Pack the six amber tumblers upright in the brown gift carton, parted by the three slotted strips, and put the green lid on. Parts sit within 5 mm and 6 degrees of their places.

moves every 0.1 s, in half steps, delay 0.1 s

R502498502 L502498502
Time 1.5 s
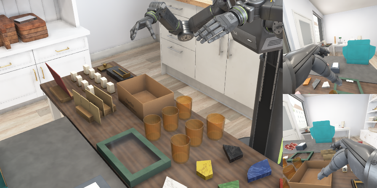C530 R497622593506563422406477474081t513490603i518589604m503590605r489590602l476588586e556647677 L543586484425566503539541582081t513510603i518411604m503411605r489410602l476412586e654577471

hold
Li501500500r500509501l500502501
Lm501500500r500536496l502520506
Li502500500m502500500r502554473l505545497
Lr502543457l506551473
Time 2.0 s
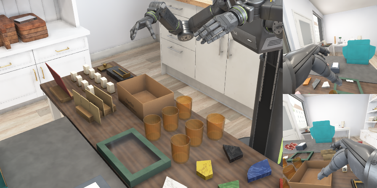C530 R497621593507563422406477474081t513490603i518589604m503590605r489590602l476588586e555647677 L543586484425566503539541583081t513510603i519411604m504411605r490447596l478435591e654576471

R502500500 Lr502520462l503532461
Lr501503481l501510471
Ll500500486
Lr500499496l501499495
hold
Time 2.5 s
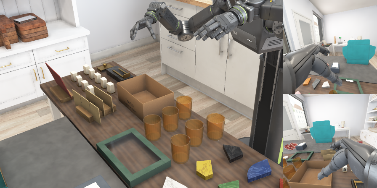C530 R497622593507563422406477474081t513490603i518589604m503590605r489590602l476588586e556647677 L543586484425566503539541583081t513511603i520411604m505411605r492467558l482468551e654576471

Ri501500500r500491501l500498501
Rm501500500r500464495l502480506
Ri502500500m502500500r502447473l505455497
Rr502457456l506449473
Rl503468461
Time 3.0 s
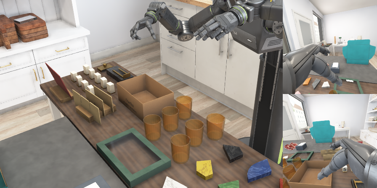C530 R497622593507563422406477474081t513490603i520589604m505590605r491536577l481542582e556647677 L543586484425566503539541583081t513511603i520411604m505411605r492466556l482467550e654576471

Rl502490471
Rr500500495l500500486
Rr500501496l501501495
B504498500
B514493500
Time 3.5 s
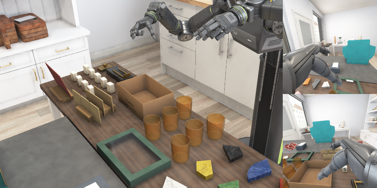C530 R497621593506563422406477474081t513489603i520589604m505590605r491534557l482533551e555647677 L543586484425566503539541583081t513511603i520411604m505411605r492466556l482467550e653576471

Rr500500499 L500500502 B528487500
B540482500
B548478500
B551477500
B549478500
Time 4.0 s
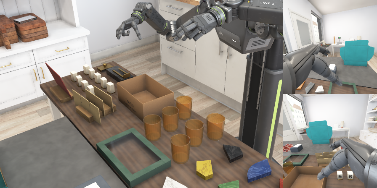C530 R474622596507563422406477474081t513489603i520589604m505590605r491534556l482533550e533647680 L520586487425566503539541582081t513511603i520411604m505411605r492466556l482467550e631576474

B542481500
B531485501
B517492501
hold
hold
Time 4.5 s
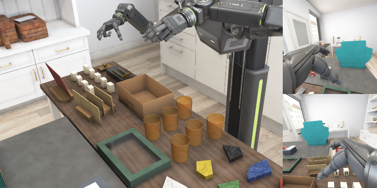C530 R459622598507563422406477473081t513489603i520589604m505590605r491534556l482533550e518647682 L504586490425566502539541583081t513511603i520411604m505411605r492466556l482467550e616577476

hold
hold
hold
hold
hold
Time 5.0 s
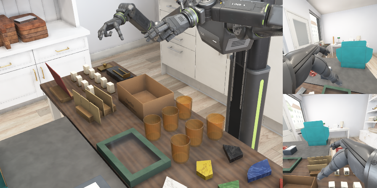C530 R459622598507563422406477473081t513489603i520589604m505590605r491534556l482533550e518647682 L505586489425566503539541583081t513511603i520411604m505411605r492466556l482467550e616577476

hold
hold
hold
hold
L502498500
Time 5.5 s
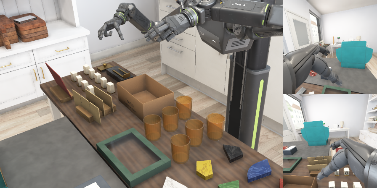C530 R460622598507563422406477473081t513489603i520589604m505590605r491534556l482533550e518647682 L506586489425566503539541583081t513511603i520411604m505411605r492466556l482467550e616577476

L504500489502498500500
L508504467506494499500
L510512441512488500500e512534492
L512522415518484499500e514548490
L511536396525482498500e510566488
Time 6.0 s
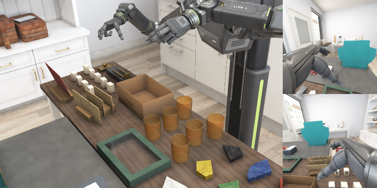C530 R460622598507563422406477473081t513489603i520589604m505590605r491534556l482533550e518647682 L506588481425566503535536587081t513511603i520411604m505411605r492466556l482467550e618582474

L509556386531484495500e507586485
L499582386538488492500e491598482
L483606400542494489500e470612483
L456630426543502487500e445616487
L425644463541514483500e414618492
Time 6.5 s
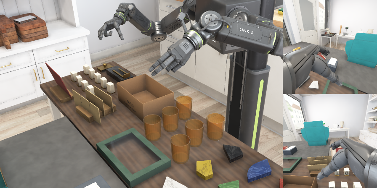C530 R460621597507563422406477473081t513489603i520589604m505590605r491534556l482533550e518647682 L505604460428568515530510595081t513511603i520411604m505411605r492466556l482467550e615602471

L391648508538528480500e383608498
L356638559530540479500e351586507
L332616603518552479500e328558520
L320586642504560478500e312524533
L322552667490564478500e306486546
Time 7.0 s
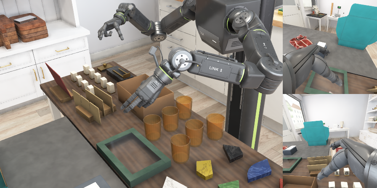C530 R460622597507563423406477473081t513489603i520589604m505590605r491534556l482533550e518647682 L477631471448571547554486583081t513511603i520411604m505411605r492466556l482467550e587618473

L331522680475564480500e307450561
L351498686469558481500e319424575
L375484688467546478500e335402590
Re500502498 L402478680468532476500e357394600
L426470662465518478500e380390607
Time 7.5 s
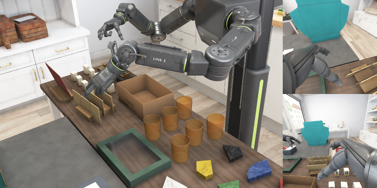C530 R460622598507563422406477473081t513489603i520589604m505590605r491534556l482533550e518647682 L448634508479586547579487559081t513511603i520411604m505411605r492466556l482467550e551604488

L445464633464508484500e403394607
L459456600463502490500e424404603
L470450572465498494500e445414594
L477450549468496497500e462428583
L482454532474496500500e474444569
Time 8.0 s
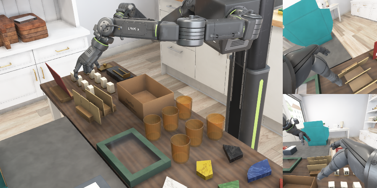C530 R460622598507563422406477473081t513489603i520589604m505590605r491534556l482533550e518647682 L439626528488596525580494559081t513511603i520411604m505411605r492466556l482467550e536585507

L489464518482496501500e483462550
L496478510487498502500
L499488504494498501500
hold
hold
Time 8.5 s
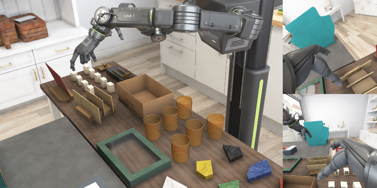C530 R460622598507563422406477473081t513489603i520589604m505590605r491534556l482533550e518647682 L437622530488598516579500561081t513511603i520411604m505411605r492466556l482467550e535580513

hold
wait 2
L506498499
L508498499
hold
hold
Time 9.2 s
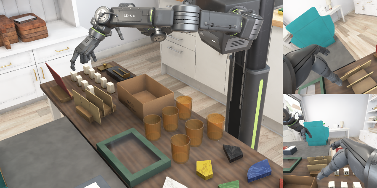C530 R460622598507563422406477473081t513489603i520589604m505590605r491534556l482533550e518647682 L438622530488598516579500561081t513511603i520411604m505411605r492466556l482467550e535579513

hold
Rt500502501i500495501m500498500 L502534498t500498501i500505501m500502500
Rt500507501i500490501m500492500 L502570498t500493501i500510501m500508500
Rt500511501i500486501m500488500 L502608498t500489501i500514501m500512500
Rt500512501i500488500m500488500 L502624498t500488501i500512500m500512500e489556496
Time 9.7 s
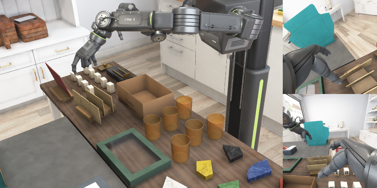C530 R460622598507563422406477473072t513496604i520579606m505582605r491534556l482533550e518647682 L438631530488598516579500561072t513504604i520421606m505418605r492466556l482467550e534583512

Rt500512500i500489500m500488500 L504632499t500488500i500511500m500512500e490560498
Rt500512500i500489500m500488500 L504632499t500489500i500511500m500512500e487560506
Rt500511500i500489500m500488500 L504624499t500489500i500511500m500512500
Rt500511500i500489500m500488500 L504610499500500502500t500489500i500511500m500512500
Rt500510500i500494500m500490500 L504574501t500490500i500506500m500508500
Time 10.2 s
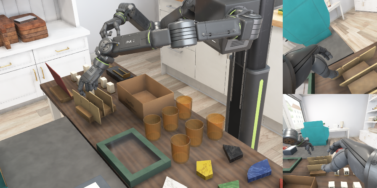C530 R460622598507563422406477473036t513514605i520561606m505563605r491534556l482533550e518647682 L438657530488598516579500561036t513487605i520439606m505437605r492466556l482467550e532595512

Rt500508500i500496500m500495500 L504540501t500491500i500504500m500505500
Rt500504500m500497500 Lt500496500m500504500
Rt500501499i500497499 Lt500499500i500502500m500501500
Rt500506498i500496499m500495499r500500498l500500499 Lt500494498i500504499m500504499r500500499l500500499
Rt500501500i501500500m500499500r500500499l500499500 Lt500499500i500500499m500501500r500500499l500501500
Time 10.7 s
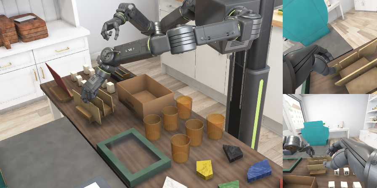C530 R460622598507563422406477473021t513522604i520555605m505556605r491534556l482533550e518647682 L438662530487598516579500561022t513478604i520444605m505443605r492466556l482467550e531598512

Ri500501500 Li500499500r500501500
Lr500500501
R504496499m500501500
hold
Rl500501500
R504498499
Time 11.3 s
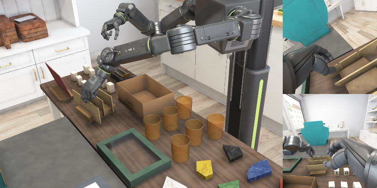C530 R460621598507563422406477473022t513522605i520556605m505557605r491534555l482533550e518647682 L438662530487598516579500561022t513478605i520443605m505444605r492466556l482468550e531598512

Lr500500499
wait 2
L504508499
L502518498l500499500
L502528498
L502532500
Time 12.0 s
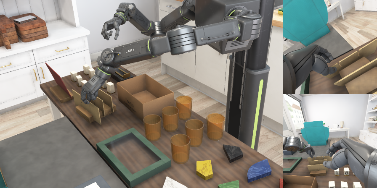C530 R460621598507563422406477473022t513522605i520556605m505557605r491534555l482533550e518647682 L438664530487598516579500561022t513478605i520443605m505444605r492466555l482467550e531600513

L504530501502500500500
L504526501
hold
hold
L502502498
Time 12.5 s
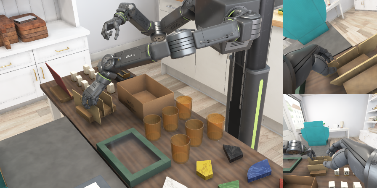C530 R460621598507563422406477473022t513522605i520556605m505557605r491534555l482533550e518647682 L438669530487598517579500561022t513478605i520443605m505444605r492466555l482467550e531603513

hold
hold
hold
Lt500494500i499503500m498503500
hold
Lt500493500i499503500m499503500
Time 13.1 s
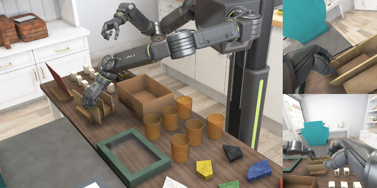C530 R460621598507563422406477473022t513522605i520556605m505557605r491534555l482533550e518647682 L438669530487598517579500561016t513474605i519445605m504446605r492466555l482467550e531603513

Lt501492499i499503500m499503500
Lt501493499i499503500m500503500
Li500503500m500504500
Li500503500m500504500
Li500503500m500504499
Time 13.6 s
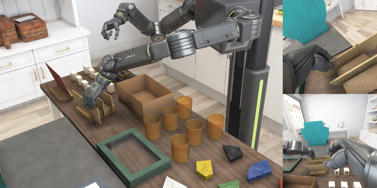C530 R460621598507563422406477473022t513522605i520556605m505557605r491534555l482533550e518647682 L438669530487598517579500561004t514466604i518450606m503451605r492466555l482467550e531603513

Li499503500m500505499
Lt500499500i499504499m500505498
Lt500498500i500505499m501505498
L504498501t499497500i500504499m501506497
Lt499495499i500504499m501506497
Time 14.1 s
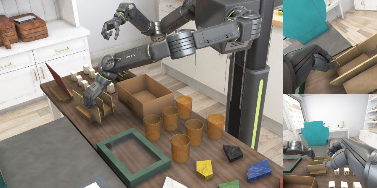C530 R460621598507563422406477473022t513522605i520556605m505557605r491534555l482533550e518647682 L438669530487598517579500561000t513467605i518454605m504455605r492466555l482467550e531603513

Lt499493498i499505498m500506497
L502496498i499506498
L502490498t498493498
L502482498
L504474501
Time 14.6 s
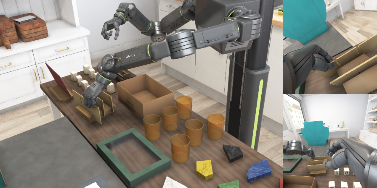C530 R460621598507563422406477473022t513522605i520556605m505557605r491534555l482533550e518647682 L437668530487598517579500561000t512468605i517456605m503456604r492466555l482467550e531602513

L504464501
L504454499e498474500
L502438498500502500500
L504418499
R498510487508498501500 L511400496502506500500
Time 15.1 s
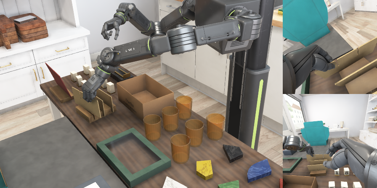C530 R460621598507563422406477473022t513522605i520556605m505557605r491534555l482533550e518647682 L438658530487598517579500561000t512468605i517456605m503456604r492466555l482467550e532596512

R490530466521494506500 L524388490502512500500
R481548446533490508500 L548390482504520501500e547438441
R477560431541488509500 L573404474504524501500
R476564427545488512500 L597428466506524501500
R476566427545488512500 L614452461506522501500
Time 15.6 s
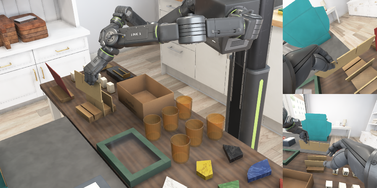C530 R456631588508578437409480463022t513522605i520556605m505557605r491534555l482533550e511645674 L447638526488597520586500551000t512468605i517456605m503457604r492466555l482467550e542584499

R474566427545488512500e453464441 L623474458504520501500
R474566429545488512500e453460439 L627488457504520501500
R474566429545488512500 L629496457504520501500
R473566431545488512500 L629500457504520501500e622508427
R474568429545488512500 L631502457504518501500
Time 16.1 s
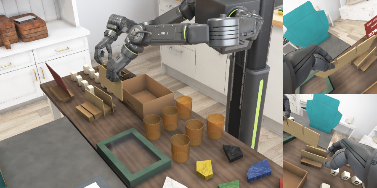C530 R450646574506593465415487450022t513522605i520556605m505557605r491534555l482533550e503639661 L472635518490597524592500539000t512468605i517456605m503457604r492466555l482467550e565583481

R474568429545486512500 L629500457504518501500
R476568429545486512500 L624500460504518499500
R475566431545488512500 L614500463504518499500
R481554444537490508500 L588500472
R488532465523494506500 L553502485502508500500
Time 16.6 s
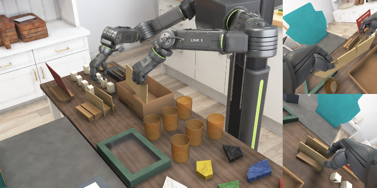C530 R445660561501600496420498440022t513522605i520556605m505557605r491534555l482533550e499633641 L496635509492596527596500528000t512468605i517456605m503457604r492466555l482467550e590589472

hold
L508500503
hold
L504498503500500498500
R504500501
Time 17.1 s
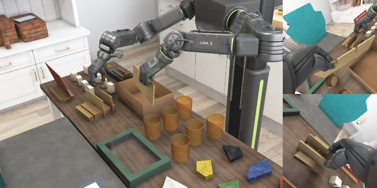C530 R444661559500600500421500439022t513522605i520556605m505557605r491534555l482533550e499632638 L498635509492596528596500526000t512468605i517456605m503457604r492466555l482467550e594591471

hold
hold
hold
R499498504 L499498504
R499498506 L499498504
L499498504
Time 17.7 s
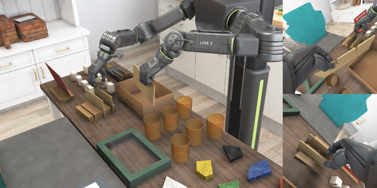C530 R444662559500600500421500439022t513522605i520556605m505557605r491534555l482533550e499632638 L498635509493596528596500526000t512468605i517456605m503457604r492466555l482467550e593590471

hold
hold
hold
R502508500
R502518500
R502528500
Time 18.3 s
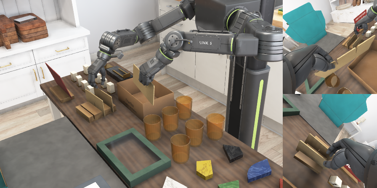C530 R444663559500600500421500439022t513522605i520556605m505557605r491534555l482533550e499633638 L498635509493596528596500526000t512468605i517456605m503457604r492466555l482467550e593590471

R502532502
R502532502
R502528502
R502518502
hold
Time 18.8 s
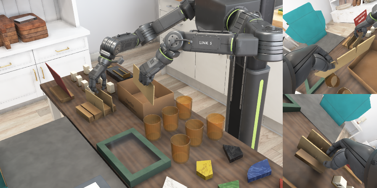C530 R443669559500600500421500439022t513522605i520556605m505557605r491534555l482533550e500635638 L498635509493596528596500526000t512468605i517456605m503457604r492466555l482467550e593590471

hold
R502500502
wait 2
Rt500506500i499497500m498497500
hold
Rt500506500i499497500m499497500
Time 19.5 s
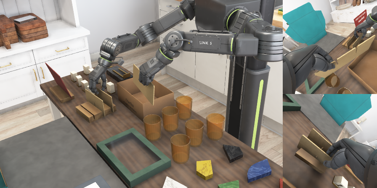C530 R443669559500600500421500439016t513526605i519554605m504554605r491534555l482533550e500636638 L498635509493596528596500526000t512468605i517456605m503457604r492466555l482467550e593590471

Rt501507499i499497500m499497500
Rt501507499i499497500m500497500
Ri499497500m500497500
Ri500497500m500496500
Ri500497500m500496499
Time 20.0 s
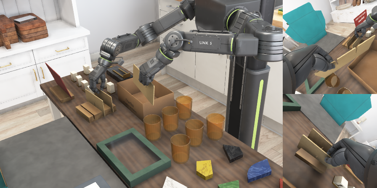C530 R443669559500600500421500439004t514534604i518550605m503550605r491534555l482533550e500636638 L498635509493596528596500526000t512468605i517456605m503457604r492466555l482467550e593590471

Ri500497500m500496499
Ri500497500m500495499
Rt500502500i500497499
Rt499503500i500496499m501495498
Rt499505500i499496499m501494497
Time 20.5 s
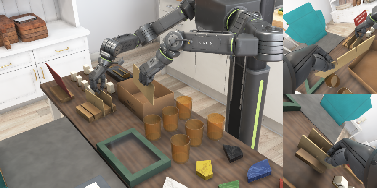C530 R443669559500600500421500439000t513533604i518546605m503546605r491534555l482533550e500636638 L498635509493596528596500526000t512468605i517456605m503457604r492466555l482467550e593590471

Rt499506499m501494497
R502496502t499508498i499496499
R502492502t499508497i500495499m500494497
R502484502t498505498i500494498
R502474502
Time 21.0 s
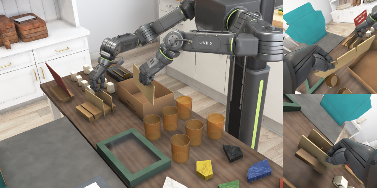C530 R443669559500600500421500439000t513533605i518544605m504544604r491534555l482533550e500635638 L498635509493596528596500526000t512468605i517456605m503457604r492466555l482467550e593590471

R502462502
R502452502
R501438504500498500500
R501420504500496500500e479448507
R506410513498486500500e472434524
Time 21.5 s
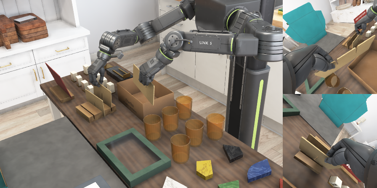C530 R443658559500600500422500438000t512531605i518543605m504543604r491534555l482533550e498631638 L498635509493596528596500526000t512468605i517456605m503457604r492466555l482467550e593590471

R513412529498474498500e472428548
R522426548499462496500e476434569
R531442566499456494500e483440586
R539460584499454494500e493458598 L496498522
R547476595497454493500e504476606 L487498553
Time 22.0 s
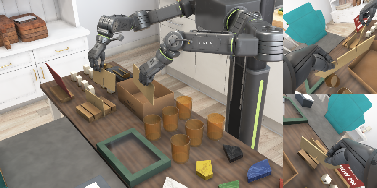C530 R448644568502600500438501421000t512531605i518543605m504543604r491534555l482533550e494618652 L498635509493596528596500526000t512468605i517456605m503457604r492466555l482467550e593590471

R551486606497454493500e513482612 L475498585
R554494613497454493500e523488614 L467498608
R553498617499454492500 L465498622
R555500619499452492500 L464498626e394464541
R557500617499452494500e540488598 L464498628e390466550
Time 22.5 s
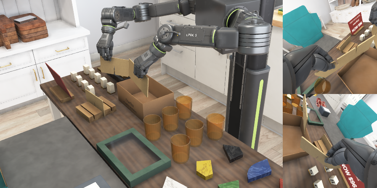C530 R458643590505600500466501406000t512531605i518543605m504543604r491534555l482533550e498616675 L492635529493596528596499526000t512468605i517456605m503457604r492466555l482467550e577584476

R557500617499452494500e543484594 L464498626500500502500e391470559
R557500617499452494500e545474591 L464498628e392476565
R557500617499454492500e549472583 L464498626e394480573
R557498617499454494500e552466578 L465498622e402484577
R557500617499454494500e553464572 L469498610e414488575
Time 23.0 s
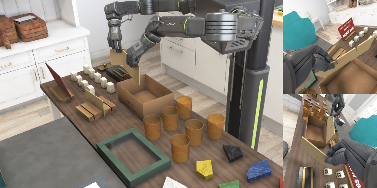C530 R469643613509600501498501400000t512531605i518543605m504543604r491534555l482533550e508611694 L484635555493596527596500527000t512468605i517456605m503457604r492466555l482467550e555579489

R556500611499454494500e552464564 L477500587e435494562
R551500604497456493500e546466552
R541498580499466494500 L496498522
R528498549499478496500
L502498498
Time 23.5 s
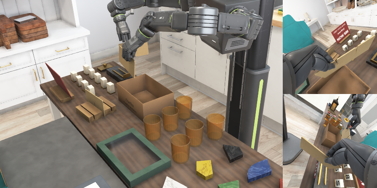C530 R478643633511599502525500403000t512531605i518543605m504543604r491534555l482533550e517605705 L481635566493596527596500527000t512468605i517456605m503457604r492466555l482467550e547578497

hold
hold
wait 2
R502498498
R503498496 L503498496
R503498494 L503498494
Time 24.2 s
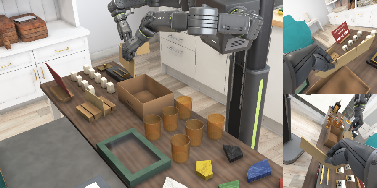C530 R479643634512599503527499404000t512531605i518543605m504543604r491534555l482533550e518605705 L481635566493596527596500526000t512468605i517456605m503457604r492466555l482467550e547578497

hold
L505500495
hold
hold
hold
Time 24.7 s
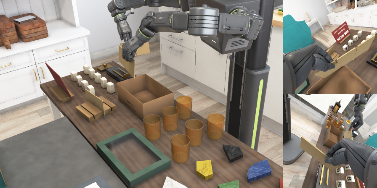C530 R479643633512599503527499404000t512531605i518543605m504543604r491534555l482533550e518605705 L481635565493596527596500526000t512468605i517456605m503457604r492466555l482467550e547578496

hold
B498500508
B494499523
B490498542
L506496499 B487497555
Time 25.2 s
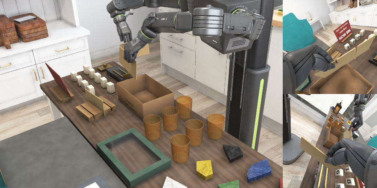C530 R479643626512599503532499405000t512531605i518543605m504543604r491534555l482533550e513605700 L485635559491596527595500532000t512468605i517456605m503457604r492466555l482467550e556578494

B485497562
B485497560
B487498551
B491498536
B496499517
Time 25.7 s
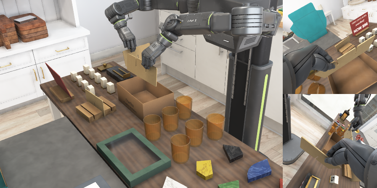C530 R483642606510599506550500413000t512531605i518543605m504543604r491534555l482533550e502605685 L502635541486596525587500550000t512468605i517456605m503457604r492466555l482467550e583578491

hold
hold
hold
hold
hold
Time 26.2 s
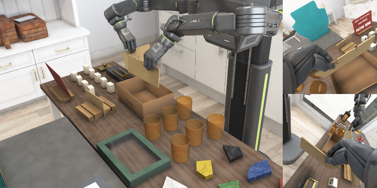C530 R482643605511599506551499414000t512531605i518543605m504543604r491534555l482533550e502605685 L502635541486596525586500551000t512468605i517456605m503457604r492466555l482467550e584578491

hold
hold
L500514500509504497500
L498530502515510496500
L495542503521512495500
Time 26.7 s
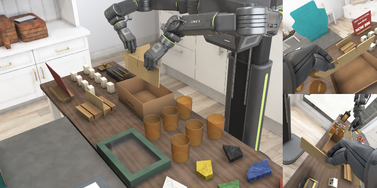C530 R483643605511599506551499414000t512531605i518543605m504543604r491534555l482533550e502605685 L502637541487595528587497549000t512468605i517456605m503457604r492466555l482467550e584580490

L493544503523514494500
L496532501
hold
hold
hold
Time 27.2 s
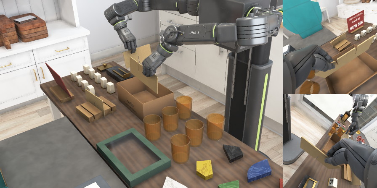C530 R483643605511599506551499414000t512531605i518543605m504543604r491534555l482533550e502605685 L501643542492592538590490543000t512468605i517456605m503457604r492466555l482467550e584585489

L504498501
hold
L502504500502500500500
L502514498
L502522498
L504528499
L504528501
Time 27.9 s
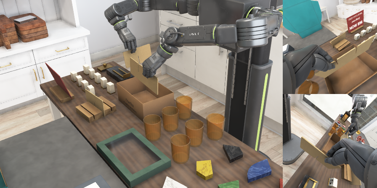C530 R483643605511599506551499414000t512531605i518543605m504543604r491534555l482533550e502605685 L501645542492592539590490543000t512468605i517456605m503457604r492466555l482467550e584587488

L504526501
L502520498
L505512497
L505506497498500498500e498496502
L502504500494500497500e491492507
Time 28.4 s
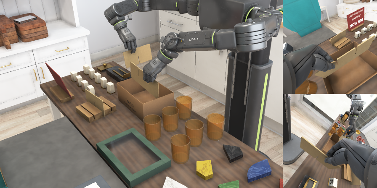C530 R483643605511599506551499414000t512531605i518543605m504543604r491534555l482533550e502605685 L501650542492592539590490543000t512468605i517456605m503457604r492466555l482467550e584590488

L499504504491502494500e482490513
L499506508489500494500
L499514508491500494500
L501528506
L502544502
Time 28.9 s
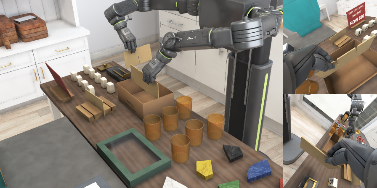C530 R483643605511599506551499414000t512531605i518543605m504543604r491534555l482533550e502605685 L500652542495594534590489543000t512468605i517456605m503457604r492466555l482467550e580589491

L502556500e487530504
L502564498e487534504
L502564498
L504560501
L504548501
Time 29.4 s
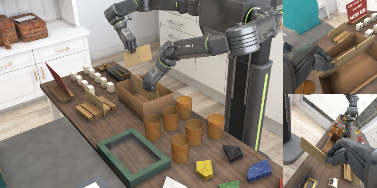C530 R483643605511599506551499414000t512531605i518543605m504543604r491534555l482533550e502605685 L500663542496594533589489543000t512468605i517456605m503457604r492466555l482467550e578595491

L504538501
L504526501
L504518501
hold
hold
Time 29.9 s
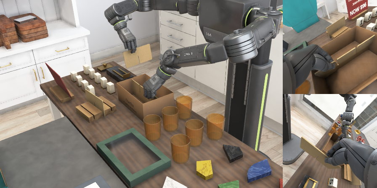C530 R483643605511599506551499414000t512531605i518543605m504543604r491534555l482533550e502605685 L500670543496594533590489543000t512468605i517456605m503457604r492466555l482467550e577600491

L502500498
hold
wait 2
R503484470504500501500e481490470
R502474438506498501500e465476443
R503472401510496500500
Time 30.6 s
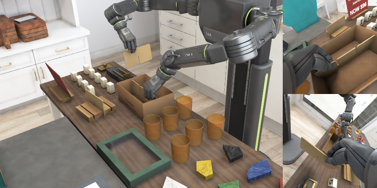C530 R483641602511599507551501414000t512531605i518543605m504543604r491534555l482533550e500604682 L500670543496594533589489543000t512468605i517456605m504457604r492466555l482467550e577600491

R502478381510496500500
R502488368512498500500e454438375 Le498500500
R500494366510498502500e464430368
R500498366511498504500e473436360
R500504368510498504500e482466355
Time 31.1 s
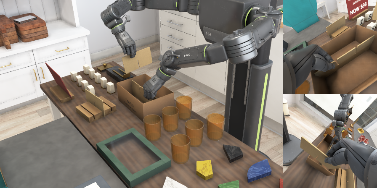C530 R482639577511598515553507416000t512531605i518543605m504543604r491534555l482533550e491594657 L500671542496594533589489543000t512468605i517456605m504457604r492466555l482467550e577600491

R500514380510498502500e491480361
R501524399508498501500e500488380
R503520434e502498417
R504512466502500502500e502500454
hold
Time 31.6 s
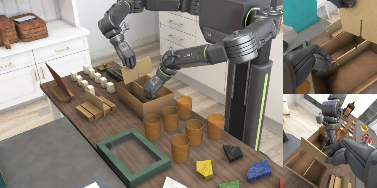C530 R482642558510597521554512417000t512531605i518543605m504543604r491534555l482533550e490591636 L500671542496594533590489543000t512468605i517456605m504457604r492466555l482467550e577600491

R502500498500500502500
hold
hold
R504510503
R506520503498500502500
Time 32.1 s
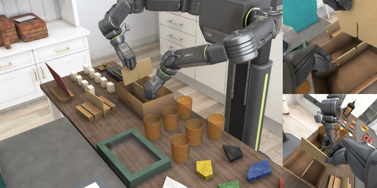C530 R482642558510597521554513417000t512531605i518543605m504543604r491534555l482533550e490591635 L501670542496594533589489543000t512468605i517456605m504457604r492466555l482467550e577600491

R505528505
R506530503
R506528503
R504522501
R500514500
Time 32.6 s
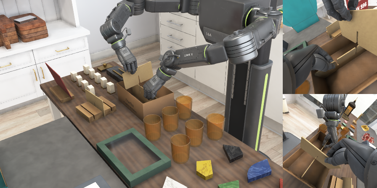C530 R483648558509598520554512417000t512531605i518543605m504543604r491534555l482533550e490594636 L500671542496594533589489543000t512468605i517456605m504457604r492466555l482467550e577600491

R498508500
R502506500497500506500
R508506503494500511500
R513508506491500517500
R515510509489500516500
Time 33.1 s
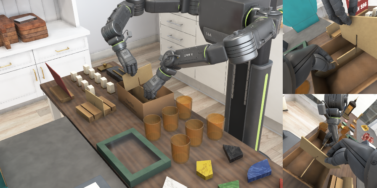C530 R483650558504598518553513416000t512531605i518543605m504543604r491534555l482533550e489594638 L500670542496594533590489543000t512468605i517456605m504457604r492466555l482467550e577600491

R513520506492500513500
R507530505
R506538503e499510496
R504540501e499516494
R502536500e499514492
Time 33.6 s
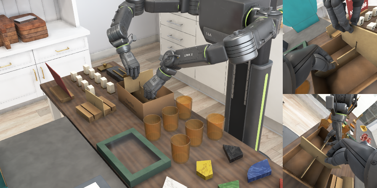C530 R484656559499599514553513416000t512531605i518543605m504543604r491534555l482533550e489596641 L500671542496594533589489543000t512468605i517456605m504457604r492466555l482467550e577600491

R502530500
R502526500
R502524500
R502530500
R502536500
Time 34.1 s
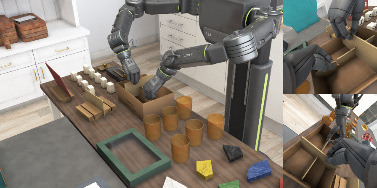C530 R484662559499599514553513416000t512531605i518543605m504543604r491534555l482533550e489599640 L501670542496594533590489543000t512468605i517456605m504457604r492466555l482467550e577600491

R502538500
R502538500
R502530502
R504524503
R502514500
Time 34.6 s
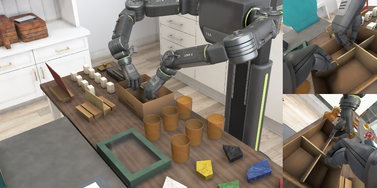C530 R484670559499599514553513416000t512531605i518543605m504543604r491534555l482533550e489603640 L500671542496594533589489543000t512468605i517456605m504457604r492466555l482467550e577600491

R502506500
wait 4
R502500502
hold
hold
R502502502t499502499i500501500m500501500 Lt499498499i501500500m500499500
Rt500499500i500499500m500499500 L502502500t499500500i500501500m500501500
Ri500501500m500501500 L502500500t500501500i500499500m500499500
Rt500498500i500501500m500501500 Lt500501500i499499500m500499500
R502498500t500498500i500502500m500503500 L502496500t500502500i500497500m500497500
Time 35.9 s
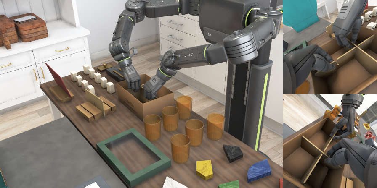C530 R484671559499599514553513416002t512530605i518545605m504544604r491534555l482533550e489603640 L501671542496594533589489543002t512470606i517455605m503456604r492466555l482467550e577600491

R502496500t500497500i500503500m500503500 Lt500503500i499497500m500497500
R502494500t500492499i500509500m500509500 L502494502t500508499i500491500m500491501
R504492501i501510500m501509501 L502492502t500508499i502491500m501490501
R504486501i502508500m501508501 L502486500t500505499
R502476500m501504501 L502478500
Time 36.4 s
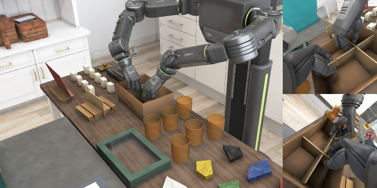C530 R484670559499599514553513416020t512522604i519555605m504554605r491534555l482533550e489603640 L500670542496594533589489543020t512478605i518445605m504445605r492466555l482467550e577599491

R502462500t501500500e500478500 L502464500i501498500m501499500e502472500
R500450500 L504450499500502500500m501499500
R496444501500508500500 L516440489496508501500i501499500
R490444500498518502500 L533438475494516501500
R478456498498530502500m501501500 L559452453489524502500
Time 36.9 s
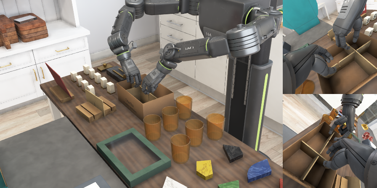C530 R483661559499599514550512414022t513522604i520556605m505556605r491534555l482533550e489598641 L502660541497595532591490540023t512478604i520443605m505443605r492466555l482467550e581592490

R464470496495540503500 L580470433487530504500
R454486494497546504500 L597488417485534504500e614484450
R449492491495548503500 L602498412483536503500e625484454
R444496493495550503500e502486498 L606504411483536503500e628492463
R442498494495550503500 L606506413485536504500
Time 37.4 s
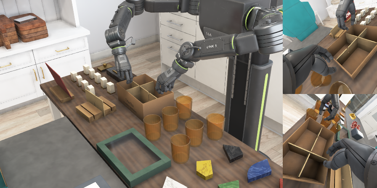C530 R474657558502599511521511403022t513522604i520556605m506557605r491534555l482533550e489595644 L520657525500598522598496519023t512478604i520443605m505443605r492466555l482467550e603588480

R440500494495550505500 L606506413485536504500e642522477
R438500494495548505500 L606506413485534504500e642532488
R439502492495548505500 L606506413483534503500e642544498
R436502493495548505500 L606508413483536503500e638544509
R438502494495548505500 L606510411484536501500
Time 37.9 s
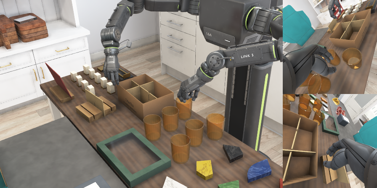C530 R462658556503600508487508401022t513522604i520556605m506557605r491534555l482533550e490592642 L541658507501599511600500496023t512478604i520443605m505443605r492466555l482467550e633594478

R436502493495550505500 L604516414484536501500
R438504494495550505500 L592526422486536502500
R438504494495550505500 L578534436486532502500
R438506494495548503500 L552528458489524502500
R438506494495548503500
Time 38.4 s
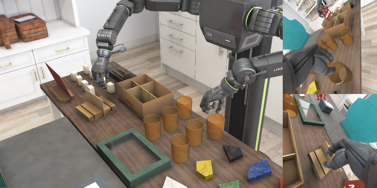C530 R449659554502600504453505412022t513522604i520556605m506557605r491534555l482533550e490591637 L559663491500600501596500473023t512478604i520443605m505443605r492466555l482467550e652601483

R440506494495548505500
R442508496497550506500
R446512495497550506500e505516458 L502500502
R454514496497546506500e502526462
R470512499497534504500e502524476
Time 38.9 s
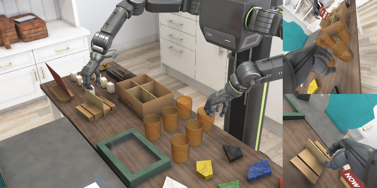C530 R437661552501600501426501432022t513522604i520556605m506557605r491534555l482533550e491593629 L560664490500600500596500470023t512478604i520443605m505443605r492466555l482467550e654602483

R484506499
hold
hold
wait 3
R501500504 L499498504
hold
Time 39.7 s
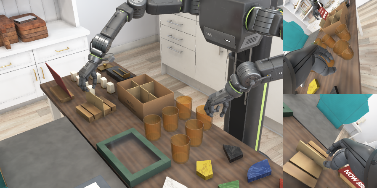C530 R435662552500600500421500439022t513522604i520556605m506557605r491534555l482533550e491594628 L560664490500600500596500470023t512478604i520443605m505443605r492466555l482467550e653602483

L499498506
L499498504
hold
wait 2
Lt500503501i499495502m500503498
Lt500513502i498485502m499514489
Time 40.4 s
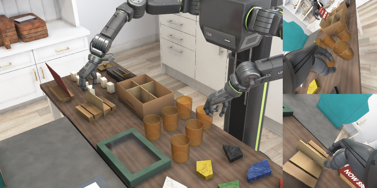C530 R435662552500600500421500439022t513522604i520556605m506557605r491534555l482533550e491594628 L559664490500600500596500470024t512479605i520442606m505444604r492466555l482467550e653602483

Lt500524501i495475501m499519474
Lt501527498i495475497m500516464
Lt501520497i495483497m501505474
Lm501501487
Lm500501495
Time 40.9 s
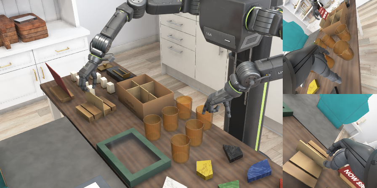C530 R435662552500600500421500439022t513522604i520556605m506557605r491534555l482533550e491594628 L559664490500600500596500470059t513509604i513412604m505463566r492466555l482467550e653602483

Lm500500496
R501500504 L499496506
R504508503 L493484519
R504518503498500500500 L485474538
R502526500 L474474560
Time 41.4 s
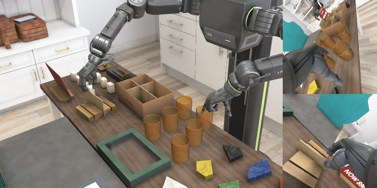C530 R435663552500600500421500439022t513522604i520556605m506557605r491534555l482533550e491595628 L558662493500600500596500470061t513510603i513411604m505463563r492466555l482467550e652601483

R502532502 L467486577
R502532502 L467506576
R502528502 L475522565
L485522542
hold
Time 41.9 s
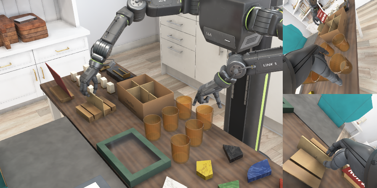C530 R435669552500600500421500439022t513522604i520556605m506557605r491534555l482533550e491599627 L553663505500600500596500471061t513510603i513411604m505463563r492466555l482467550e644600480

hold
hold
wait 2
Rt500505501i499497501m498497501
hold
Rt500506500i499497500
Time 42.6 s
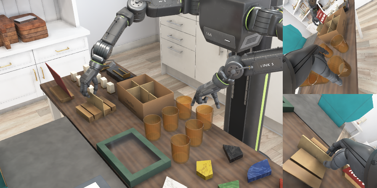C530 R435669552500600500421500439019t513524605i519555606m505556606r491534555l482533550e491599627 L552664506500600500596500470061t513510603i513411604m505463563r492466555l482467550e643600480

Rt501508499i499497500m499496500
Rt501508499i500497500m499496500
Ri500497500m500495499
Ri500497500m500495499
Ri499497500m500495499
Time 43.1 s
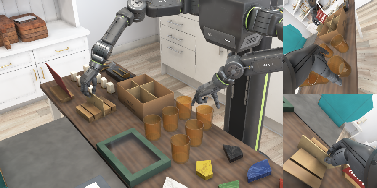C530 R435669552500600500421500439004t514534604i518551606m503550606r491534555l482533550e491599627 L552664506500600500596500470061t513510603i513411604m505463563r492466555l482467550e643600480

Ri499496500m500495499
Rt499501500i499495499m501494498
Rt499502499i500495498m501494497
R502500502t499504498i500497499m501494497
Rt498505498i500497499m500494497
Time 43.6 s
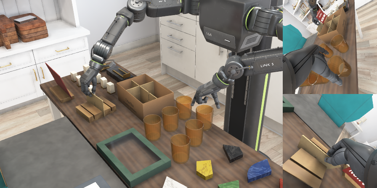C530 R435669552500600500421500438000t514532605i517545605m504545605r491534555l482533550e491599627 L552664506500600500596500470061t513510603i513411604m505463563r492466555l482467550e643600480

Rt498507497i500495498
R502496502t499509497 L500504502
R502490502 L500516502
R502482502 L499526504
R502474502 L500532502
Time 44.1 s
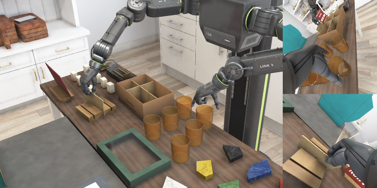C530 R435668552500600500421500438000t513533604i518544605m504544604r491534555l482533550e491598627 L552666506500600500596500470061t513510603i513411604m505463563r492466555l482467550e643600479

R502464502 L500526502
R502454502 L502516502
R502438502500498500500
R504422503500494500500e502462511
R508418503500484498500t499504499i499498499m500500499
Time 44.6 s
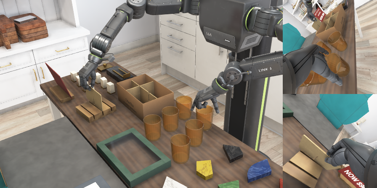C530 R435659552500600500422500438000t513533604i518545605m504544604r491534555l482533550e491593629 L552670506500600500596500470061t513510603i513411604m505463563r492466555l482467550e642601479

R516422501500470498500t499506499
R527436498499460496500t499507499i499496499m500500499
R537450498499454496500t499508498
R545462496499450494500t499509497m500496498 L500498502
R554470495499450494500t500510496i500494498m500495498
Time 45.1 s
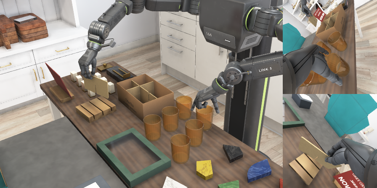C530 R440646551502600500440501420000t512534605i517546605m503546604r491534555l482533550e490590634 L552670506500600500596500470061t513510603i513411604m505463563r492466555l482467550e642601479

R563478490499450494500
R568482491499450496500
R573488490499450496500e498508510
R577492489499450496500e499508506
R579496489499450494500e500510502
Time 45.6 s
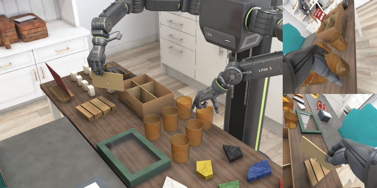C530 R453643549505600501472502404000t512534604i517545605m503545604r491534555l482533550e490591638 L552670506500600500596500470061t513510603i513411604m505463563r492466555l482467550e641601479

R581496487499450494500
R581498487499452494500
R584498486499452494500
R583500488499450494500
R583498488499450494500
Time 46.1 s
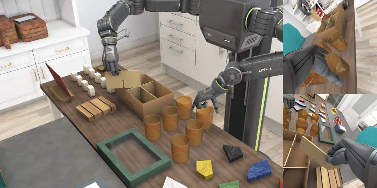C530 R470642546508600503506502400000t512534604i517545605m503545604r491534555l482533550e490594637 L552670506500600500596500470061t513510603i513411604m505463563r492466555l482467550e642601479

R583500488499450494500
R583498488499450494500e502510476
R583500488499450496500
R583498488499450496500
R569500489499460496500
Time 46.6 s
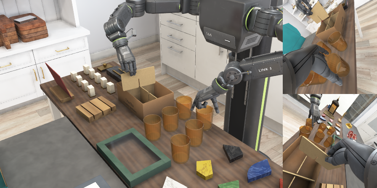C530 R487642543510599505541501409000t512534604i517545605m503545604r491534555l482533550e490596633 L552670506500600500596500470061t513510603i513411604m505463563r492466555l482467550e641601479

R543498495
R520498499498488498500
hold
hold
hold
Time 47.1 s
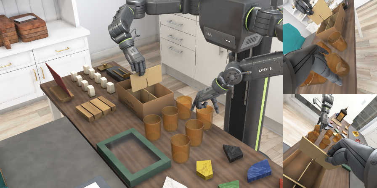C530 R492642542510599505551499414000t512534604i517545605m503545604r491534555l482533550e490597631 L552670506500600500596500470061t513510603i513411604m505463563r492466555l482467550e641601479

R502504502503500496500
R502510502505498493500
R500514502506496489500
R500514502506496489500
R500518502504496490500
R502522502
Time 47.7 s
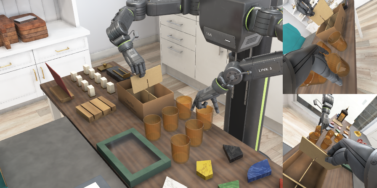C530 R492645542516598509552499415000t512534604i517545605m503545604r491534555l482533550e490600628 L552670506500600500596500470061t513510603i513411604m505463563r492466555l482467550e641601479

R504524503
R501522504
R500516502
R498510502500500502500
R500506502497500508500
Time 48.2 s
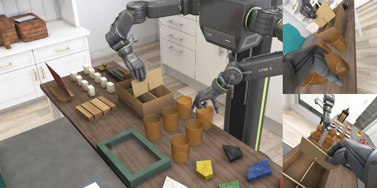C530 R492649542518598510553499415000t512534604i517545605m503545604r491534555l482533550e491603627 L552670506500600500596500470061t513510603i513411604m505463563r492466555l482467550e641601479

R505506505494500513500e495490515
R510506510491500517500
R514510511491500517500
R510520510492500513500
R507530505
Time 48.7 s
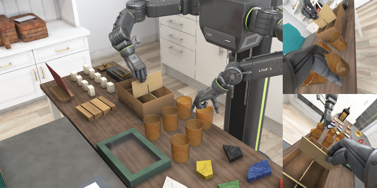C530 R493651543509599505553500415000t512534604i517545605m503545604r491534555l482533550e490601632 L552670506500600500596500470061t513510603i513411604m505463563r492466555l482467550e641601479

R503538505
R502540502
R502536502
R502530502
R502526502
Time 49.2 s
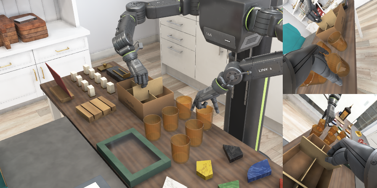C530 R493658543507600504553500415000t512534604i517545605m503545604r491534555l482533550e490605632 L552670506500600500596500470061t513510603i513411604m505463563r492466555l482467550e641601479

R502524502
R502530502
R502536502e502514490
R502538502
R502536502
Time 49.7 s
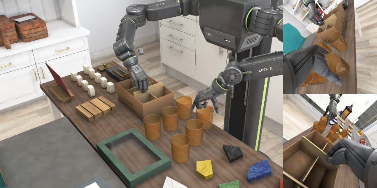C530 R494665543507600504553500415000t512534604i517545605m503545604r491534555l482533550e490608631 L552670506500600500596500470061t513510603i513411604m505463563r492466555l482467550e641601479

R502532502
R502524502
R502514502
hold
hold
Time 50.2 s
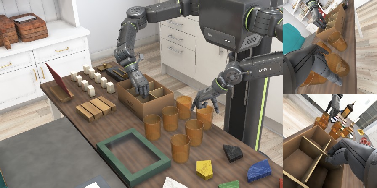C530 R494670543507600504553500415000t512534604i517545605m503545604r491534555l482533550e490610631 L552670506500600500596500470061t513510603i513411604m505463563r492466555l482467550e641601479

Rt499501499i500499499m501498499
Rt499502499m501497499
Rt499503498i501499499m501495498
Rt500502499i500499500m500498499 Lt500495501i500510501
R500502502t500501500i500500501m500501500 Lt500490501i500515501
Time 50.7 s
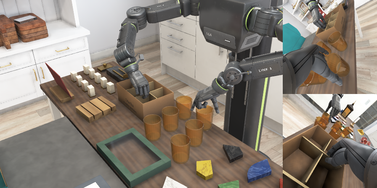C530 R494670543507600504553500415000t512532604i518546605m504544604r491534555l482533550e490611631 L552670506500600500596500470058t513509604i513414605m505463563r492466555l482467550e641601479

Rt500500501i499501500m499502500 Lt500487501i500513501
R502500502t500499500i499502500m499503500 Lt500489500
R501498504t500498500i499503500m499503500 Lt500498501i500504501
R501496504t500497499i500503500m500503500 Lt499494501i500511500m500500498r500500498l500500498
R500494502t500491500i501508500m500509501 Lt500488502i501517500m500500497
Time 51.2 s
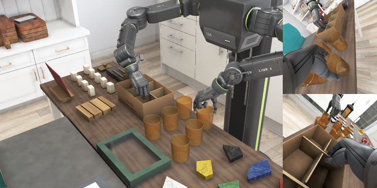C530 R494671543507600504553500415006t512530604i517549605m503549604r491534555l482533550e490611631 L552670506500600500596500470044t513501605i513425605m505463562r492466555l482467550e641601479

R502494502i502508500m501507501 Lt500486501r500500497l501500498
R502490502i502506500m502506501 Lt501484500i501515499m500500497l501500498
R502482502 Lr500500498
R500470502i501501500 Lm500500497r500500498l500500498
R500456502 Lr500500498l500500498
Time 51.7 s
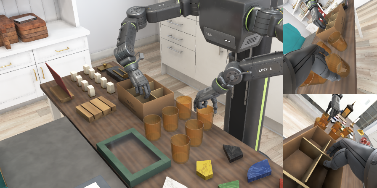C530 R494668543506600504553500415021t512523605i519556605m505556605r491534555l482533550e490610631 L552670506500600500596500470043t513500605i513426605m505463558r492466551l482467547e641601479

R501442504498502502500 L502480502
R501428506493506507500e494460521 L500446502m500500498r500500498l500499498
R500422512485512516500e493450543 L497408506
R499422520478516523500e494446562 L492382511e510482504
R497432532473518528500 L479376527500498500500m500500498r500499499l500499499e484462499
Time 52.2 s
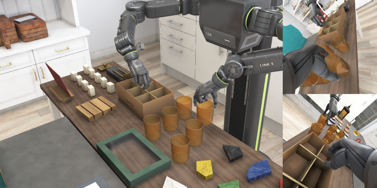C530 R493655544499600497549498413022t512522605i519557605m505557605r491534555l482533550e489601637 L551658507500600500596500471043t513500605i513426605m505463555r492467549l482466544e644599480

R493442541471520530500 L462384544e450452494
R488452549471520530500 L442404565
R484460556469520529500 L425432583500498498500
R483470564469520529500 L415458593500498500500m500499499r499499499l500500499
R482476570469520529500 L408478600500498500500
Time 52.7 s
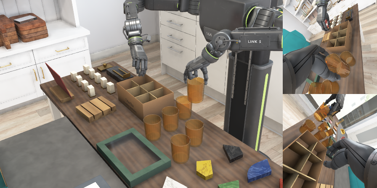C530 R489645553476595478537488408022t512522605i519557605m505557605r491534555l482533550e491594657 L540640519501600500596499472043t513500605i513426605m505463553r492465548l482465543e628588478

R481484578471520530500 L407490604500498502500e351454517
R478492581471520530500 L407496604e351458529
R475498585471520530500 L407498604500498502500
R473500587469522529500 L407500604
R471500588468522531500 L407500604502498502500
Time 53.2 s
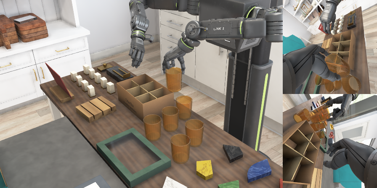C530 R484643569454582465527475407022t512522605i519557605m505557605r491534555l482533550e498601679 L521639539501600499596499473044t513500605i513426605m505462552r491465547l481465543e598580484

R471502588470522531500 L408504602502498502500e369494567
R471502588472522532500 L413510597e383500569
R473502587472520532500 L423522584502498502500e397508568
R480502570477516527500 L443524563
R491500543 L468516535
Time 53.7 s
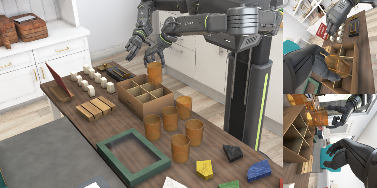C530 R477643586433562458520461410022t512522605i519557605m505557605r491534555l482533550e512607697 L503642558501600500597499474044t513500605i513426605m505462552r491465547l481465543e575580497

R497500518
L498502500
L502500498
hold
L502500500
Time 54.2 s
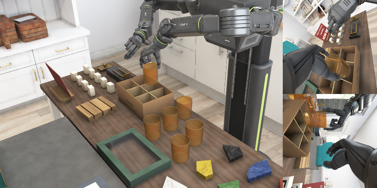C530 R476643588431559458520459411022t512522605i519557605m505557605r491534555l482533550e514607699 L502643560500600500597500475044t513500605i513426605m505462552r491465547l481465543e573581498

L504514499
L505534495
L505554495
L503568496
L502574500
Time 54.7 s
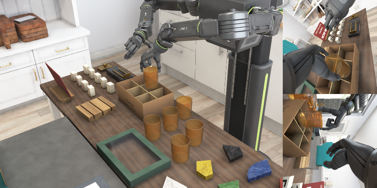C530 R476643588431559458520459411022t512522605i519557605m505557605r491534555l482533550e514607699 L502651559500600500597500475044t513500605i513426605m505462552r491465547l481465543e572586498

L502576502
L504574503e485544506
L504566501
L504554501
L504542499
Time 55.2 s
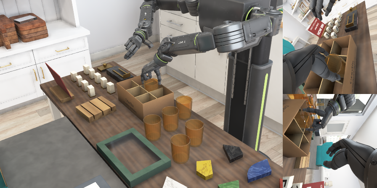C530 R476643588431559458520459411022t512522605i519557605m505557605r491534555l482533550e514607699 L501665560500600500597500474044t513500605i513426605m505462552r491465547l481465543e569595499

hold
L502510498
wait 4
L504500499
L505500497
hold
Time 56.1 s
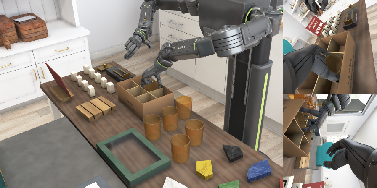C530 R476643588431559458520459411022t512522605i519557605m505557605r491534555l482533550e514607699 L502669559500600500597500475044t513500605i513426605m505462552r491465547l481465543e569597498

hold
hold
L502498498t501489501i500512500r500499500
Lt500496500i500504500
L502496498t500501500i500499500r500501500
L502494500t500501500r500501500
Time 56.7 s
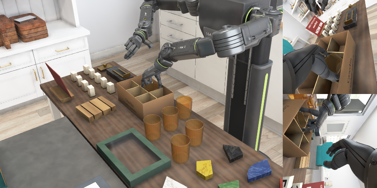C530 R476643588431559458520459411022t512522605i519557605m505557605r491534555l482533550e514607699 L502669559500600500597500475045t513501604i513425605m505462552r491464547l481465543e569597498

L502486500t500502500i500498500
L504478501t500502500i500498500
L504464501t500505500i500493500m500500502r500500501l500500501
R507498495 L505454497t499507499i500488499m500501505r500501503
R527504472504502490500 L509442485t500506499l501502504
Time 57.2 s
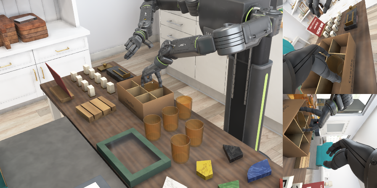C530 R476643588431559458520459411022t512522605i519557605m505557605r491534555l482533550e514607699 L502664559500600500597500475055t513507604i513416605m505462555r491466548l481465543e570594498

R552510444510504479500 L518440467t500504499m500500505r500501506l500501503e532452481
R577518420515504470500 L533452437m500500505l501501505
R591522406520504465500 L546470408500502500500
R598524399520504463500e419524377 L555488390m500501503r500500502l501501502
R601524397520504463500e422520359 L559496382l500500501
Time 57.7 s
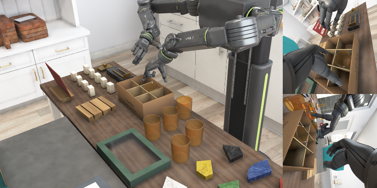C530 R489647574442574466509465407022t512522605i519557605m505557605r491534555l482533550e502612684 L508656546500600500597500474061t513510603i513411604m505463562r491467554l482467549e582587490

R600524399520506463500 L561502380l500500501
R598524399520506463500 L561504382498502498500l500500501
R596524399521506461500 L561506382e602504462
R596524399519506461500 L561504382e600502470
R596524399519506463500 L560504384500502500500e602510475
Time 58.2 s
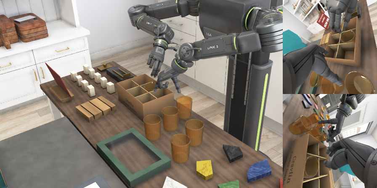C530 R510653553464591480497478403022t512522605i519557605m505557605r491534555l482533550e491616652 L520656522500600500596500473061t513510603i513411604m505464562r491467555l482467550e603588480

R596526399519506463500 L560504384500502500500e599514480
R594528400519506463500 L560506384e594520485
R592532402519506461500 L559508382500502500500e589524491
R582538412519506463500 L558512384e578530495
R569542429516504464500 L556518388498502500500e569532498
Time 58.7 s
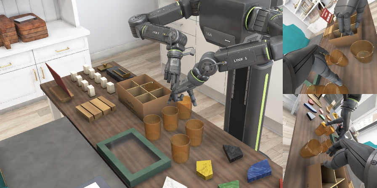C530 R529660533489599495489494401022t512522605i519557605m505557605r491534555l482533550e494620622 L531658498500600501596500472061t513510603i513411604m505464562r491467555l482467550e623592477

R544532455510504475500 L549528403e547528500
L539536424498502500500
R507506495 L526532454
hold
hold
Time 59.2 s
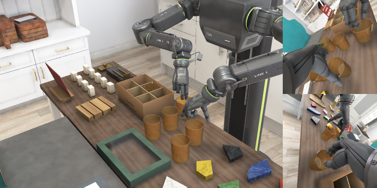C530 R535664527500600500487500401022t512522605i519557605m505557605r491534555l482533550e497623615 L539664483500600500596500471061t513510603i513411604m505464562r491467555l482467550e631597477

hold
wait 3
L499498504
R497498504 L499498508
hold
hold
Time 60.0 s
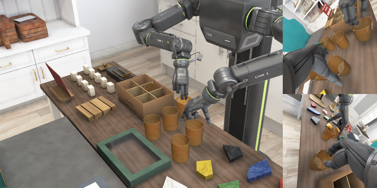C530 R535664527500600500487500401022t512522605i519557605m505557605r491534555l482533550e497623615 L539664483500600500596500471061t513510603i513411604m505464562r491467555l482467550e631597477

L499496504
hold
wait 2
Rt500498501i500503501m500499499
Rt500490501i499512502m500490492
Rt500479501i497523501m499484479
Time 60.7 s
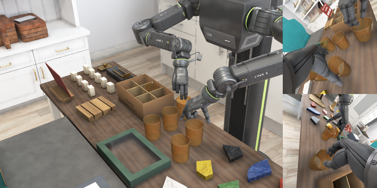C530 R535664527500600500487500401024t512521605i519559606m505556604r491534555l482533550e497623615 L538664483500600500596500471061t513510603i513411604m505464562r491467555l482467550e631597477

Rt500472499i495526498m500482465
Rt501477497i496520496m499491468
Rm501497481
Ri497504499m501499494
Rm501500497
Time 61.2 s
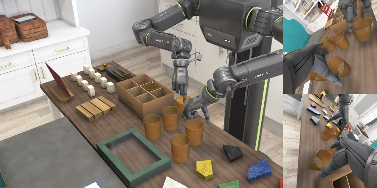C530 R535664527500600500487500401059t513491604i515588604m505537565r491534555l482533550e497623615 L538664483500600500596500471061t513510603i513411604m505464562r491467555l482467550e631597477

hold
hold
hold
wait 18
R502510500500498500500 L500510502500502500500
R502522500 L500522500
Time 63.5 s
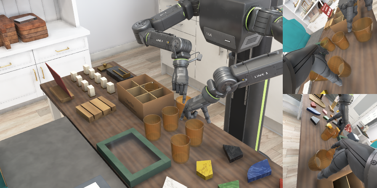C530 R535664527500600500487500401060t513490603i513589604m505537562r491534555l482533550e497623615 L538664483500600500596500471061t513510603i513411604m505464562r491467555l482467550e630597477

R502532500 L500532500
R500532502 L500532500
R502522502 L502522502
R499512504500500500500
hold
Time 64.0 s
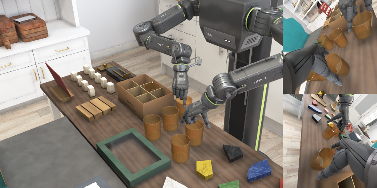C530 R535669527500600500488500401060t513490603i513589604m505537562r491534555l482533550e498626615 L538670482500600500595500470061t513510603i513411604m505464562r491467555l482467550e629599477

L502500502
hold
hold
R502498502
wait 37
Rt499509502i500492502
Rt499515502i500486502
Rt500506502i500493502
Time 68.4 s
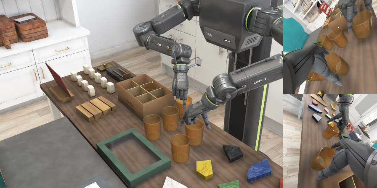C530 R535670527500600500488500401054t513494604i513584605m505537562r491534555l482533550e498626615 L538670482500600500595500470061t513510603i513411604m505464562r491467555l482467550e629599477

Rt500507501i500494501m500500499r500500499l500500499
Rt501511500i501490501m500500497r500500498l500500498
Rt501515500i501486501r500500497l501500498
R500490502m500500497l501500498
R500460502t500514500i500487500m500500497r500500498l501500498
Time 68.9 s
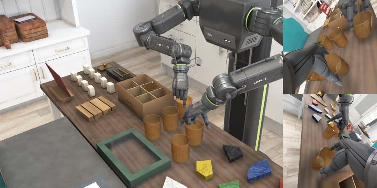C530 R535670527500600500488500401043t513502605i513577606m505537560r492534553l482533548e498626615 L538670482500600500595500470061t513510603i513411604m505464562r491467555l482467550e629599477

R500424502r500500498e490454490
R499392504500502500500m500500497r500500498l500500498e482416489
R495376507500506500500r500500498e480380488
R485372514500508500500e479374503
R472380524500510500500m500500498r500501498l500501498e482374521 Le498500500
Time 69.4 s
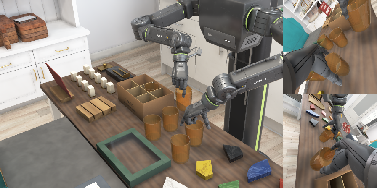C530 R534653527500600500486500401043t512502605i513577606m505537556r492533550l482533546e495610614 L538670482500600500595500470061t513510603i513411604m505464562r491467555l482467550e629599477

R449398540500510500500e479400551
R426424554500510500500e477432575
R410460566500510500500m500501498r500501499l500501499e479470588
R405494567500510500500e480500594 Le496498499
R421528558500510500500e485522579
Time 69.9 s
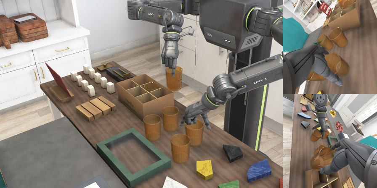C530 R521637536500600500479500402043t512502605i513577606m505538553r492535548l482535544e490597628 L538670482500600500595500470061t513510603i513411604m505464562r491467555l482467550e629599477

R444544541e490530557
R469538525r500501499l500500499e495524530
R488522512502502500500e500512512
Re500504500
hold
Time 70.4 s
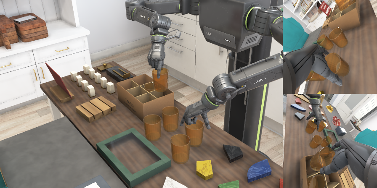C530 R512643542500600500475500403043t512502605i513577606m505538552r492536547l481535543e489601636 L538670482500600500595500470061t513510603i513411604m505464562r491467555l482467550e629598477

hold
R499516506
R499534508
R501556508
R501566504
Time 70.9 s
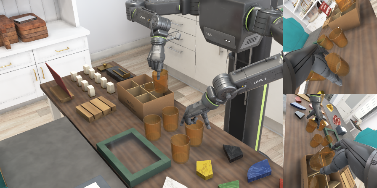C530 R512647543500600501475501403043t512502605i513577606m505538552r492536547l481535542e489603636 L538670482500600500595500470061t513510603i513411604m505464562r491467555l482467550e629598477

R502574502
R502576502e502538500
R502572502e505538497
R501566504e504534499
R501554504e504530499
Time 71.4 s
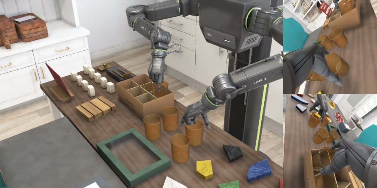C530 R512662543500600501475501403043t512502605i513577606m505538552r492536547l481535542e490611636 L538670482500600500595500470061t513510603i513411604m505464562r491467555l482467550e629598477

R501544504e504526499
R502526502e502514498
hold
hold
hold
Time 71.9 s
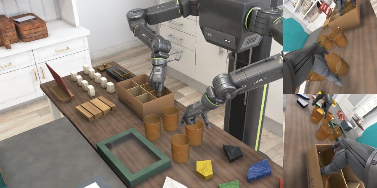C530 R512669543500600501475501403043t512502605i513577606m505538552r492536547l481535542e490614636 L538670482500600500595500470061t513510603i513411604m505464562r491467555l482467550e629598477

hold
Rt501507501i500494501 Lt500495501i500505501
R500496502t500499500i500499500 Lt500489501i500510501
Ri500501500 Lt500489501i500513501
R500494502t500499500i500501500 Lt500492501i500504501
R502486502t500499500i500502500 Lt500494501i500506501m500500499
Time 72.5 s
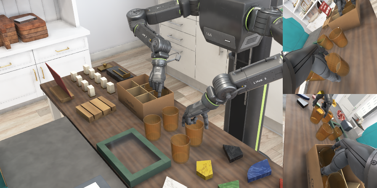C530 R512669543500600501475501403046t512500605i512579606m505538552r492536547l481535542e490614636 L538670482500600500595500470045t513500605i513422605m505464562r491467555l482467550e629598477

R502478502t500498500i500502500 Lt500490501i500511501m500500498r500499498l500500498
R502464502t500491499i500508499m500499504r500500502l500499503 Lt501485500i501517500m500500497r500500497l501500498
R501452504i500508499m500498506r500499503l500499502 Lm500500497
R499432506497500506500t500493498m500499507r500498506l501498505 Lm500500497r500500498l501500498
R498418512494498513500t501496499m500500505r500500504l501499502 Lt500486500i501514500m500500497r500500498
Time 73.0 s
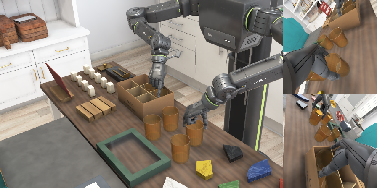C530 R512663543500600500475500403057t512492604i512587604m505536557r492535549l481534545e490611636 L538670482500600500595500470042t513498605i513424606m505464559r492467553l483467548e629598477

R488410524492498525500i500502499m500500504r500500502 Lr500500498l500500498
R477412541488496534500r500500502l500500501e494448546 L499492504m500500497r500500498l500500498
R461426562487496540500 L499464504
R450444581487496540500 L499428504m500500498r500500498l500499498e514480502
R439464595487496540500r500500502l500500501 L496394510e511464504
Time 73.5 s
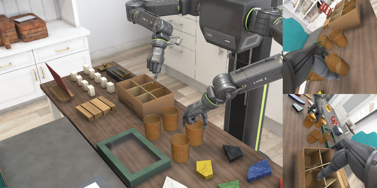C530 R507646549480598493478489403059t513489603i512586605m505536562r492534554l482533548e489602647 L538668482500600500595500470042t513498605i513424606m505464555r492467550l482467545e630598477

R432480604487496540500l500500501 L493376519m500499498r500499498
R427492607487498538500l501500502 L483378542
R425498609487498538500 L471390562500498500500
R425502609490498537500 L459416586
R425502609490496537500 L450442603
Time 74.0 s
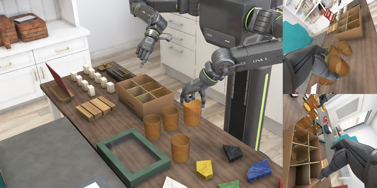C530 R491642570455587483486474404059t513489603i512586605m505536562r492534555l483533550e496604675 L535645489500600500596500471042t513498605i513424606m505463553r492466548l482466544e629590478

R425504609490496537500 L446466617500498500500e426454506
R425504607487496538500 L443484622e413454510
R425504607487498538500 L442492624e406456515
R427504605488498536500 L444498624e399460521
R432502600490498535500 L444498624502498500500e396462529
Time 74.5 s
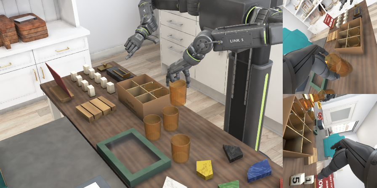C530 R475642591434571475496463407059t513489603i512586605m505536562r492534555l483533550e513605699 L523639512501600500596499472042t513498605i513424606m505463553r492466548l482466544e612581480

R441502587493498529500 L444498624
R461502560495498519500 L443498622
R480502533498498512500 L443498622
L443498622500498502500e390478561
L445498622t502486500i500514500r500499499l500499499e393480567
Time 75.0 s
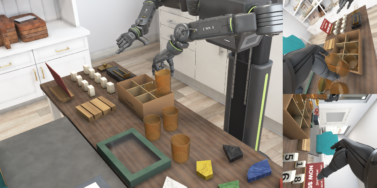C530 R465643605424558471504459409059t513489603i512586605m505536562r492534555l483533550e522603706 L511639537501600500596499472042t513498605i513424606m505463553r492466548l482466544e590575489

L445498622e396484576
L445498622e401492579
L445500622502498502500e404500585
L445506619e410506588
L451514607e421514584
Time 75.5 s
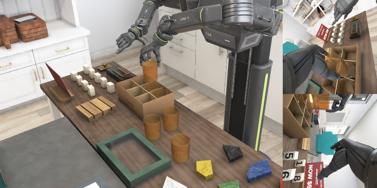C530 R465643605424558471504459409059t513489603i512586605m505536562r492534555l483533550e522603706 L499640562501600499596499474042t514498605i512424606m505463553r492465547l482465543e569573505

L460522591t499486500r499499500e435520574
L474518558
L487510528
hold
hold
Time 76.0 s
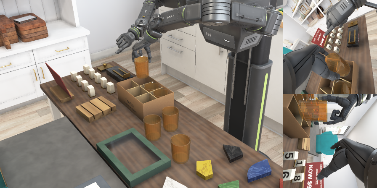C530 R465643605424558471504459409059t513489603i512586605m505536562r492534555l483533550e522603706 L492643577500600500597500474042t513498605i512424606m505463553r491464547l482465543e561575515

hold
hold
hold
hold
R507498497 L505498495
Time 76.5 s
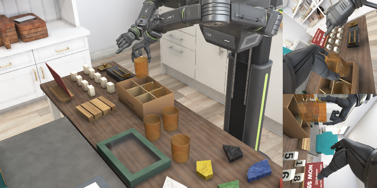C530 R465643605424558471504459409059t513489603i512586605m505536562r492534555l483533550e522603706 L492643577500600500597500474042t513498605i512424606m505463553r491464547l482465543e561576515

L507498495
hold
hold
hold
L500514498
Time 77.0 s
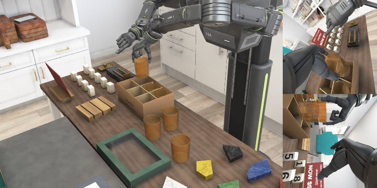C530 R465643604424558471504459409059t513489603i512586605m505536562r492534555l483533550e522604705 L493644576500600500597500474042t513498605i512424606m505463553r491464547l482465543e561576515

L501532496
L501554496
L500566498
L502576498e481544507
L504576501e483546505
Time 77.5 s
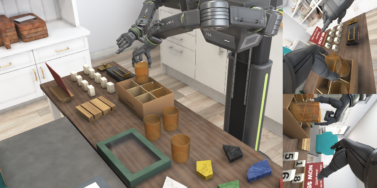C530 R465643604424558471504459409059t513489603i512586605m505536562r492534555l483533550e522603705 L492652576500600500597500474042t513498605i512424606m505463553r491464547l482465543e559582515

L504572501e485544506
L504566501e487542506
L504554499
L504542499
L504526499
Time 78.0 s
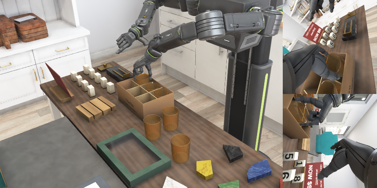C530 R465643605424558471504459409059t513489603i512586605m505536562r492534555l483533550e522603705 L492666576500600500597500474042t513498605i512424606m505463553r491464547l482465543e556590516

hold
hold
Lt499486500i502514500
hold
hold
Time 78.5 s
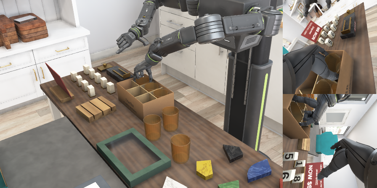C530 R465643605424558471504459409059t513489603i512586605m505536562r492534555l483533550e522603705 L492669576500600500597500474042t512498605i513424606m505463553r491464547l482465543e556591516

Lt500493500i500507500
L502496500t501500500i499500500e501512496
Lt501501500i499499500e501518494
L502494498t501501500i499499500
L502488498t501502500i500498500
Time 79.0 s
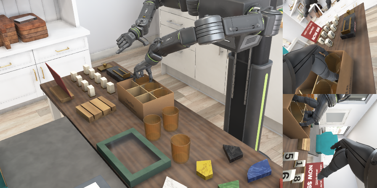C530 R465643605424558471504459409059t513489603i512586605m505536562r492534555l483533550e522603705 L492669576500600500597500474045t512499605i513422606m505463553r491464547l482465543e556593515

L502478498t500503500i500498500
L504464501t500509499i500492499m500501504r500500501l500501503
L504450499t500509499i500491499m500501506r500502505
L507428497495500503500m500501506r500501504l501501505
R505498493500500498500 L510410490490500509500t501505499i500497499m500500505
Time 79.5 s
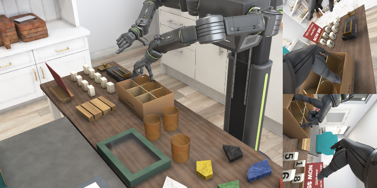C530 R465643604424558471504459409059t513489603i512586605m505536562r492534555l483533550e522603705 L492663576500600500597500474058t512508604i512413604m505464557r491466550l481466545e558589514

R520502465504500490500 L523400469483500517500m500500504r500500502l500500502
R540508432507500483500 L538402444478500523500t500501500i500498499l500500501
R558514400510498475500 L553424416475500526500r500500502l500500501
R567516381513498472500e410514410 L562448395475500526500e579456430
R570518376513498470500 L569474382476500524500r500500502e588474422
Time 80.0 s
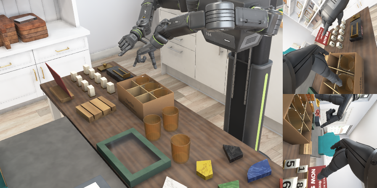C530 R471644594430566473500462408059t513489603i512586605m505536562r492534555l483533550e511606697 L498645566487598487596510473059t513511603i512414605m505464562r491466553l482466549e568577505

R572518374514498468500 L573488379476500522500l500500501e595490421
R572518376514498468500 L576496377476500520500e603504418
R572518374514498468500 L576500377478500521500e611514421
R572518374514498468500 L576502377478500521500r500501501l501501500e620522425
R572518374513498470500 L574504377478500523500e629530431
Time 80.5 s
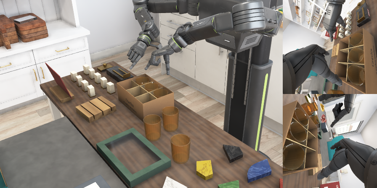C530 R485649568447582479494472404059t513489603i512586605m505536562r492534555l483533550e494607670 L511642541471591472593521471059t512511603i512415605m505464562r491466555l481466550e590577488

R572518374513498470500 L574502377478500523500e640542439
R570518374513498470500 L573502379478500521500e656566443
R570518374512498467500 L573502381478500521500e668584455
R570518374512500467500 L573502379476500520500e675588475
R570518376512500467500 L573502379476500522500e679586496
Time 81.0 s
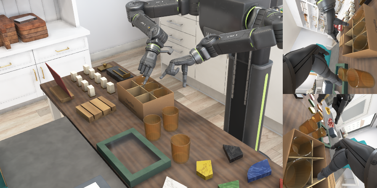C530 R499654543467594487490483402059t513489603i512586605m505536562r492534555l483533550e489607638 L525642515457581459589530466059t512511603i512415605m505464562r491467556l482467550e622590478

R568520376511498469500 L574502377476500522500
R567522378511498469500 L574502377478500521500
R565526379512498467500 L571502378478500521500
R559534392509500469500 L566502385478500521500
R548538411509500471500e548526407 L559502401481500517500
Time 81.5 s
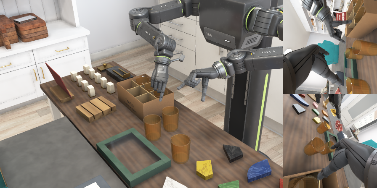C530 R514659517489599497488496401059t513489603i512586605m505536562r492534555l483533550e496610611 L539642490445566448584538460059t512511603i512415605m505464562r491467556l482467550e654603484

R530530442505500481500e534516441 L542502432486500512500
R515516472
R503506492499500496500
hold
hold
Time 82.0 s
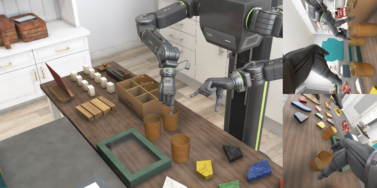C530 R520664508500600500488500401059t513489603i512586605m505536562r492534555l483533550e501612603 L545643478441558443581541457059t512511603i512415605m505464562r491467556l482467550e662605488

hold
L502498502
hold
R497500506 L499498506
hold
hold
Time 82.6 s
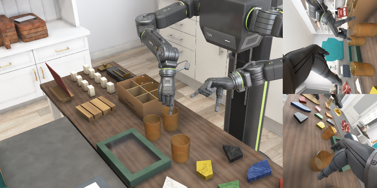C530 R519664508500600500488500401059t513489603i512586605m505536562r492534555l483533550e501612603 L545643479441558443581541457059t512511603i512415605m505464562r491467556l482467550e661605487

L501498504
hold
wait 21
R500510502
R498520502
R498530502
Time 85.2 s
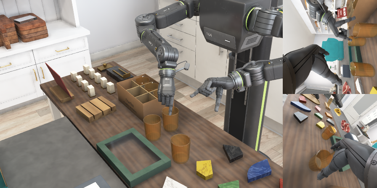C530 R519665508500600500488500401059t513489603i512586605m505536562r492534555l483533550e501613603 L545643479441558443581541457059t512511603i512415605m505464562r491467556l482467550e661605487

R499530504
R501522504
hold
R500502502
hold
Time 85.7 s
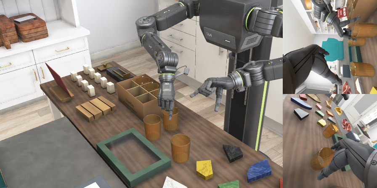C530 R519670508500600500488500401059t513489603i512586605m505536562r492534555l483533550e501615603 L545643479441558443581541457059t512511603i512415605m505464562r491467556l482467550e661605487

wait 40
Rt500503501i500497500
Rt500508501i500492500
Rt500511501i500489500
Rt500512500
Rt500501500i500503500
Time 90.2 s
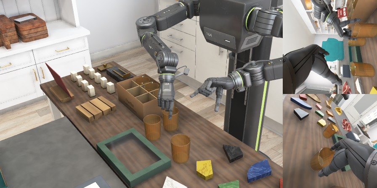C530 R519670508500600500488500401045t513498604i513576606m505536562r492534555l483533550e501615603 L545643479441558443581541457059t512511603i512415605m505464562r491467556l482467550e662605487

Rt500504501i500498501m500500499r500500499l500500499
Rt500510502i501491502m500500497r500500497l500500498
Rt500518500i501483499
R501492504i501484499m500500497l500500498
R501460504m500500497r500500498l500500498
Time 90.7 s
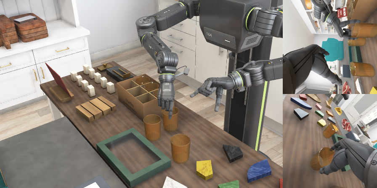C530 R519670508500600500488500401041t513502605i513576606m505536559r492534553l482533548e501615603 L545643479441558443581541457059t512511603i512415605m505464562r491467556l482467550e662605487

R499422504t501515500r500500498
R499386508500502500500m500500497r499500498l500500498
R493368515500504500500r499500498e486428512
R484366536500504500500e479426529
R470376560500506500500m500501498r500501498l500501498e471432554
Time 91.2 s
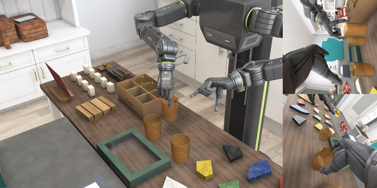C530 R518652509500600500486500401041t513502605i513576606m505536555r491534550l482533545e499605605 L545643479441558443581541457059t512511603i512415605m505464562r491467556l482467550e662605488

R455404588500506500500e464448579
R443432608500506500500
R435462623500506500500m500501499r500501498l500501499
R432480628500506500500
R429492632502506498500
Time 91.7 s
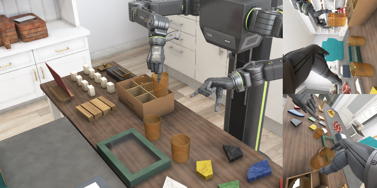C530 R508636527500600499482499402042t513502605i513576606m505538553r492535548l482535543e491598626 L545643479441558443581541457059t512511603i512415605m505464562r491467556l482467550e662606488

R429498632502506498500e485502635
R429500632502506498500
R429500632502506500500
R429500632
R429502632502506500500
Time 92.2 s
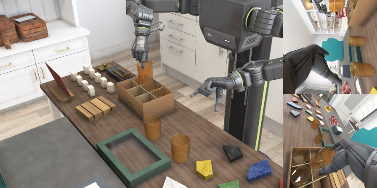C530 R493635553500600499478499402042t513502605i513576606m505538553r492536547l482535543e490599653 L545643479441558443581541457059t512511603i512415605m505464562r491467556l482467550e662605488

R435502623
R443500610500504498500
R461500576
R479500541500502500500
hold
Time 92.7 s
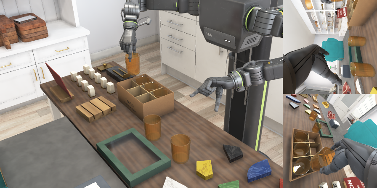C530 R482636574500600499476499403042t513502605i513576606m505538553r492536547l482535543e495601671 L545643479441558443581541457059t512511603i512415605m505464562r491467556l482467550e662605487

R499498504
hold
hold
R502498502
hold
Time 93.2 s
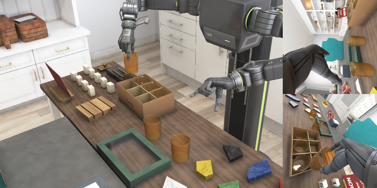C530 R481636575500600500475500403042t513502605i513576606m505538553r492536547l482535543e495601672 L545643479441558443581541457059t512511603i512415605m505464562r491467556l482467550e662605487

hold
hold
hold
hold
hold
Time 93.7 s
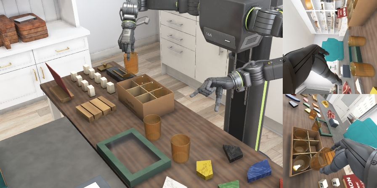C530 R481636575500600500475500403042t513502605i513576606m505538553r492536547l482535543e495601672 L545643479441558443581541457059t512511603i512415605m505464562r491467556l482467550e662605487

hold
hold
hold
hold
hold
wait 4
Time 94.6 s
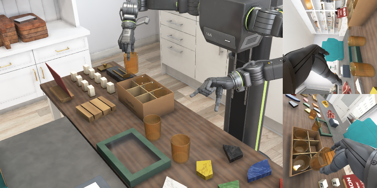C530 R481636575500600500475500403042t513502605i513576606m505538553r492536547l482535543e495601672 L545643479441558443581541457059t512511603i512415605m505464562r491467556l482467550e662605487

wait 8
B501503500
B506514500
R504498499 B512529500
B517541499
B519546499
B518544499
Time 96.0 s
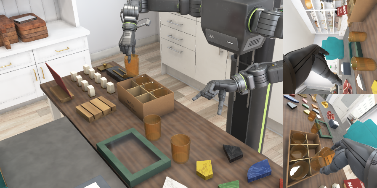C530 R483636562500600500475500403042t513502605i513576606m505538553r492536547l482535543e497601655 L547643466441558443581540457059t512511603i512415605m505464562r491467556l482467550e664605471

R501498506500500500500 L501496506500500500500 B513535500
B507519500
hold
hold
R499498508
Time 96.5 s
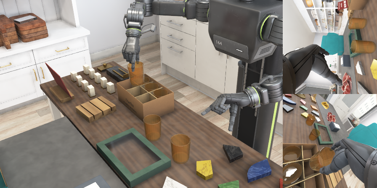C530 R486636549500600500475500403042t513502605i513576606m505538553r492536547l482535543e500601646 L550643453441558444581541457059t512511603i512415605m505464562r491467556l482467550e666605461

hold
hold
hold
hold
hold
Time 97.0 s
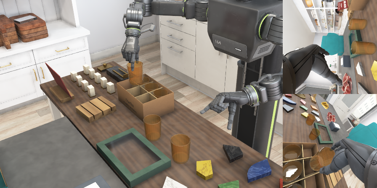C530 R486636549500600500475500403042t513502605i513576606m505538553r492536547l482535543e500601646 L550643452441558444581541458059t512511603i512415605m505464562r491467556l482467550e666605461

hold
hold
hold
Rt502514500
hold
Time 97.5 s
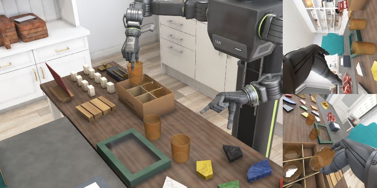C530 R486636549500600500475500403042t513502605i513576606m505538553r492536547l482535543e500601646 L550643453441558444581541458059t512511603i512415605m505464562r491467556l482467550e666605461

hold
hold
hold
hold
Rt499515500
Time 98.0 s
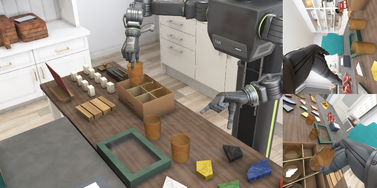C530 R486636549500600500475500403042t515502605i513575606m505538553r492536547l482535543e500601646 L550643453441558444581541458059t512511603i512415605m505464562r491467556l482467550e666605461

hold
hold
hold
hold
hold
hold
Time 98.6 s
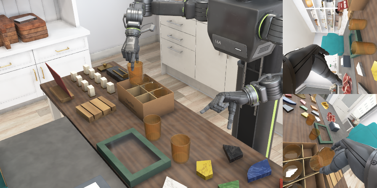C530 R486636549500600500475500403042t514502605i513575606m505538553r492536547l482535543e500601646 L550643453441558444581541458059t512511603i512415605m505464562r491467556l482467550e666605461

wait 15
R500516502 L487508506510500490500
R500534502 L470520509520500479500
R497556504 L457528513530500469500
R495568503 L451532514532502465500
R497576504 L451532514532502465500
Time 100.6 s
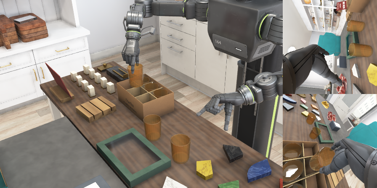C530 R485642549500600500475500403042t514502605i513575606m505538553r492536547l482535543e500604646 L545646454449570450585535462059t512511603i513415605m505464562r491467556l482467550e657602457

R502580502 L453532516532502465500
R504582503 L455532515534500465500
R504580503 L453532514534500465500e404468480
R502574502t499514500i501484500 L453532514534500465500e407474484
R502566502 L451532514532500465500e407484488
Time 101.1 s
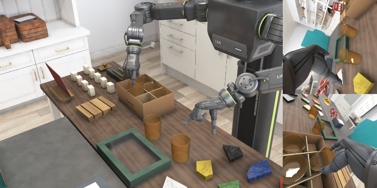C530 R485658549500600500475500403042t514502605i513575606m505538553r492536547l482535543e500610646 L536654457468590470592521468059t512511603i513415605m505464562r491467556l482467550e639596452

R502554502 L453532514532500465500e402488493
R504544503 L451532514534500465500e401496497
R502528502 L451534516534500465500
R502512500 L453532516534500467500
L467522513524500478500
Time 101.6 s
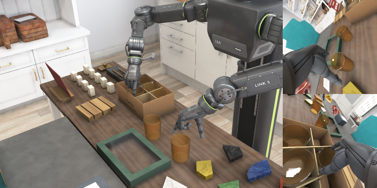C530 R485668550500600500475500403042t512502605i513575606m505538553r492536547l482535543e501614646 L526662460492599492595505470059t512511603i513415605m505464562r491467556l482467550e620595451

hold
L497502506505500497500
hold
hold
hold
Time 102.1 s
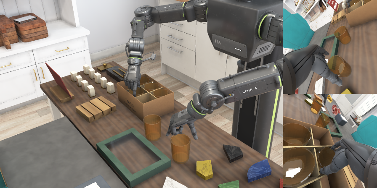C530 R485669550500600500475500403042t512502605i513575606m505538553r492536547l482535543e501614646 L523664461500600500596500470059t512511603i513415605m505464562r491467556l482467550e615596452

Rt502514500
L502498500
hold
hold
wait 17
Rt500508500i500492500 L500510502
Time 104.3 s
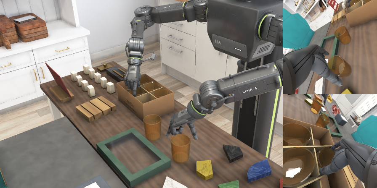C530 R485669550500600500475500403042t513502605i513575606m505538553r492536547l482535543e501614646 L523664461500600500596500471059t512511603i513415605m505464562r491467556l482467550e615596452

R502496500t500501500i500499500 L500522502
Rt500499500i500501500 L500532502
R502492500t500499500i500501500 L500530500
R502486502t500498500i500502500 L502522500
R502478502t500498500i500502500
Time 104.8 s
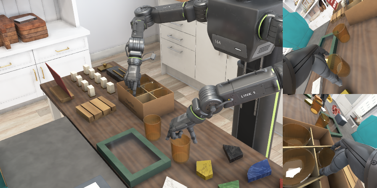C530 R485668550500600500475500403046t513499604i513577606m505538553r492536547l482535543e501613646 L523669461500600500596500471059t512511603i513415605m505464562r491467556l482467550e614599452

R502466502t500493499i500508499m500499503r500499502l500500501
R502454498t500492499i500510499m500500505r500498505l501498505
R507442483500494500500t500493499i500508498m500500505r500500504l500499504
R513440460500486500500i500506499m500500505r500500503l500499502e482478460
R523454425500476500500m500499504r500500502l501499502e474486429
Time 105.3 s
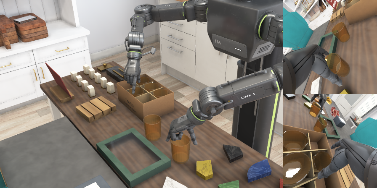C530 R486659547500600500478500403060t513490603i513588604m505538559r492535552l481533547e500610644 L523670461500600500596500471059t512511603i513415605m505464562r491467556l482467550e614599452

R530474396500468500500i500501500m500499504l501499502e469494395
R537492376500466500500r500500502l501500503e472502380
R539500369500464500500
R541504367500464500500r500500502
R541508367500464500500
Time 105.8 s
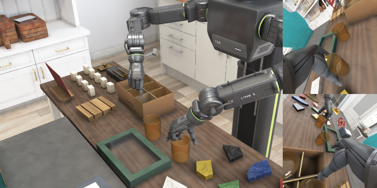C530 R492656524500600501501501400061t513489603i513589604m505536562r492534554l482533550e494610621 L523670461500600500596500471059t512511603i513415605m505464562r491467556l482467550e614599452

R541512367498464500500
R540520371498464502500
R536532386498466502500
R530542410498468502500
R518536444498478500500
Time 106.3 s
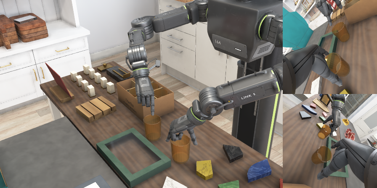C530 R499661498500600501525501403061t513489603i513589604m505537562r492534555l482533550e498615594 L523670461500600500596500471059t512511603i513415605m505464562r491467556l482467550e614599452

R511522473
hold
hold
hold
hold
hold
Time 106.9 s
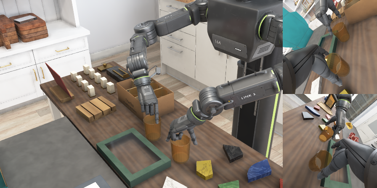C530 R501664495500600500530500405061t513489603i513589604m505537562r492534555l482533550e500617590 L523670461500600500596500471059t512511603i513415605m505464562r491467556l482467550e614599452

hold
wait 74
R498510502500500502500
R498522502e503506494
R498532502
R500532502
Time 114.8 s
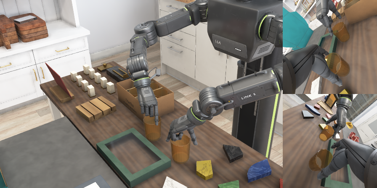C530 R500667495500600500530500405061t513489603i513589604m505537562r492534555l482533550e500618590 L523670461500600500596500471059t512511603i513415605m505464562r491467556l482467550e614599452

hold
hold
R502502502
hold
hold
hold
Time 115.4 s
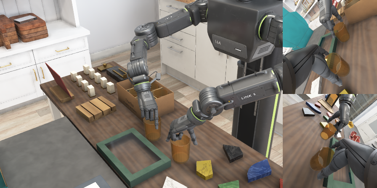C530 R500670495500600500530500405061t513489603i513589604m505537562r492534555l482533550e501619589 L523670461500600500596500471059t512511603i513415605m505464562r491467556l482467550e614599452

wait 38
Rt500507501i500497501
Rt500513501i500492501
Rt500515501i500489501
Rt500505500i500488500
Rt500499500i500494500
Rt500505500
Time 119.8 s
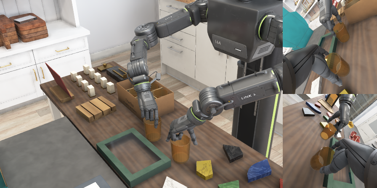C530 R500670495500600500530500405044t513500604i513577605m505537562r492534555l482533550e501619589 L523670461500600500596500471059t512511603i513415605m505464562r491467556l482467550e614599452

Rt500514500i500493501m500500498r500500499l500500499
Rt500520499i500487501m500500497r500500497l500500498
R501490504i501484500
R501458504i501483500m500500497l501500498
R499420504r500500498l501500498
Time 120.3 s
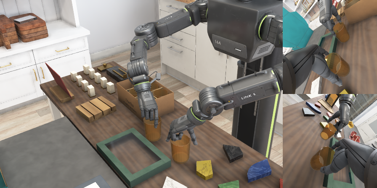C530 R500668495500600500530500405040t513504604i513578605m505537559r492534553l482533548e501619590 L523670461500600500596500471059t512511603i513415605m505464562r491467556l482467550e614599452

R498386512498508500500m500500497r500500498
R494374525500518500500r500500498l500500498e481434529
R485378552500526500500e475428555
R476394579500528500500m500500498r500500498l500500498 Le494498501
R468424606500528500500
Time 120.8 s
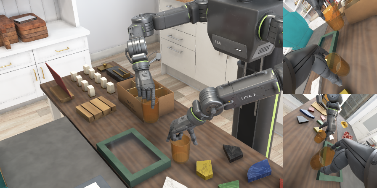C530 R498646501499600500519500402040t512504604i513578605m505537556r492534550l482533545e496606598 L523670461500600500596500471059t512511603i513415605m505464562r491467556l482467550e614599452

R461448621500528500500
R457474633500526498500t502516499m500501498r500501498l500501499
R455488636500526498500
R456496639500524498500
R456500639500524500500
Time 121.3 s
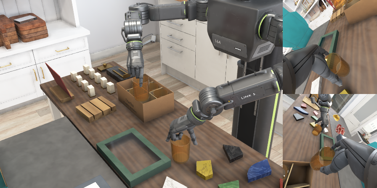C530 R489639526500600499500499400041t514504604i513578605m505538553r492535548l482534544e494603624 L523670461500600500596500471059t512511603i513415605m505464562r491467556l482467550e614599452

R456500639500522500500
R457500637502522500500t500516499r499501499l500501499
R457504637502524498500
R457508635502524498500
R459518623500524498500
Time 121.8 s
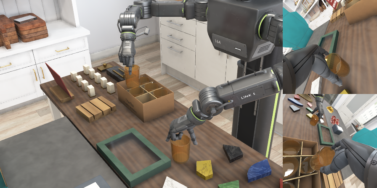C530 R480640553499600499484499401041t513504604i513578605m505538553r491536547l482535543e501603649 L523670461500600500596500471059t512511603i513415605m505464562r491467556l482467550e614599452

R466524602500520500500
R481520566502514500500
hold
hold
hold
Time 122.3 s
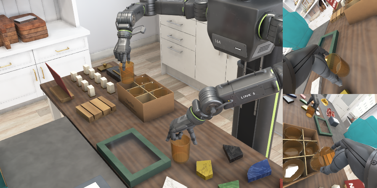C530 R476643567500600500475500403041t513504604i513578605m505538553r491536547l482535543e507604659 L523670461500600500596500471059t512511603i513415605m505464562r491467556l482467550e614599452

hold
R502498502
hold
hold
R502498500
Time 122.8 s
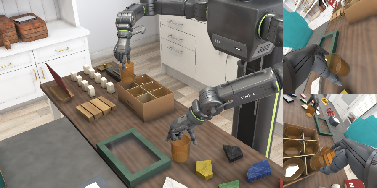C530 R476643567499600500475500403041t513504604i513578605m505538553r491536547l482535543e507604659 L523670461500600500596500471059t512511603i513415605m505464562r491467556l482467550e614599452

hold
hold
hold
hold
hold
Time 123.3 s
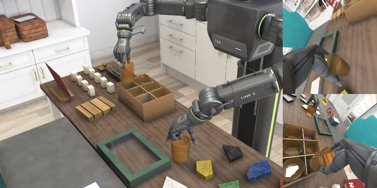C530 R476643567500600500475500403041t513504604i513578605m505538553r491536547l482535543e507604659 L523670461500600500596500471059t512511603i513415605m505464562r491467556l482467550e614599452

hold
hold
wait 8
Rt499516499
hold
hold
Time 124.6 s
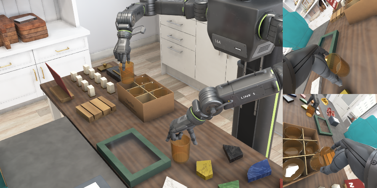C530 R476643567499600500475500403041t513504604i513578605m505538553r491536547l482535543e507604659 L523670461500600500596500471059t512511603i513415605m505464562r491467556l482467550e614599452

hold
R502516500
R502534500
R502554500
R502566500e498512498
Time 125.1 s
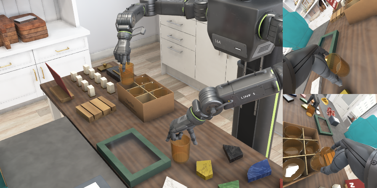C530 R475647567499600500475500403041t512504604i513578605m505538553r491536547l482535543e507605659 L523670461500600500596500471059t512511603i513415605m505464562r491467556l482467550e614599452

R502574500t502516499
R502576500
R502572500
R502564500
R502554500
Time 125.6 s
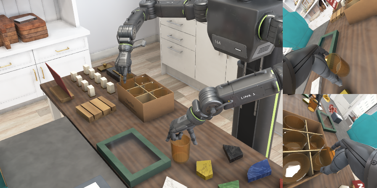C530 R475662567500600500475500403041t513504604i513578605m505538553r491536547l482535543e507609658 L523670461500600500596500471059t512511603i513415605m505464562r491467556l482467550e614599452

R502542500
R502526500
hold
hold
hold
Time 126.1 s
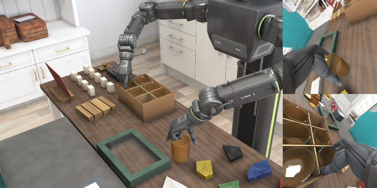C530 R475669567499600500475500403041t513504604i513577605m505538553r491536547l482535543e506611658 L523670461500600500596500471059t512511603i513415605m505464562r491467556l482467550e614599452

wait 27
Rt500509500i501491501 Lt500491501i500505500
R504496501t500501500i500499500 Lt500485501i500510500
Rt500499500i500501500 Lt500485501i500510500
R502494500t500498500i500501500 Lt500499501i500498500
R502488500t500498500i500502500 Lt500496502i500502502m500500498r500499498l500500499
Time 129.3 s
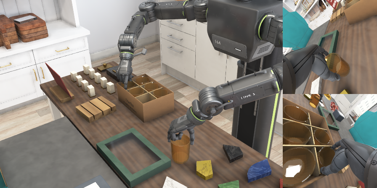C530 R475669567499600500474500403044t513502604i513580605m505538553r491536547l482535543e506611658 L523670461500600500596500471045t513500605i512421606m505464562r491467556l482467550e614599452

R502478500t500498500i500502500 Lt500495502i500506502m500500497r500500497l500500498
R502464500t500492500i500507499m500499503r500499502l500500501 Lt500491500i500510501l501500498
R502452500t500488499i500508499m500500505r500498505l500498505 Lt501490500i501510501m500500497r500500498l501500498
R502442500497498508500i500507499m500500505r500499504l500499504 Lt501488500i501510501r500500498l501499498
R504438501493496515500t499492498m500500505l501498503 Lt501486501i501510501m500500497r500500498
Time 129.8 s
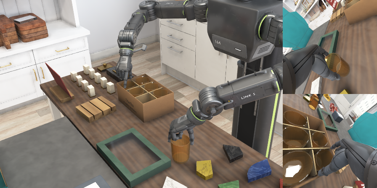C530 R475662566499600500475499403059t513491604i513589604m505537558r491534551l481534546e507609659 L523670461500600500596500471043t513498605i513423607m505464558r491466552l483467547e614599452

R506438503488492524500t500498500m500499504r500500502l501499502 Lt500486500i500511500r500500498l500500498
R508442503484490532500l501499502 L502492502m500500497r500500498l500500498
R508448503483488538500t500501500m500500502r500500502l500500502 L502462502
R508450501483488542500r500500502 L500424502r500499498l500499498e506464501
R510452502483488542500l500500501 L498388510t501488500m500499498
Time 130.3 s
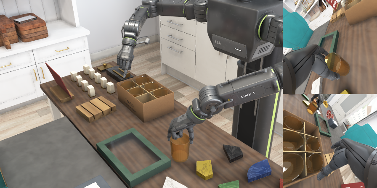C530 R476650566477597489483485403061t513489603i513589604m505537562r491534553l482533549e511606665 L523665461500600500596500470042t512497605i512422606m505464554r492466549l482466544e615597452

R510452502483488542500r500500502 L494372521
R512454502483488540500 L486376548500498500500
R510456500481488539500 L473392573r500499499l500499499
R513458498481488539500 L463420599500498500500e454446519
R513460496481488541500 L456446618500498500500e437446526
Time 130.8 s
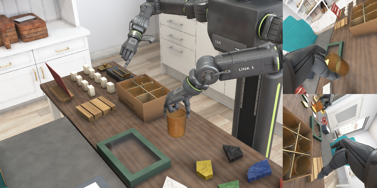C530 R477640566452584475497470405061t513489603i513589604m505537562r491534555l482533550e516605671 L519643471500600500596500471042t513497605i512422606m505463553r492465548l482465543e613586453

R515464496483488542500 L454470630e426448532
R517466493483488542500 L453486634500498500500
R522474488483488542500 L451494634
R525480484483488540500 L453498634502498500500
R520488487487490528500 L451500634502498502500e405470559
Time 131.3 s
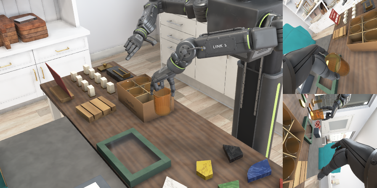C530 R479634564433564462515461409061t513489603i513589604m505537562r491534555l482533550e520605674 L509639498501600499596499473042t513497605i512422606m505463553r492465548l482465542e597578461

L451500636e405470567
L451500636500498502500
L453504632
L459514621
L466522602502498502500e430506565
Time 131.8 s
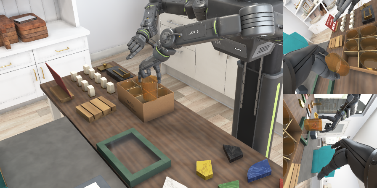C530 R480633563430558458520459411061t513489603i513589604m505537562r491534555l482533550e520605674 L498640525500600499597499474042t513497605i512422606m505463553r492465548l482465542e578573475

L479518565e454504547
L490510533e475504526
hold
hold
hold
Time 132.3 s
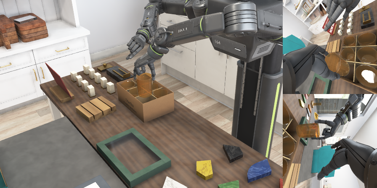C530 R480633563430558458520459411061t513489603i513589604m505537562r491534555l482533550e520605674 L495643533500600500597500475042t513497605i512422606m505463553r492465548l482465542e572574481

hold
hold
hold
L505498497
hold
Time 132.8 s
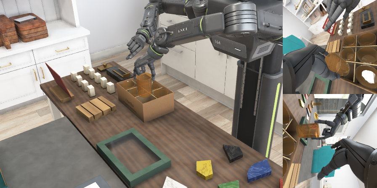C530 R480633563430558458520459411061t513489603i513589604m505537562r491534555l482533550e520605674 L495643533500600500597500475042t513497605i512422606m505463553r492465548l482465542e572574481

L505498497
hold
hold
L504516501
L506534501
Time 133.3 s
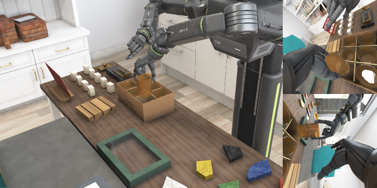C530 R480633563430558458520459411061t513489603i513589604m505537562r491534555l482533550e520605674 L495644533500600500597500475042t513497605i512422606m505463553r492465548l482465542e572574481

L506556501e485548491
L504566501e484560489
L504574499
L502576500
L504572501500500500500
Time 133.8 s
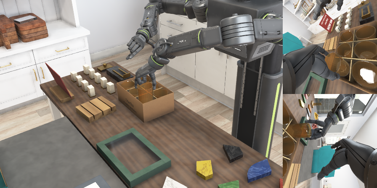C530 R480633563430558458520459411061t513489603i513589604m505537562r491534555l482533550e520605674 L495657533500600500597500475042t513497605i512422606m505463553r492465548l482465542e569584479

L504566501
L504554499e492552497
L504542499e497552493
L504526499
hold
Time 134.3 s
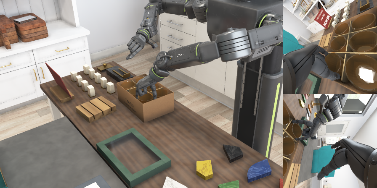C530 R480633563430558458520459411061t513489603i513589604m505537562r491534555l482533550e520605674 L496668533500600500597500475042t513497605i512422606m505463553r492465548l482465542e568594479

hold
hold
hold
R496510477498506487500 Lt500494501i500506501
R490522454496512473500 L502496498t499500500i500501500
R484530436495518461500e440526435 Lt500501500i500499500
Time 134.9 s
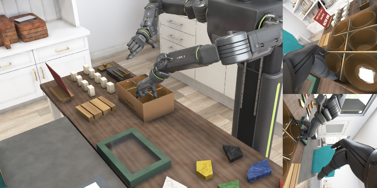C530 R480634561432560458517458411061t513489603i513589604m505537562r491534555l482533550e517607672 L496669533500600500597500475043t513498605i512422606m505463553r492465548l482465542e568595478

R481534430493520456500 L500494498t500501500i500498500
R481534430493520456500 L502486500t500502500i500498500
R483536432493520456500 L504478501t500502500i500498500
R483536432493520456500 L504464501t500510498i500493498m500501504r500501502l500501503
R481536430491520456500 L503454496t500510498i500493498m500500505r500501505
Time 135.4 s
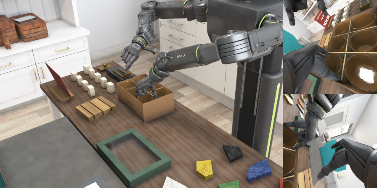C530 R476642548448577463491452412061t513489603i513589604m505537562r491534555l482533550e506613657 L495667533500600500597500475048t513501605i512418606m505463553r492465548l482465543e568593478

R481536430491520456500 L503442480502494500500t499512497m500500505l501502505
R481534430493518456500 L505438458506488501500i500496499m500500505l500501502
R479534432493518456500 L507452422510480502500t500502500m500500504r500500502l500500501e546480457
R479534432493518458500 L508470392514474502500m500500503r500500502l500500501e558490447
R479536432493520458500e479518423 L508488371514472502500t500498501m500500502
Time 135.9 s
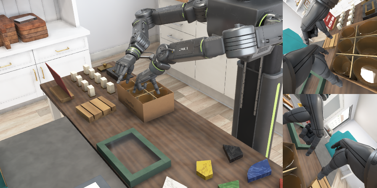C530 R472650534469588465465455418061t513489603i513589604m505537562r491534555l482533550e500618642 L496656525499600503598501482063t513513603i512411604m505463561r492466553l482467547e575588472

R481538430493520456500 L507496363514470502500r500500502
R481538432491520456500 L507502361514470502500l500500501
R479538432491520456500 L509504362514470502500l500500501
R479536434491520458500 L510506360514470502500l500500501e555516463
R479536434493520456500 L509504362512472502500l501500501e550520468
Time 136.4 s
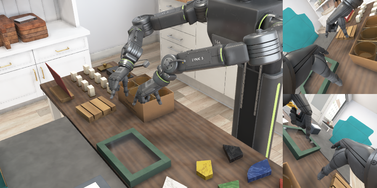C530 R468658519493592462442466426061t513489603i513589604m505537562r491534555l482533550e497622626 L497656498496599513600504503061t513511603i513411604m505463562r492466555l482467549e588591462

R479538434493520458500 L509506362512472502500e545520473
R479538434493520456500 L509506362512472502500e536526478
R479540434493520458500 L509504362514470502500l500500501e534526481
R479538434493520456500 L507504361514470502500e527528486
R478538435491520458500 L507508363514470502500
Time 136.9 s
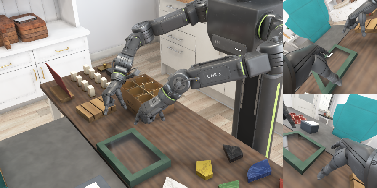C530 R464666505516589458424484437061t513489603i513589604m505537562r491534555l482533550e498625609 L498657470491597522597504523061t513511603i513411604m505463562r492466555l482467550e597595457

R480536438493520460500 L509514364514470502500
R485526457495514471500 L508532369514466502500
R494514477 L508550380514464502500
L507570410514466502500
L506578440512470502500
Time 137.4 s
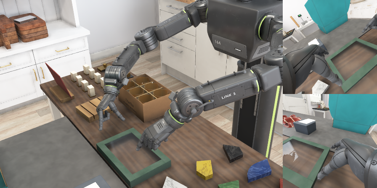C530 R461672495531582452416500445061t513489603i513589604m505537562r491534555l482533550e501627596 L498663443484594529590501545061t513511603i513411604m505463562r492466555l482467550e598605456

L505560470508480503500
hold
hold
hold
hold
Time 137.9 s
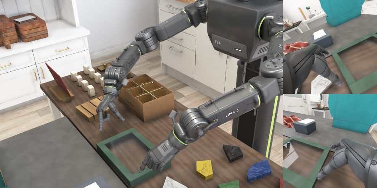C530 R461672495531582452416500445061t513489603i513589604m505537562r491534555l482533550e501627596 L499672437479593532584500554061t513511603i513411604m505463562r492466555l482467550e597610457

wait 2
L499498504
R503498505 L499498506
hold
L501496506
R501498504
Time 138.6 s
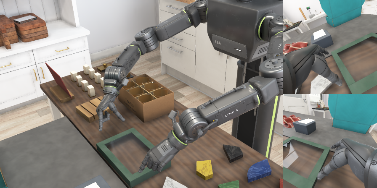C530 R461672495531582452416500445061t513489603i513589604m505537562r491534555l482533550e501627596 L498672438479593532584500554061t513511603i513411604m505463562r492466555l482467550e596610457

hold
hold
R504510503498502500500 L502510502
R504524501 L502524502500500498500
R504542501 L504542503e482522511
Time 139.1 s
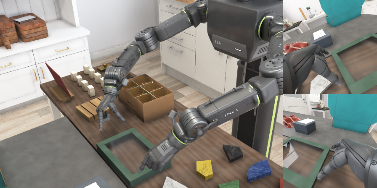C530 R461674495531582451416500446061t513489603i513589604m505537562r491534555l482533550e501628596 L498673438479593532584500554061t513511603i513411604m505463562r492466555l482467550e596611458

R504552501 L504554503
R504552501 L504554503
R504546501 L501546504
R504532499 L501532506
R507518495 L496518510
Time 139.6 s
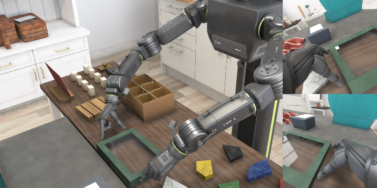C530 R461683495531582451416500446061t513489603i513589604m505537562r491534555l482533550e504633593 L499683438480593532584499554061t513511603i513411604m505463562r492466555l482467550e593616460

R509506493 L496508511
R509500493 L496500513
R509498495 L496498511
R507492495 L496492511
R504468499 L499468508
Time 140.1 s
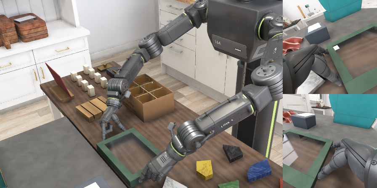C530 R462684493531582451416500446061t513489603i513589604m505537562r491534555l482533550e505633592 L497685439480593532584499554061t512511603i513411604m505463562r492466555l482467550e592617460

R504438499e482466509 L499436506
R504406503502500498500 L501406504
R505386505 L501386504502500498500t502500500i501500500
R507376509505502497500 L501378508503500496500
R505374517505502495500 L499376516505500495500e507434493
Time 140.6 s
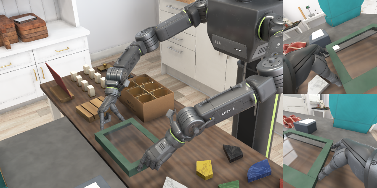C530 R463667493531582452416501446061t512489603i512589604m505537562r491534555l482533550e500624596 L497667440481593532584499554061t512511603i512411604m505463562r492466555l482467550e596607457

R508378534505502493500t502500500i501501500 L503384533505502495500t502500500i501500500
R511388555505500493500 L505392554507502495500t503499500
R515408580505500493500 L509412581507502495500
R517430600507500493500 L512434599507502493500t503499501e514446500
R519454613507500493500t502499499i501500500 L515460614507502493500e508450503
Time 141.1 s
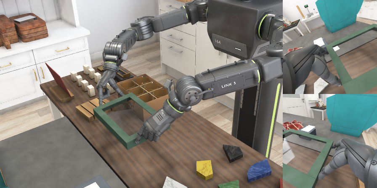C530 R465646504534583455415506447061t512490603i512589604m505537562r491534555l482533550e496615608 L498647451484592536584493553061t511511603i513411604m505463562r492466555l482467550e599594456

R520472621t502498499 L516478622t504499501
R521488625505500495500t502497498 L517490627507502495500
R521496627505500495500e511492615 L517498627507502495500
R521498627505500493500t503497499e517488613 L517500629507502495500t504499500
R521498625507500493500t502497499 L517502629505502495500i501501500
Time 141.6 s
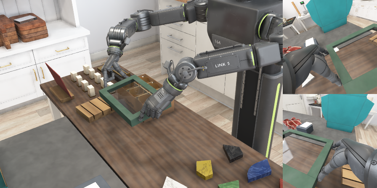C530 R468643529536583458415511449063t513487601i512590603m505537562r491534555l482533550e496613632 L501645475488591540585488552061t512511603i513411604m505463562r492466555l482467550e600586457

R523498626507500493500 L517502627505500495500t504499500i501502500
R523498626i502500500 L517502627507500495500i500503501e468474521
R521498625505500495500 L517502627507502495500t505498501i500503501
R521498625505500495500t502499500i502499501 L517502627i500504501
R521498625505500493500 L517502629505502495500t505498500i501505501
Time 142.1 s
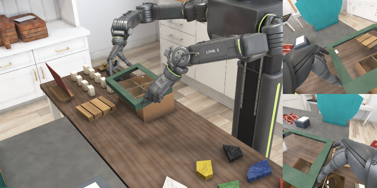C530 R472642555538583460415515450065t513486601i513590603m505537562r491534555l482533550e504610654 L505645500492590543585484551060t513512603i513414604m505463562r492466555l482467550e594581461

R522498623505500493500 L517502627507500495500t504497500
R523498617505500495500 L516502622507500495500t505496500i500504501
R520500607505500495500 L516502610i500504502e449492536
R516500574i502498501 L511502579504502499500t504497501i500505502e463492528
R511498540 Lt507497501i501505501
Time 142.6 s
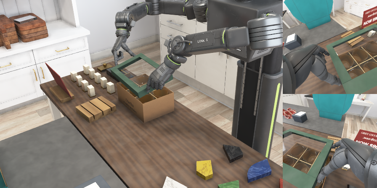C530 R475642578541583462415520451065t513485601i512590604m505537562r491534555l482533550e516605671 L508646523494589545584480550057t512510602i513419606m505463562r492466555l482467550e585579467

Rt501500500 Lt504497501i501503500
L501500504i501501500
Li501499500
hold
Lt505498500
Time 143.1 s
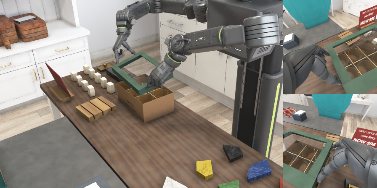C530 R476642580541583463415520452065t513486601i512590604m505537562r491534555l482533550e517604672 L508646525495589546585479549055t511508603i513419606m505463562r492466555l482467550e584579468

Lt505499500
R503500496 Lt506499500
Ri503497501 Li501500500
hold
R505500497500498500500 Lt505499500
Lt504499500
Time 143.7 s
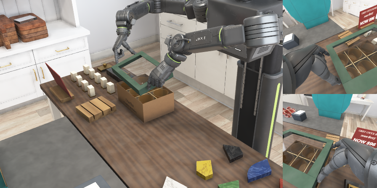C530 R476642580541583463415520452065t513486601i512590603m505537562r491534555l482533550e517605672 L508646525495589546585479549055t512508602i513418606m505463562r492466555l482467550e584579468

hold
Ri503496501
Rt501500500
Ri503494502
Ri503493503
Rt500500499i503491503 Li502500500
Ri503490503
Rt500502502i503490503
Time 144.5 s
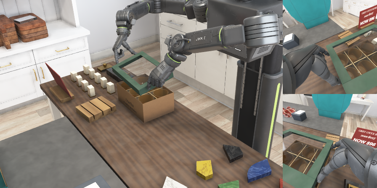C530 R476642580541583463415520452064t513485600i512587604m505537562r491534555l482533550e517605672 L508646525495589546585479549055t511508602i513418605m505463562r492466555l482467550e584579468

Rt500503503i504491503
Ri504491502 Li501500500
Rt500502501
Li501501500
hold
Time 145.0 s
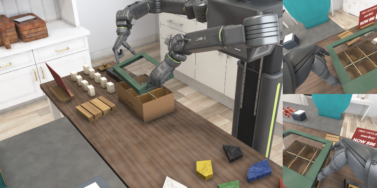C530 R476642580541583463415520452057t513489603i512581606m505537562r491534555l482533550e517605672 L508646525495589546585479549055t511508602i513418605m505463562r492466555l482467550e584579468

Ri504495501
Li502502501
Ri504496502
Li502503501
Ri505496501
hold
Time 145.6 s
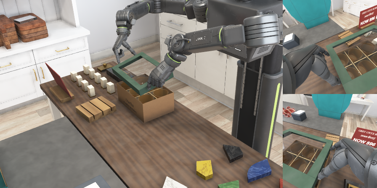C530 R476642580541583463415521452056t512490603i513580606m505537562r491534555l482533550e517605672 L508646525495589546584479550055t511508602i513419606m505463562r492466555l482467550e584579468

Rt501499500i505498500
hold
Ri504498501 Li503502501
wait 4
Ri503498501 Li503501500
hold
Ri503498500
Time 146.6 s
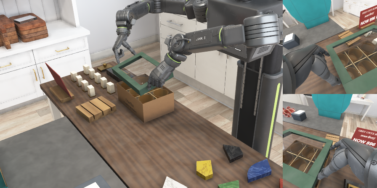C530 R476642580541583463415521452057t512490603i513582606m505537562r491534555l482533550e517605672 L508646525494589546584479550054t512508602i513420606m505463562r492466555l482467550e584579468

Ri504499500
Li503501501
hold
Ri503499501 Li504502501
Ri503498501
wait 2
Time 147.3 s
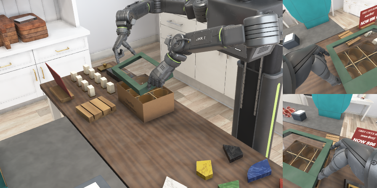C530 R476642580541583463415521452057t512490603i513583606m505537562r491534555l482533550e517605672 L508646525494589546584479550054t512508602i513419606m505463562r492466555l482467550e584579468

Rt501498499 Li503501500
Rt502498499
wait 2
Rt502499500
Rt502500500i503499500 Li503502501
hold
Rt502501500 Li503503501
Ri503498501
Rt504502500
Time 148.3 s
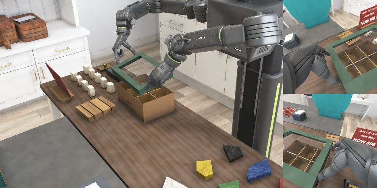C530 R476642580541583463415521452058t512490603i513584605m505537562r491534555l482533550e517605672 L508646525494589546584479550054t513508602i513419606m505463562r492466555l482467550e584579468

Rt505502501i504496501
Rt505503501i503496501
Rt505504501i503495501
hold
Ri503495501 Li503503501
Rt505501500i503494502 L501500504502500500500
Rt504501500
Ri503494502
hold
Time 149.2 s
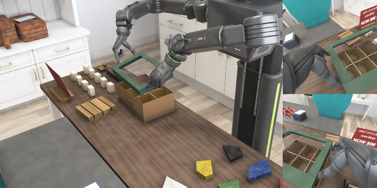C530 R476642580541583463415520451054t513492603i513581606m505537562r491534555l482533550e517605672 L508646525494588546584479550054t512508602i513419606m505463562r492466555l482467550e584579468

hold
Ri503496501
hold
Ri503497501
Ri502498500
Li503502500
Ri503499500
Li502502501
Li502502501
Li502503501
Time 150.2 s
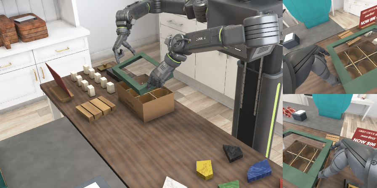C530 R476642580541583463415521451054t513493603i513581605m505537562r491534555l482533550e517605672 L508646525494588546584479550054t512508602i513419606m505463562r492466555l482467550e584579468

hold
Ri503498501
hold
Ri503497501 Li503502501
hold
hold
Li503501500
hold
Ri503498501 Li503500500
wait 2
Ri503498500
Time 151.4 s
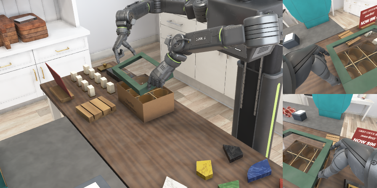C530 R476642580541583463415520451054t513493603i513581606m505537562r491534555l482533550e517605672 L508646525494588546584479550054t511507602i513419606m505463562r492466555l482467550e584579468

Ri503499500
Li502501500
hold
hold
Li502502501
Ri503498501
Li503503501
hold
Ri503497501
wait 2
Ri502498501 Li503503501
Ri502498500
Ri502499500 Li503504501
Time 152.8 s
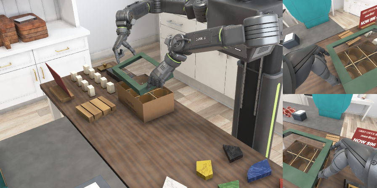C530 R476642580541583463415521451054t513493603i513581606m505537562r491534555l482533550e517605672 L508646525494588546584479550054t511508602i513419606m505463562r492466555l482467550e584579468

hold
hold
hold
hold
hold
hold
Ri503498501
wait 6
Ri503499500
hold
hold
hold
hold
Ri503498501
Ri503497501 Li502504501
hold
hold
Ri503497501
hold
Ri503496501 Li503503501
hold
hold
hold
Li503502501
hold
Li503502500
Li503501500
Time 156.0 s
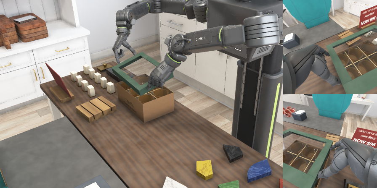C530 R476642580541583463415521451054t513492603i513581606m505537562r491534555l482533550e517605672 L508646525494588546584479550054t511508602i513420606m505463562r492466555l482467550e584579468

Li503500500
Ri503496501
hold
hold
Ri503495501
hold
hold
hold
hold
hold
hold
hold
Ri503494501
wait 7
R503516494500498500500 L501518504
R503532492502496500500 L503538505504498503500
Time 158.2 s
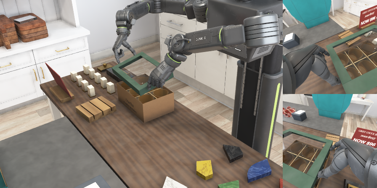C530 R476642580541583463415520451053t514493603i513579606m505537562r491534555l482533550e517605672 L508646525495588546584479550054t511508602i513419606m505463562r492466555l482467550e584579468

R503546492 L504552503
R503548492502496502500 L504554503i502501500
R505546493 L502548502
R505540493t502501500 L502542502
R505534495 L501534504
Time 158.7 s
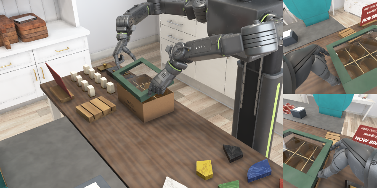C530 R475651579541584465416520450052t514493603i513579606m505537562r491534555l482533550e517606671 L508655525493588547584479551054t511508602i513419605m505463562r492466555l482467550e582586467

R505528497 L501528506
R506520503 L500518512i503502501
R505512509 L499510516e484504511
R504512511496500497500 L499502518498500500500i503503501
R503516509495500495500 L500500514496500497500
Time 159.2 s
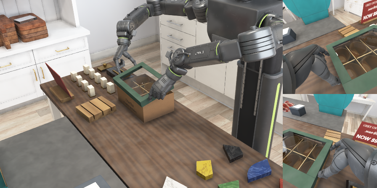C530 R475655580541584465416520450052t514493603i513579606m505537562r491534555l482533550e517607672 L508660526493588547584479551054t511508602i513419606m505463562r492466555l482467550e581588468

R503522505491500494500 L498500510493500495500i503503501
R504522503491500494500 L499500508493502495500
R510516504i502497501 L501500508
R514512502494500499500 L505502507496504499500i503503501
R518510501493500507500 L509508508495504507500
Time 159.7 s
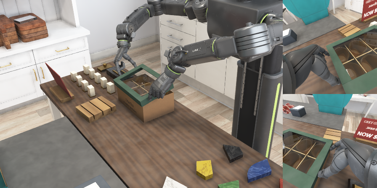C530 R475659582543581461416521450052t514494603i513579606m505537562r491534555l482533550e518607673 L508660527496590543583479552054t511508602i513419606m505463562r492466555l482467550e579586470

R518512501489500516500 L513514508491502515500
R518516501488500522500 L513516508488502520500
R516516501486500522500 L511518508488502522500
R514516498486498520500i502498501 L509516508488502522500
R513516498489498518500 L507518507491502519500
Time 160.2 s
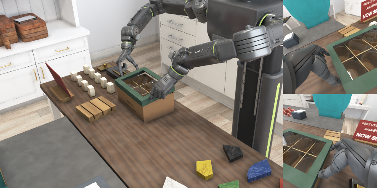C530 R477661583534583455414508450052t513494603i513579606m505537562r491534555l482533550e522605676 L510663527487592536585492552054t512508602i513419606m505463562r492466555l482467550e579590469

R509520495 L503518505496500513500i502502500
R505522495i503499500 L501522504e491520505
R503524494t505500500i503500500 L500524502
R503524494i503501500 L500524502
Ri503501500 L500518502i503502501
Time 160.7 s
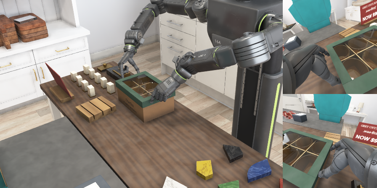C530 R478665583528583452414500449052t513494603i513579606m505537562r491534555l482533550e522606676 L510667527480592533585500552054t512508602i513419605m505463562r492466555l482467550e578594469

Ri503501500 Li503503501
Ri504501500
R505504495i503501500 L501502504500502500500
Li503504501
Ri503501500
hold
hold
Li503505501
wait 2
Ri503500500
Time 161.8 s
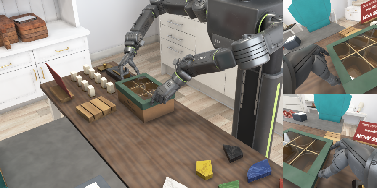C530 R478667583528583452414500449052t513494603i513581606m505537562r491534555l482533550e522606676 L510668527480592533585500552054t511508602i513419606m505463562r492466555l482467550e578595469

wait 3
Ri503499501
hold
Ri503498501
hold
hold
Rt503500500 Li504505502
Rt504500500
hold
Rt503500500 Li504504501
Rt504500500
Ri502499500 Li504502500
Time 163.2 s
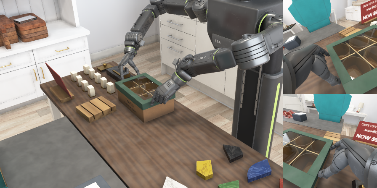C530 R478667583528583452414500449052t513494603i513581606m505537562r491534555l482533550e522606676 L510668527480592533585500552054t512508602i513420606m505463562r492466555l482467550e578595469

R505502497
R496500511 L510500490i504501500
R485496530 L521494469
R476470549 L533466449
R472436560t498498500i499506499 L541430440t499502501i499495499e574442458
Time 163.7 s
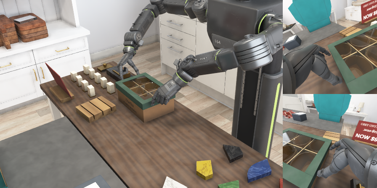C530 R475666586529583452414500449052t517494603i515580606m505537562r491534555l482533550e523605677 L512667523480592533586500552053t516507602i517420606m505463562r492466555l482467550e582594466

R484408568t496497500i498508498 L551398450t498503501i497492498e581420465
R504396572t496497500i498508498e560458539 L559384465t497502500i496492498e584412474
R536402575t498497500e579456546 L565386487t498501500e578418485
R563414574498500500500 L566398505e566430493
R580430568 L553428511e545452498
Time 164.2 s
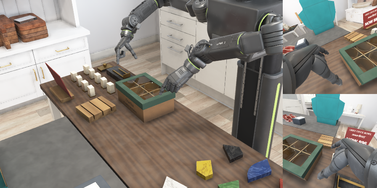C530 R477648601528583452414500449061t513489603i513589604m505537562r491534555l482533550e537596685 L523646517480592534586500552061t512511603i513411604m505463562r492466555l482467550e598578460

R583442561 Le524472500
R564462543
R537480522
hold
hold
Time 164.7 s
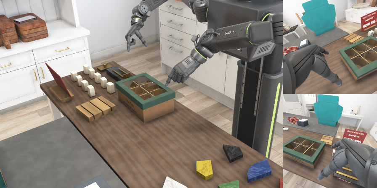C530 R488640609528583451414499449061t513489603i513589604m505537562r491534555l482533550e551591690 L527641518480592534586500551061t512511603i512411604m505463562r492466555l482467550e601575460

hold
hold
hold
hold
R502498498 L503498496
L505500495
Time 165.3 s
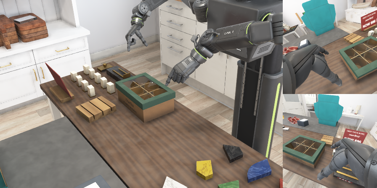C530 R488640609528583451414500449061t513489603i513589604m505537562r491534555l482533550e551591690 L527641518480592534586500551061t512511603i512411604m505463562r492466555l482467550e601575460

hold
R504498499
hold
L502498500
hold
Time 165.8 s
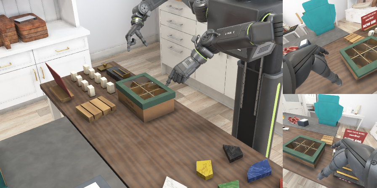C530 R488640609528583451414500449061t513489603i513589604m505537562r491534555l482533550e551591690 L527641518480592534586500551061t512511603i512411604m505463562r492466555l482467550e602575460

hold
hold
hold
hold
hold
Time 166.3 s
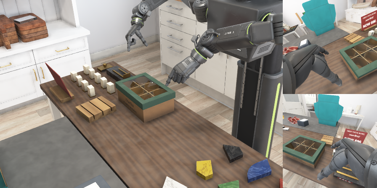C530 R488640609529583451414500449061t513489603i513589604m505537562r491534555l482533550e551591690 L527641518480592534586500551061t512511603i512411604m505463562r492466555l482467550e602575460

done
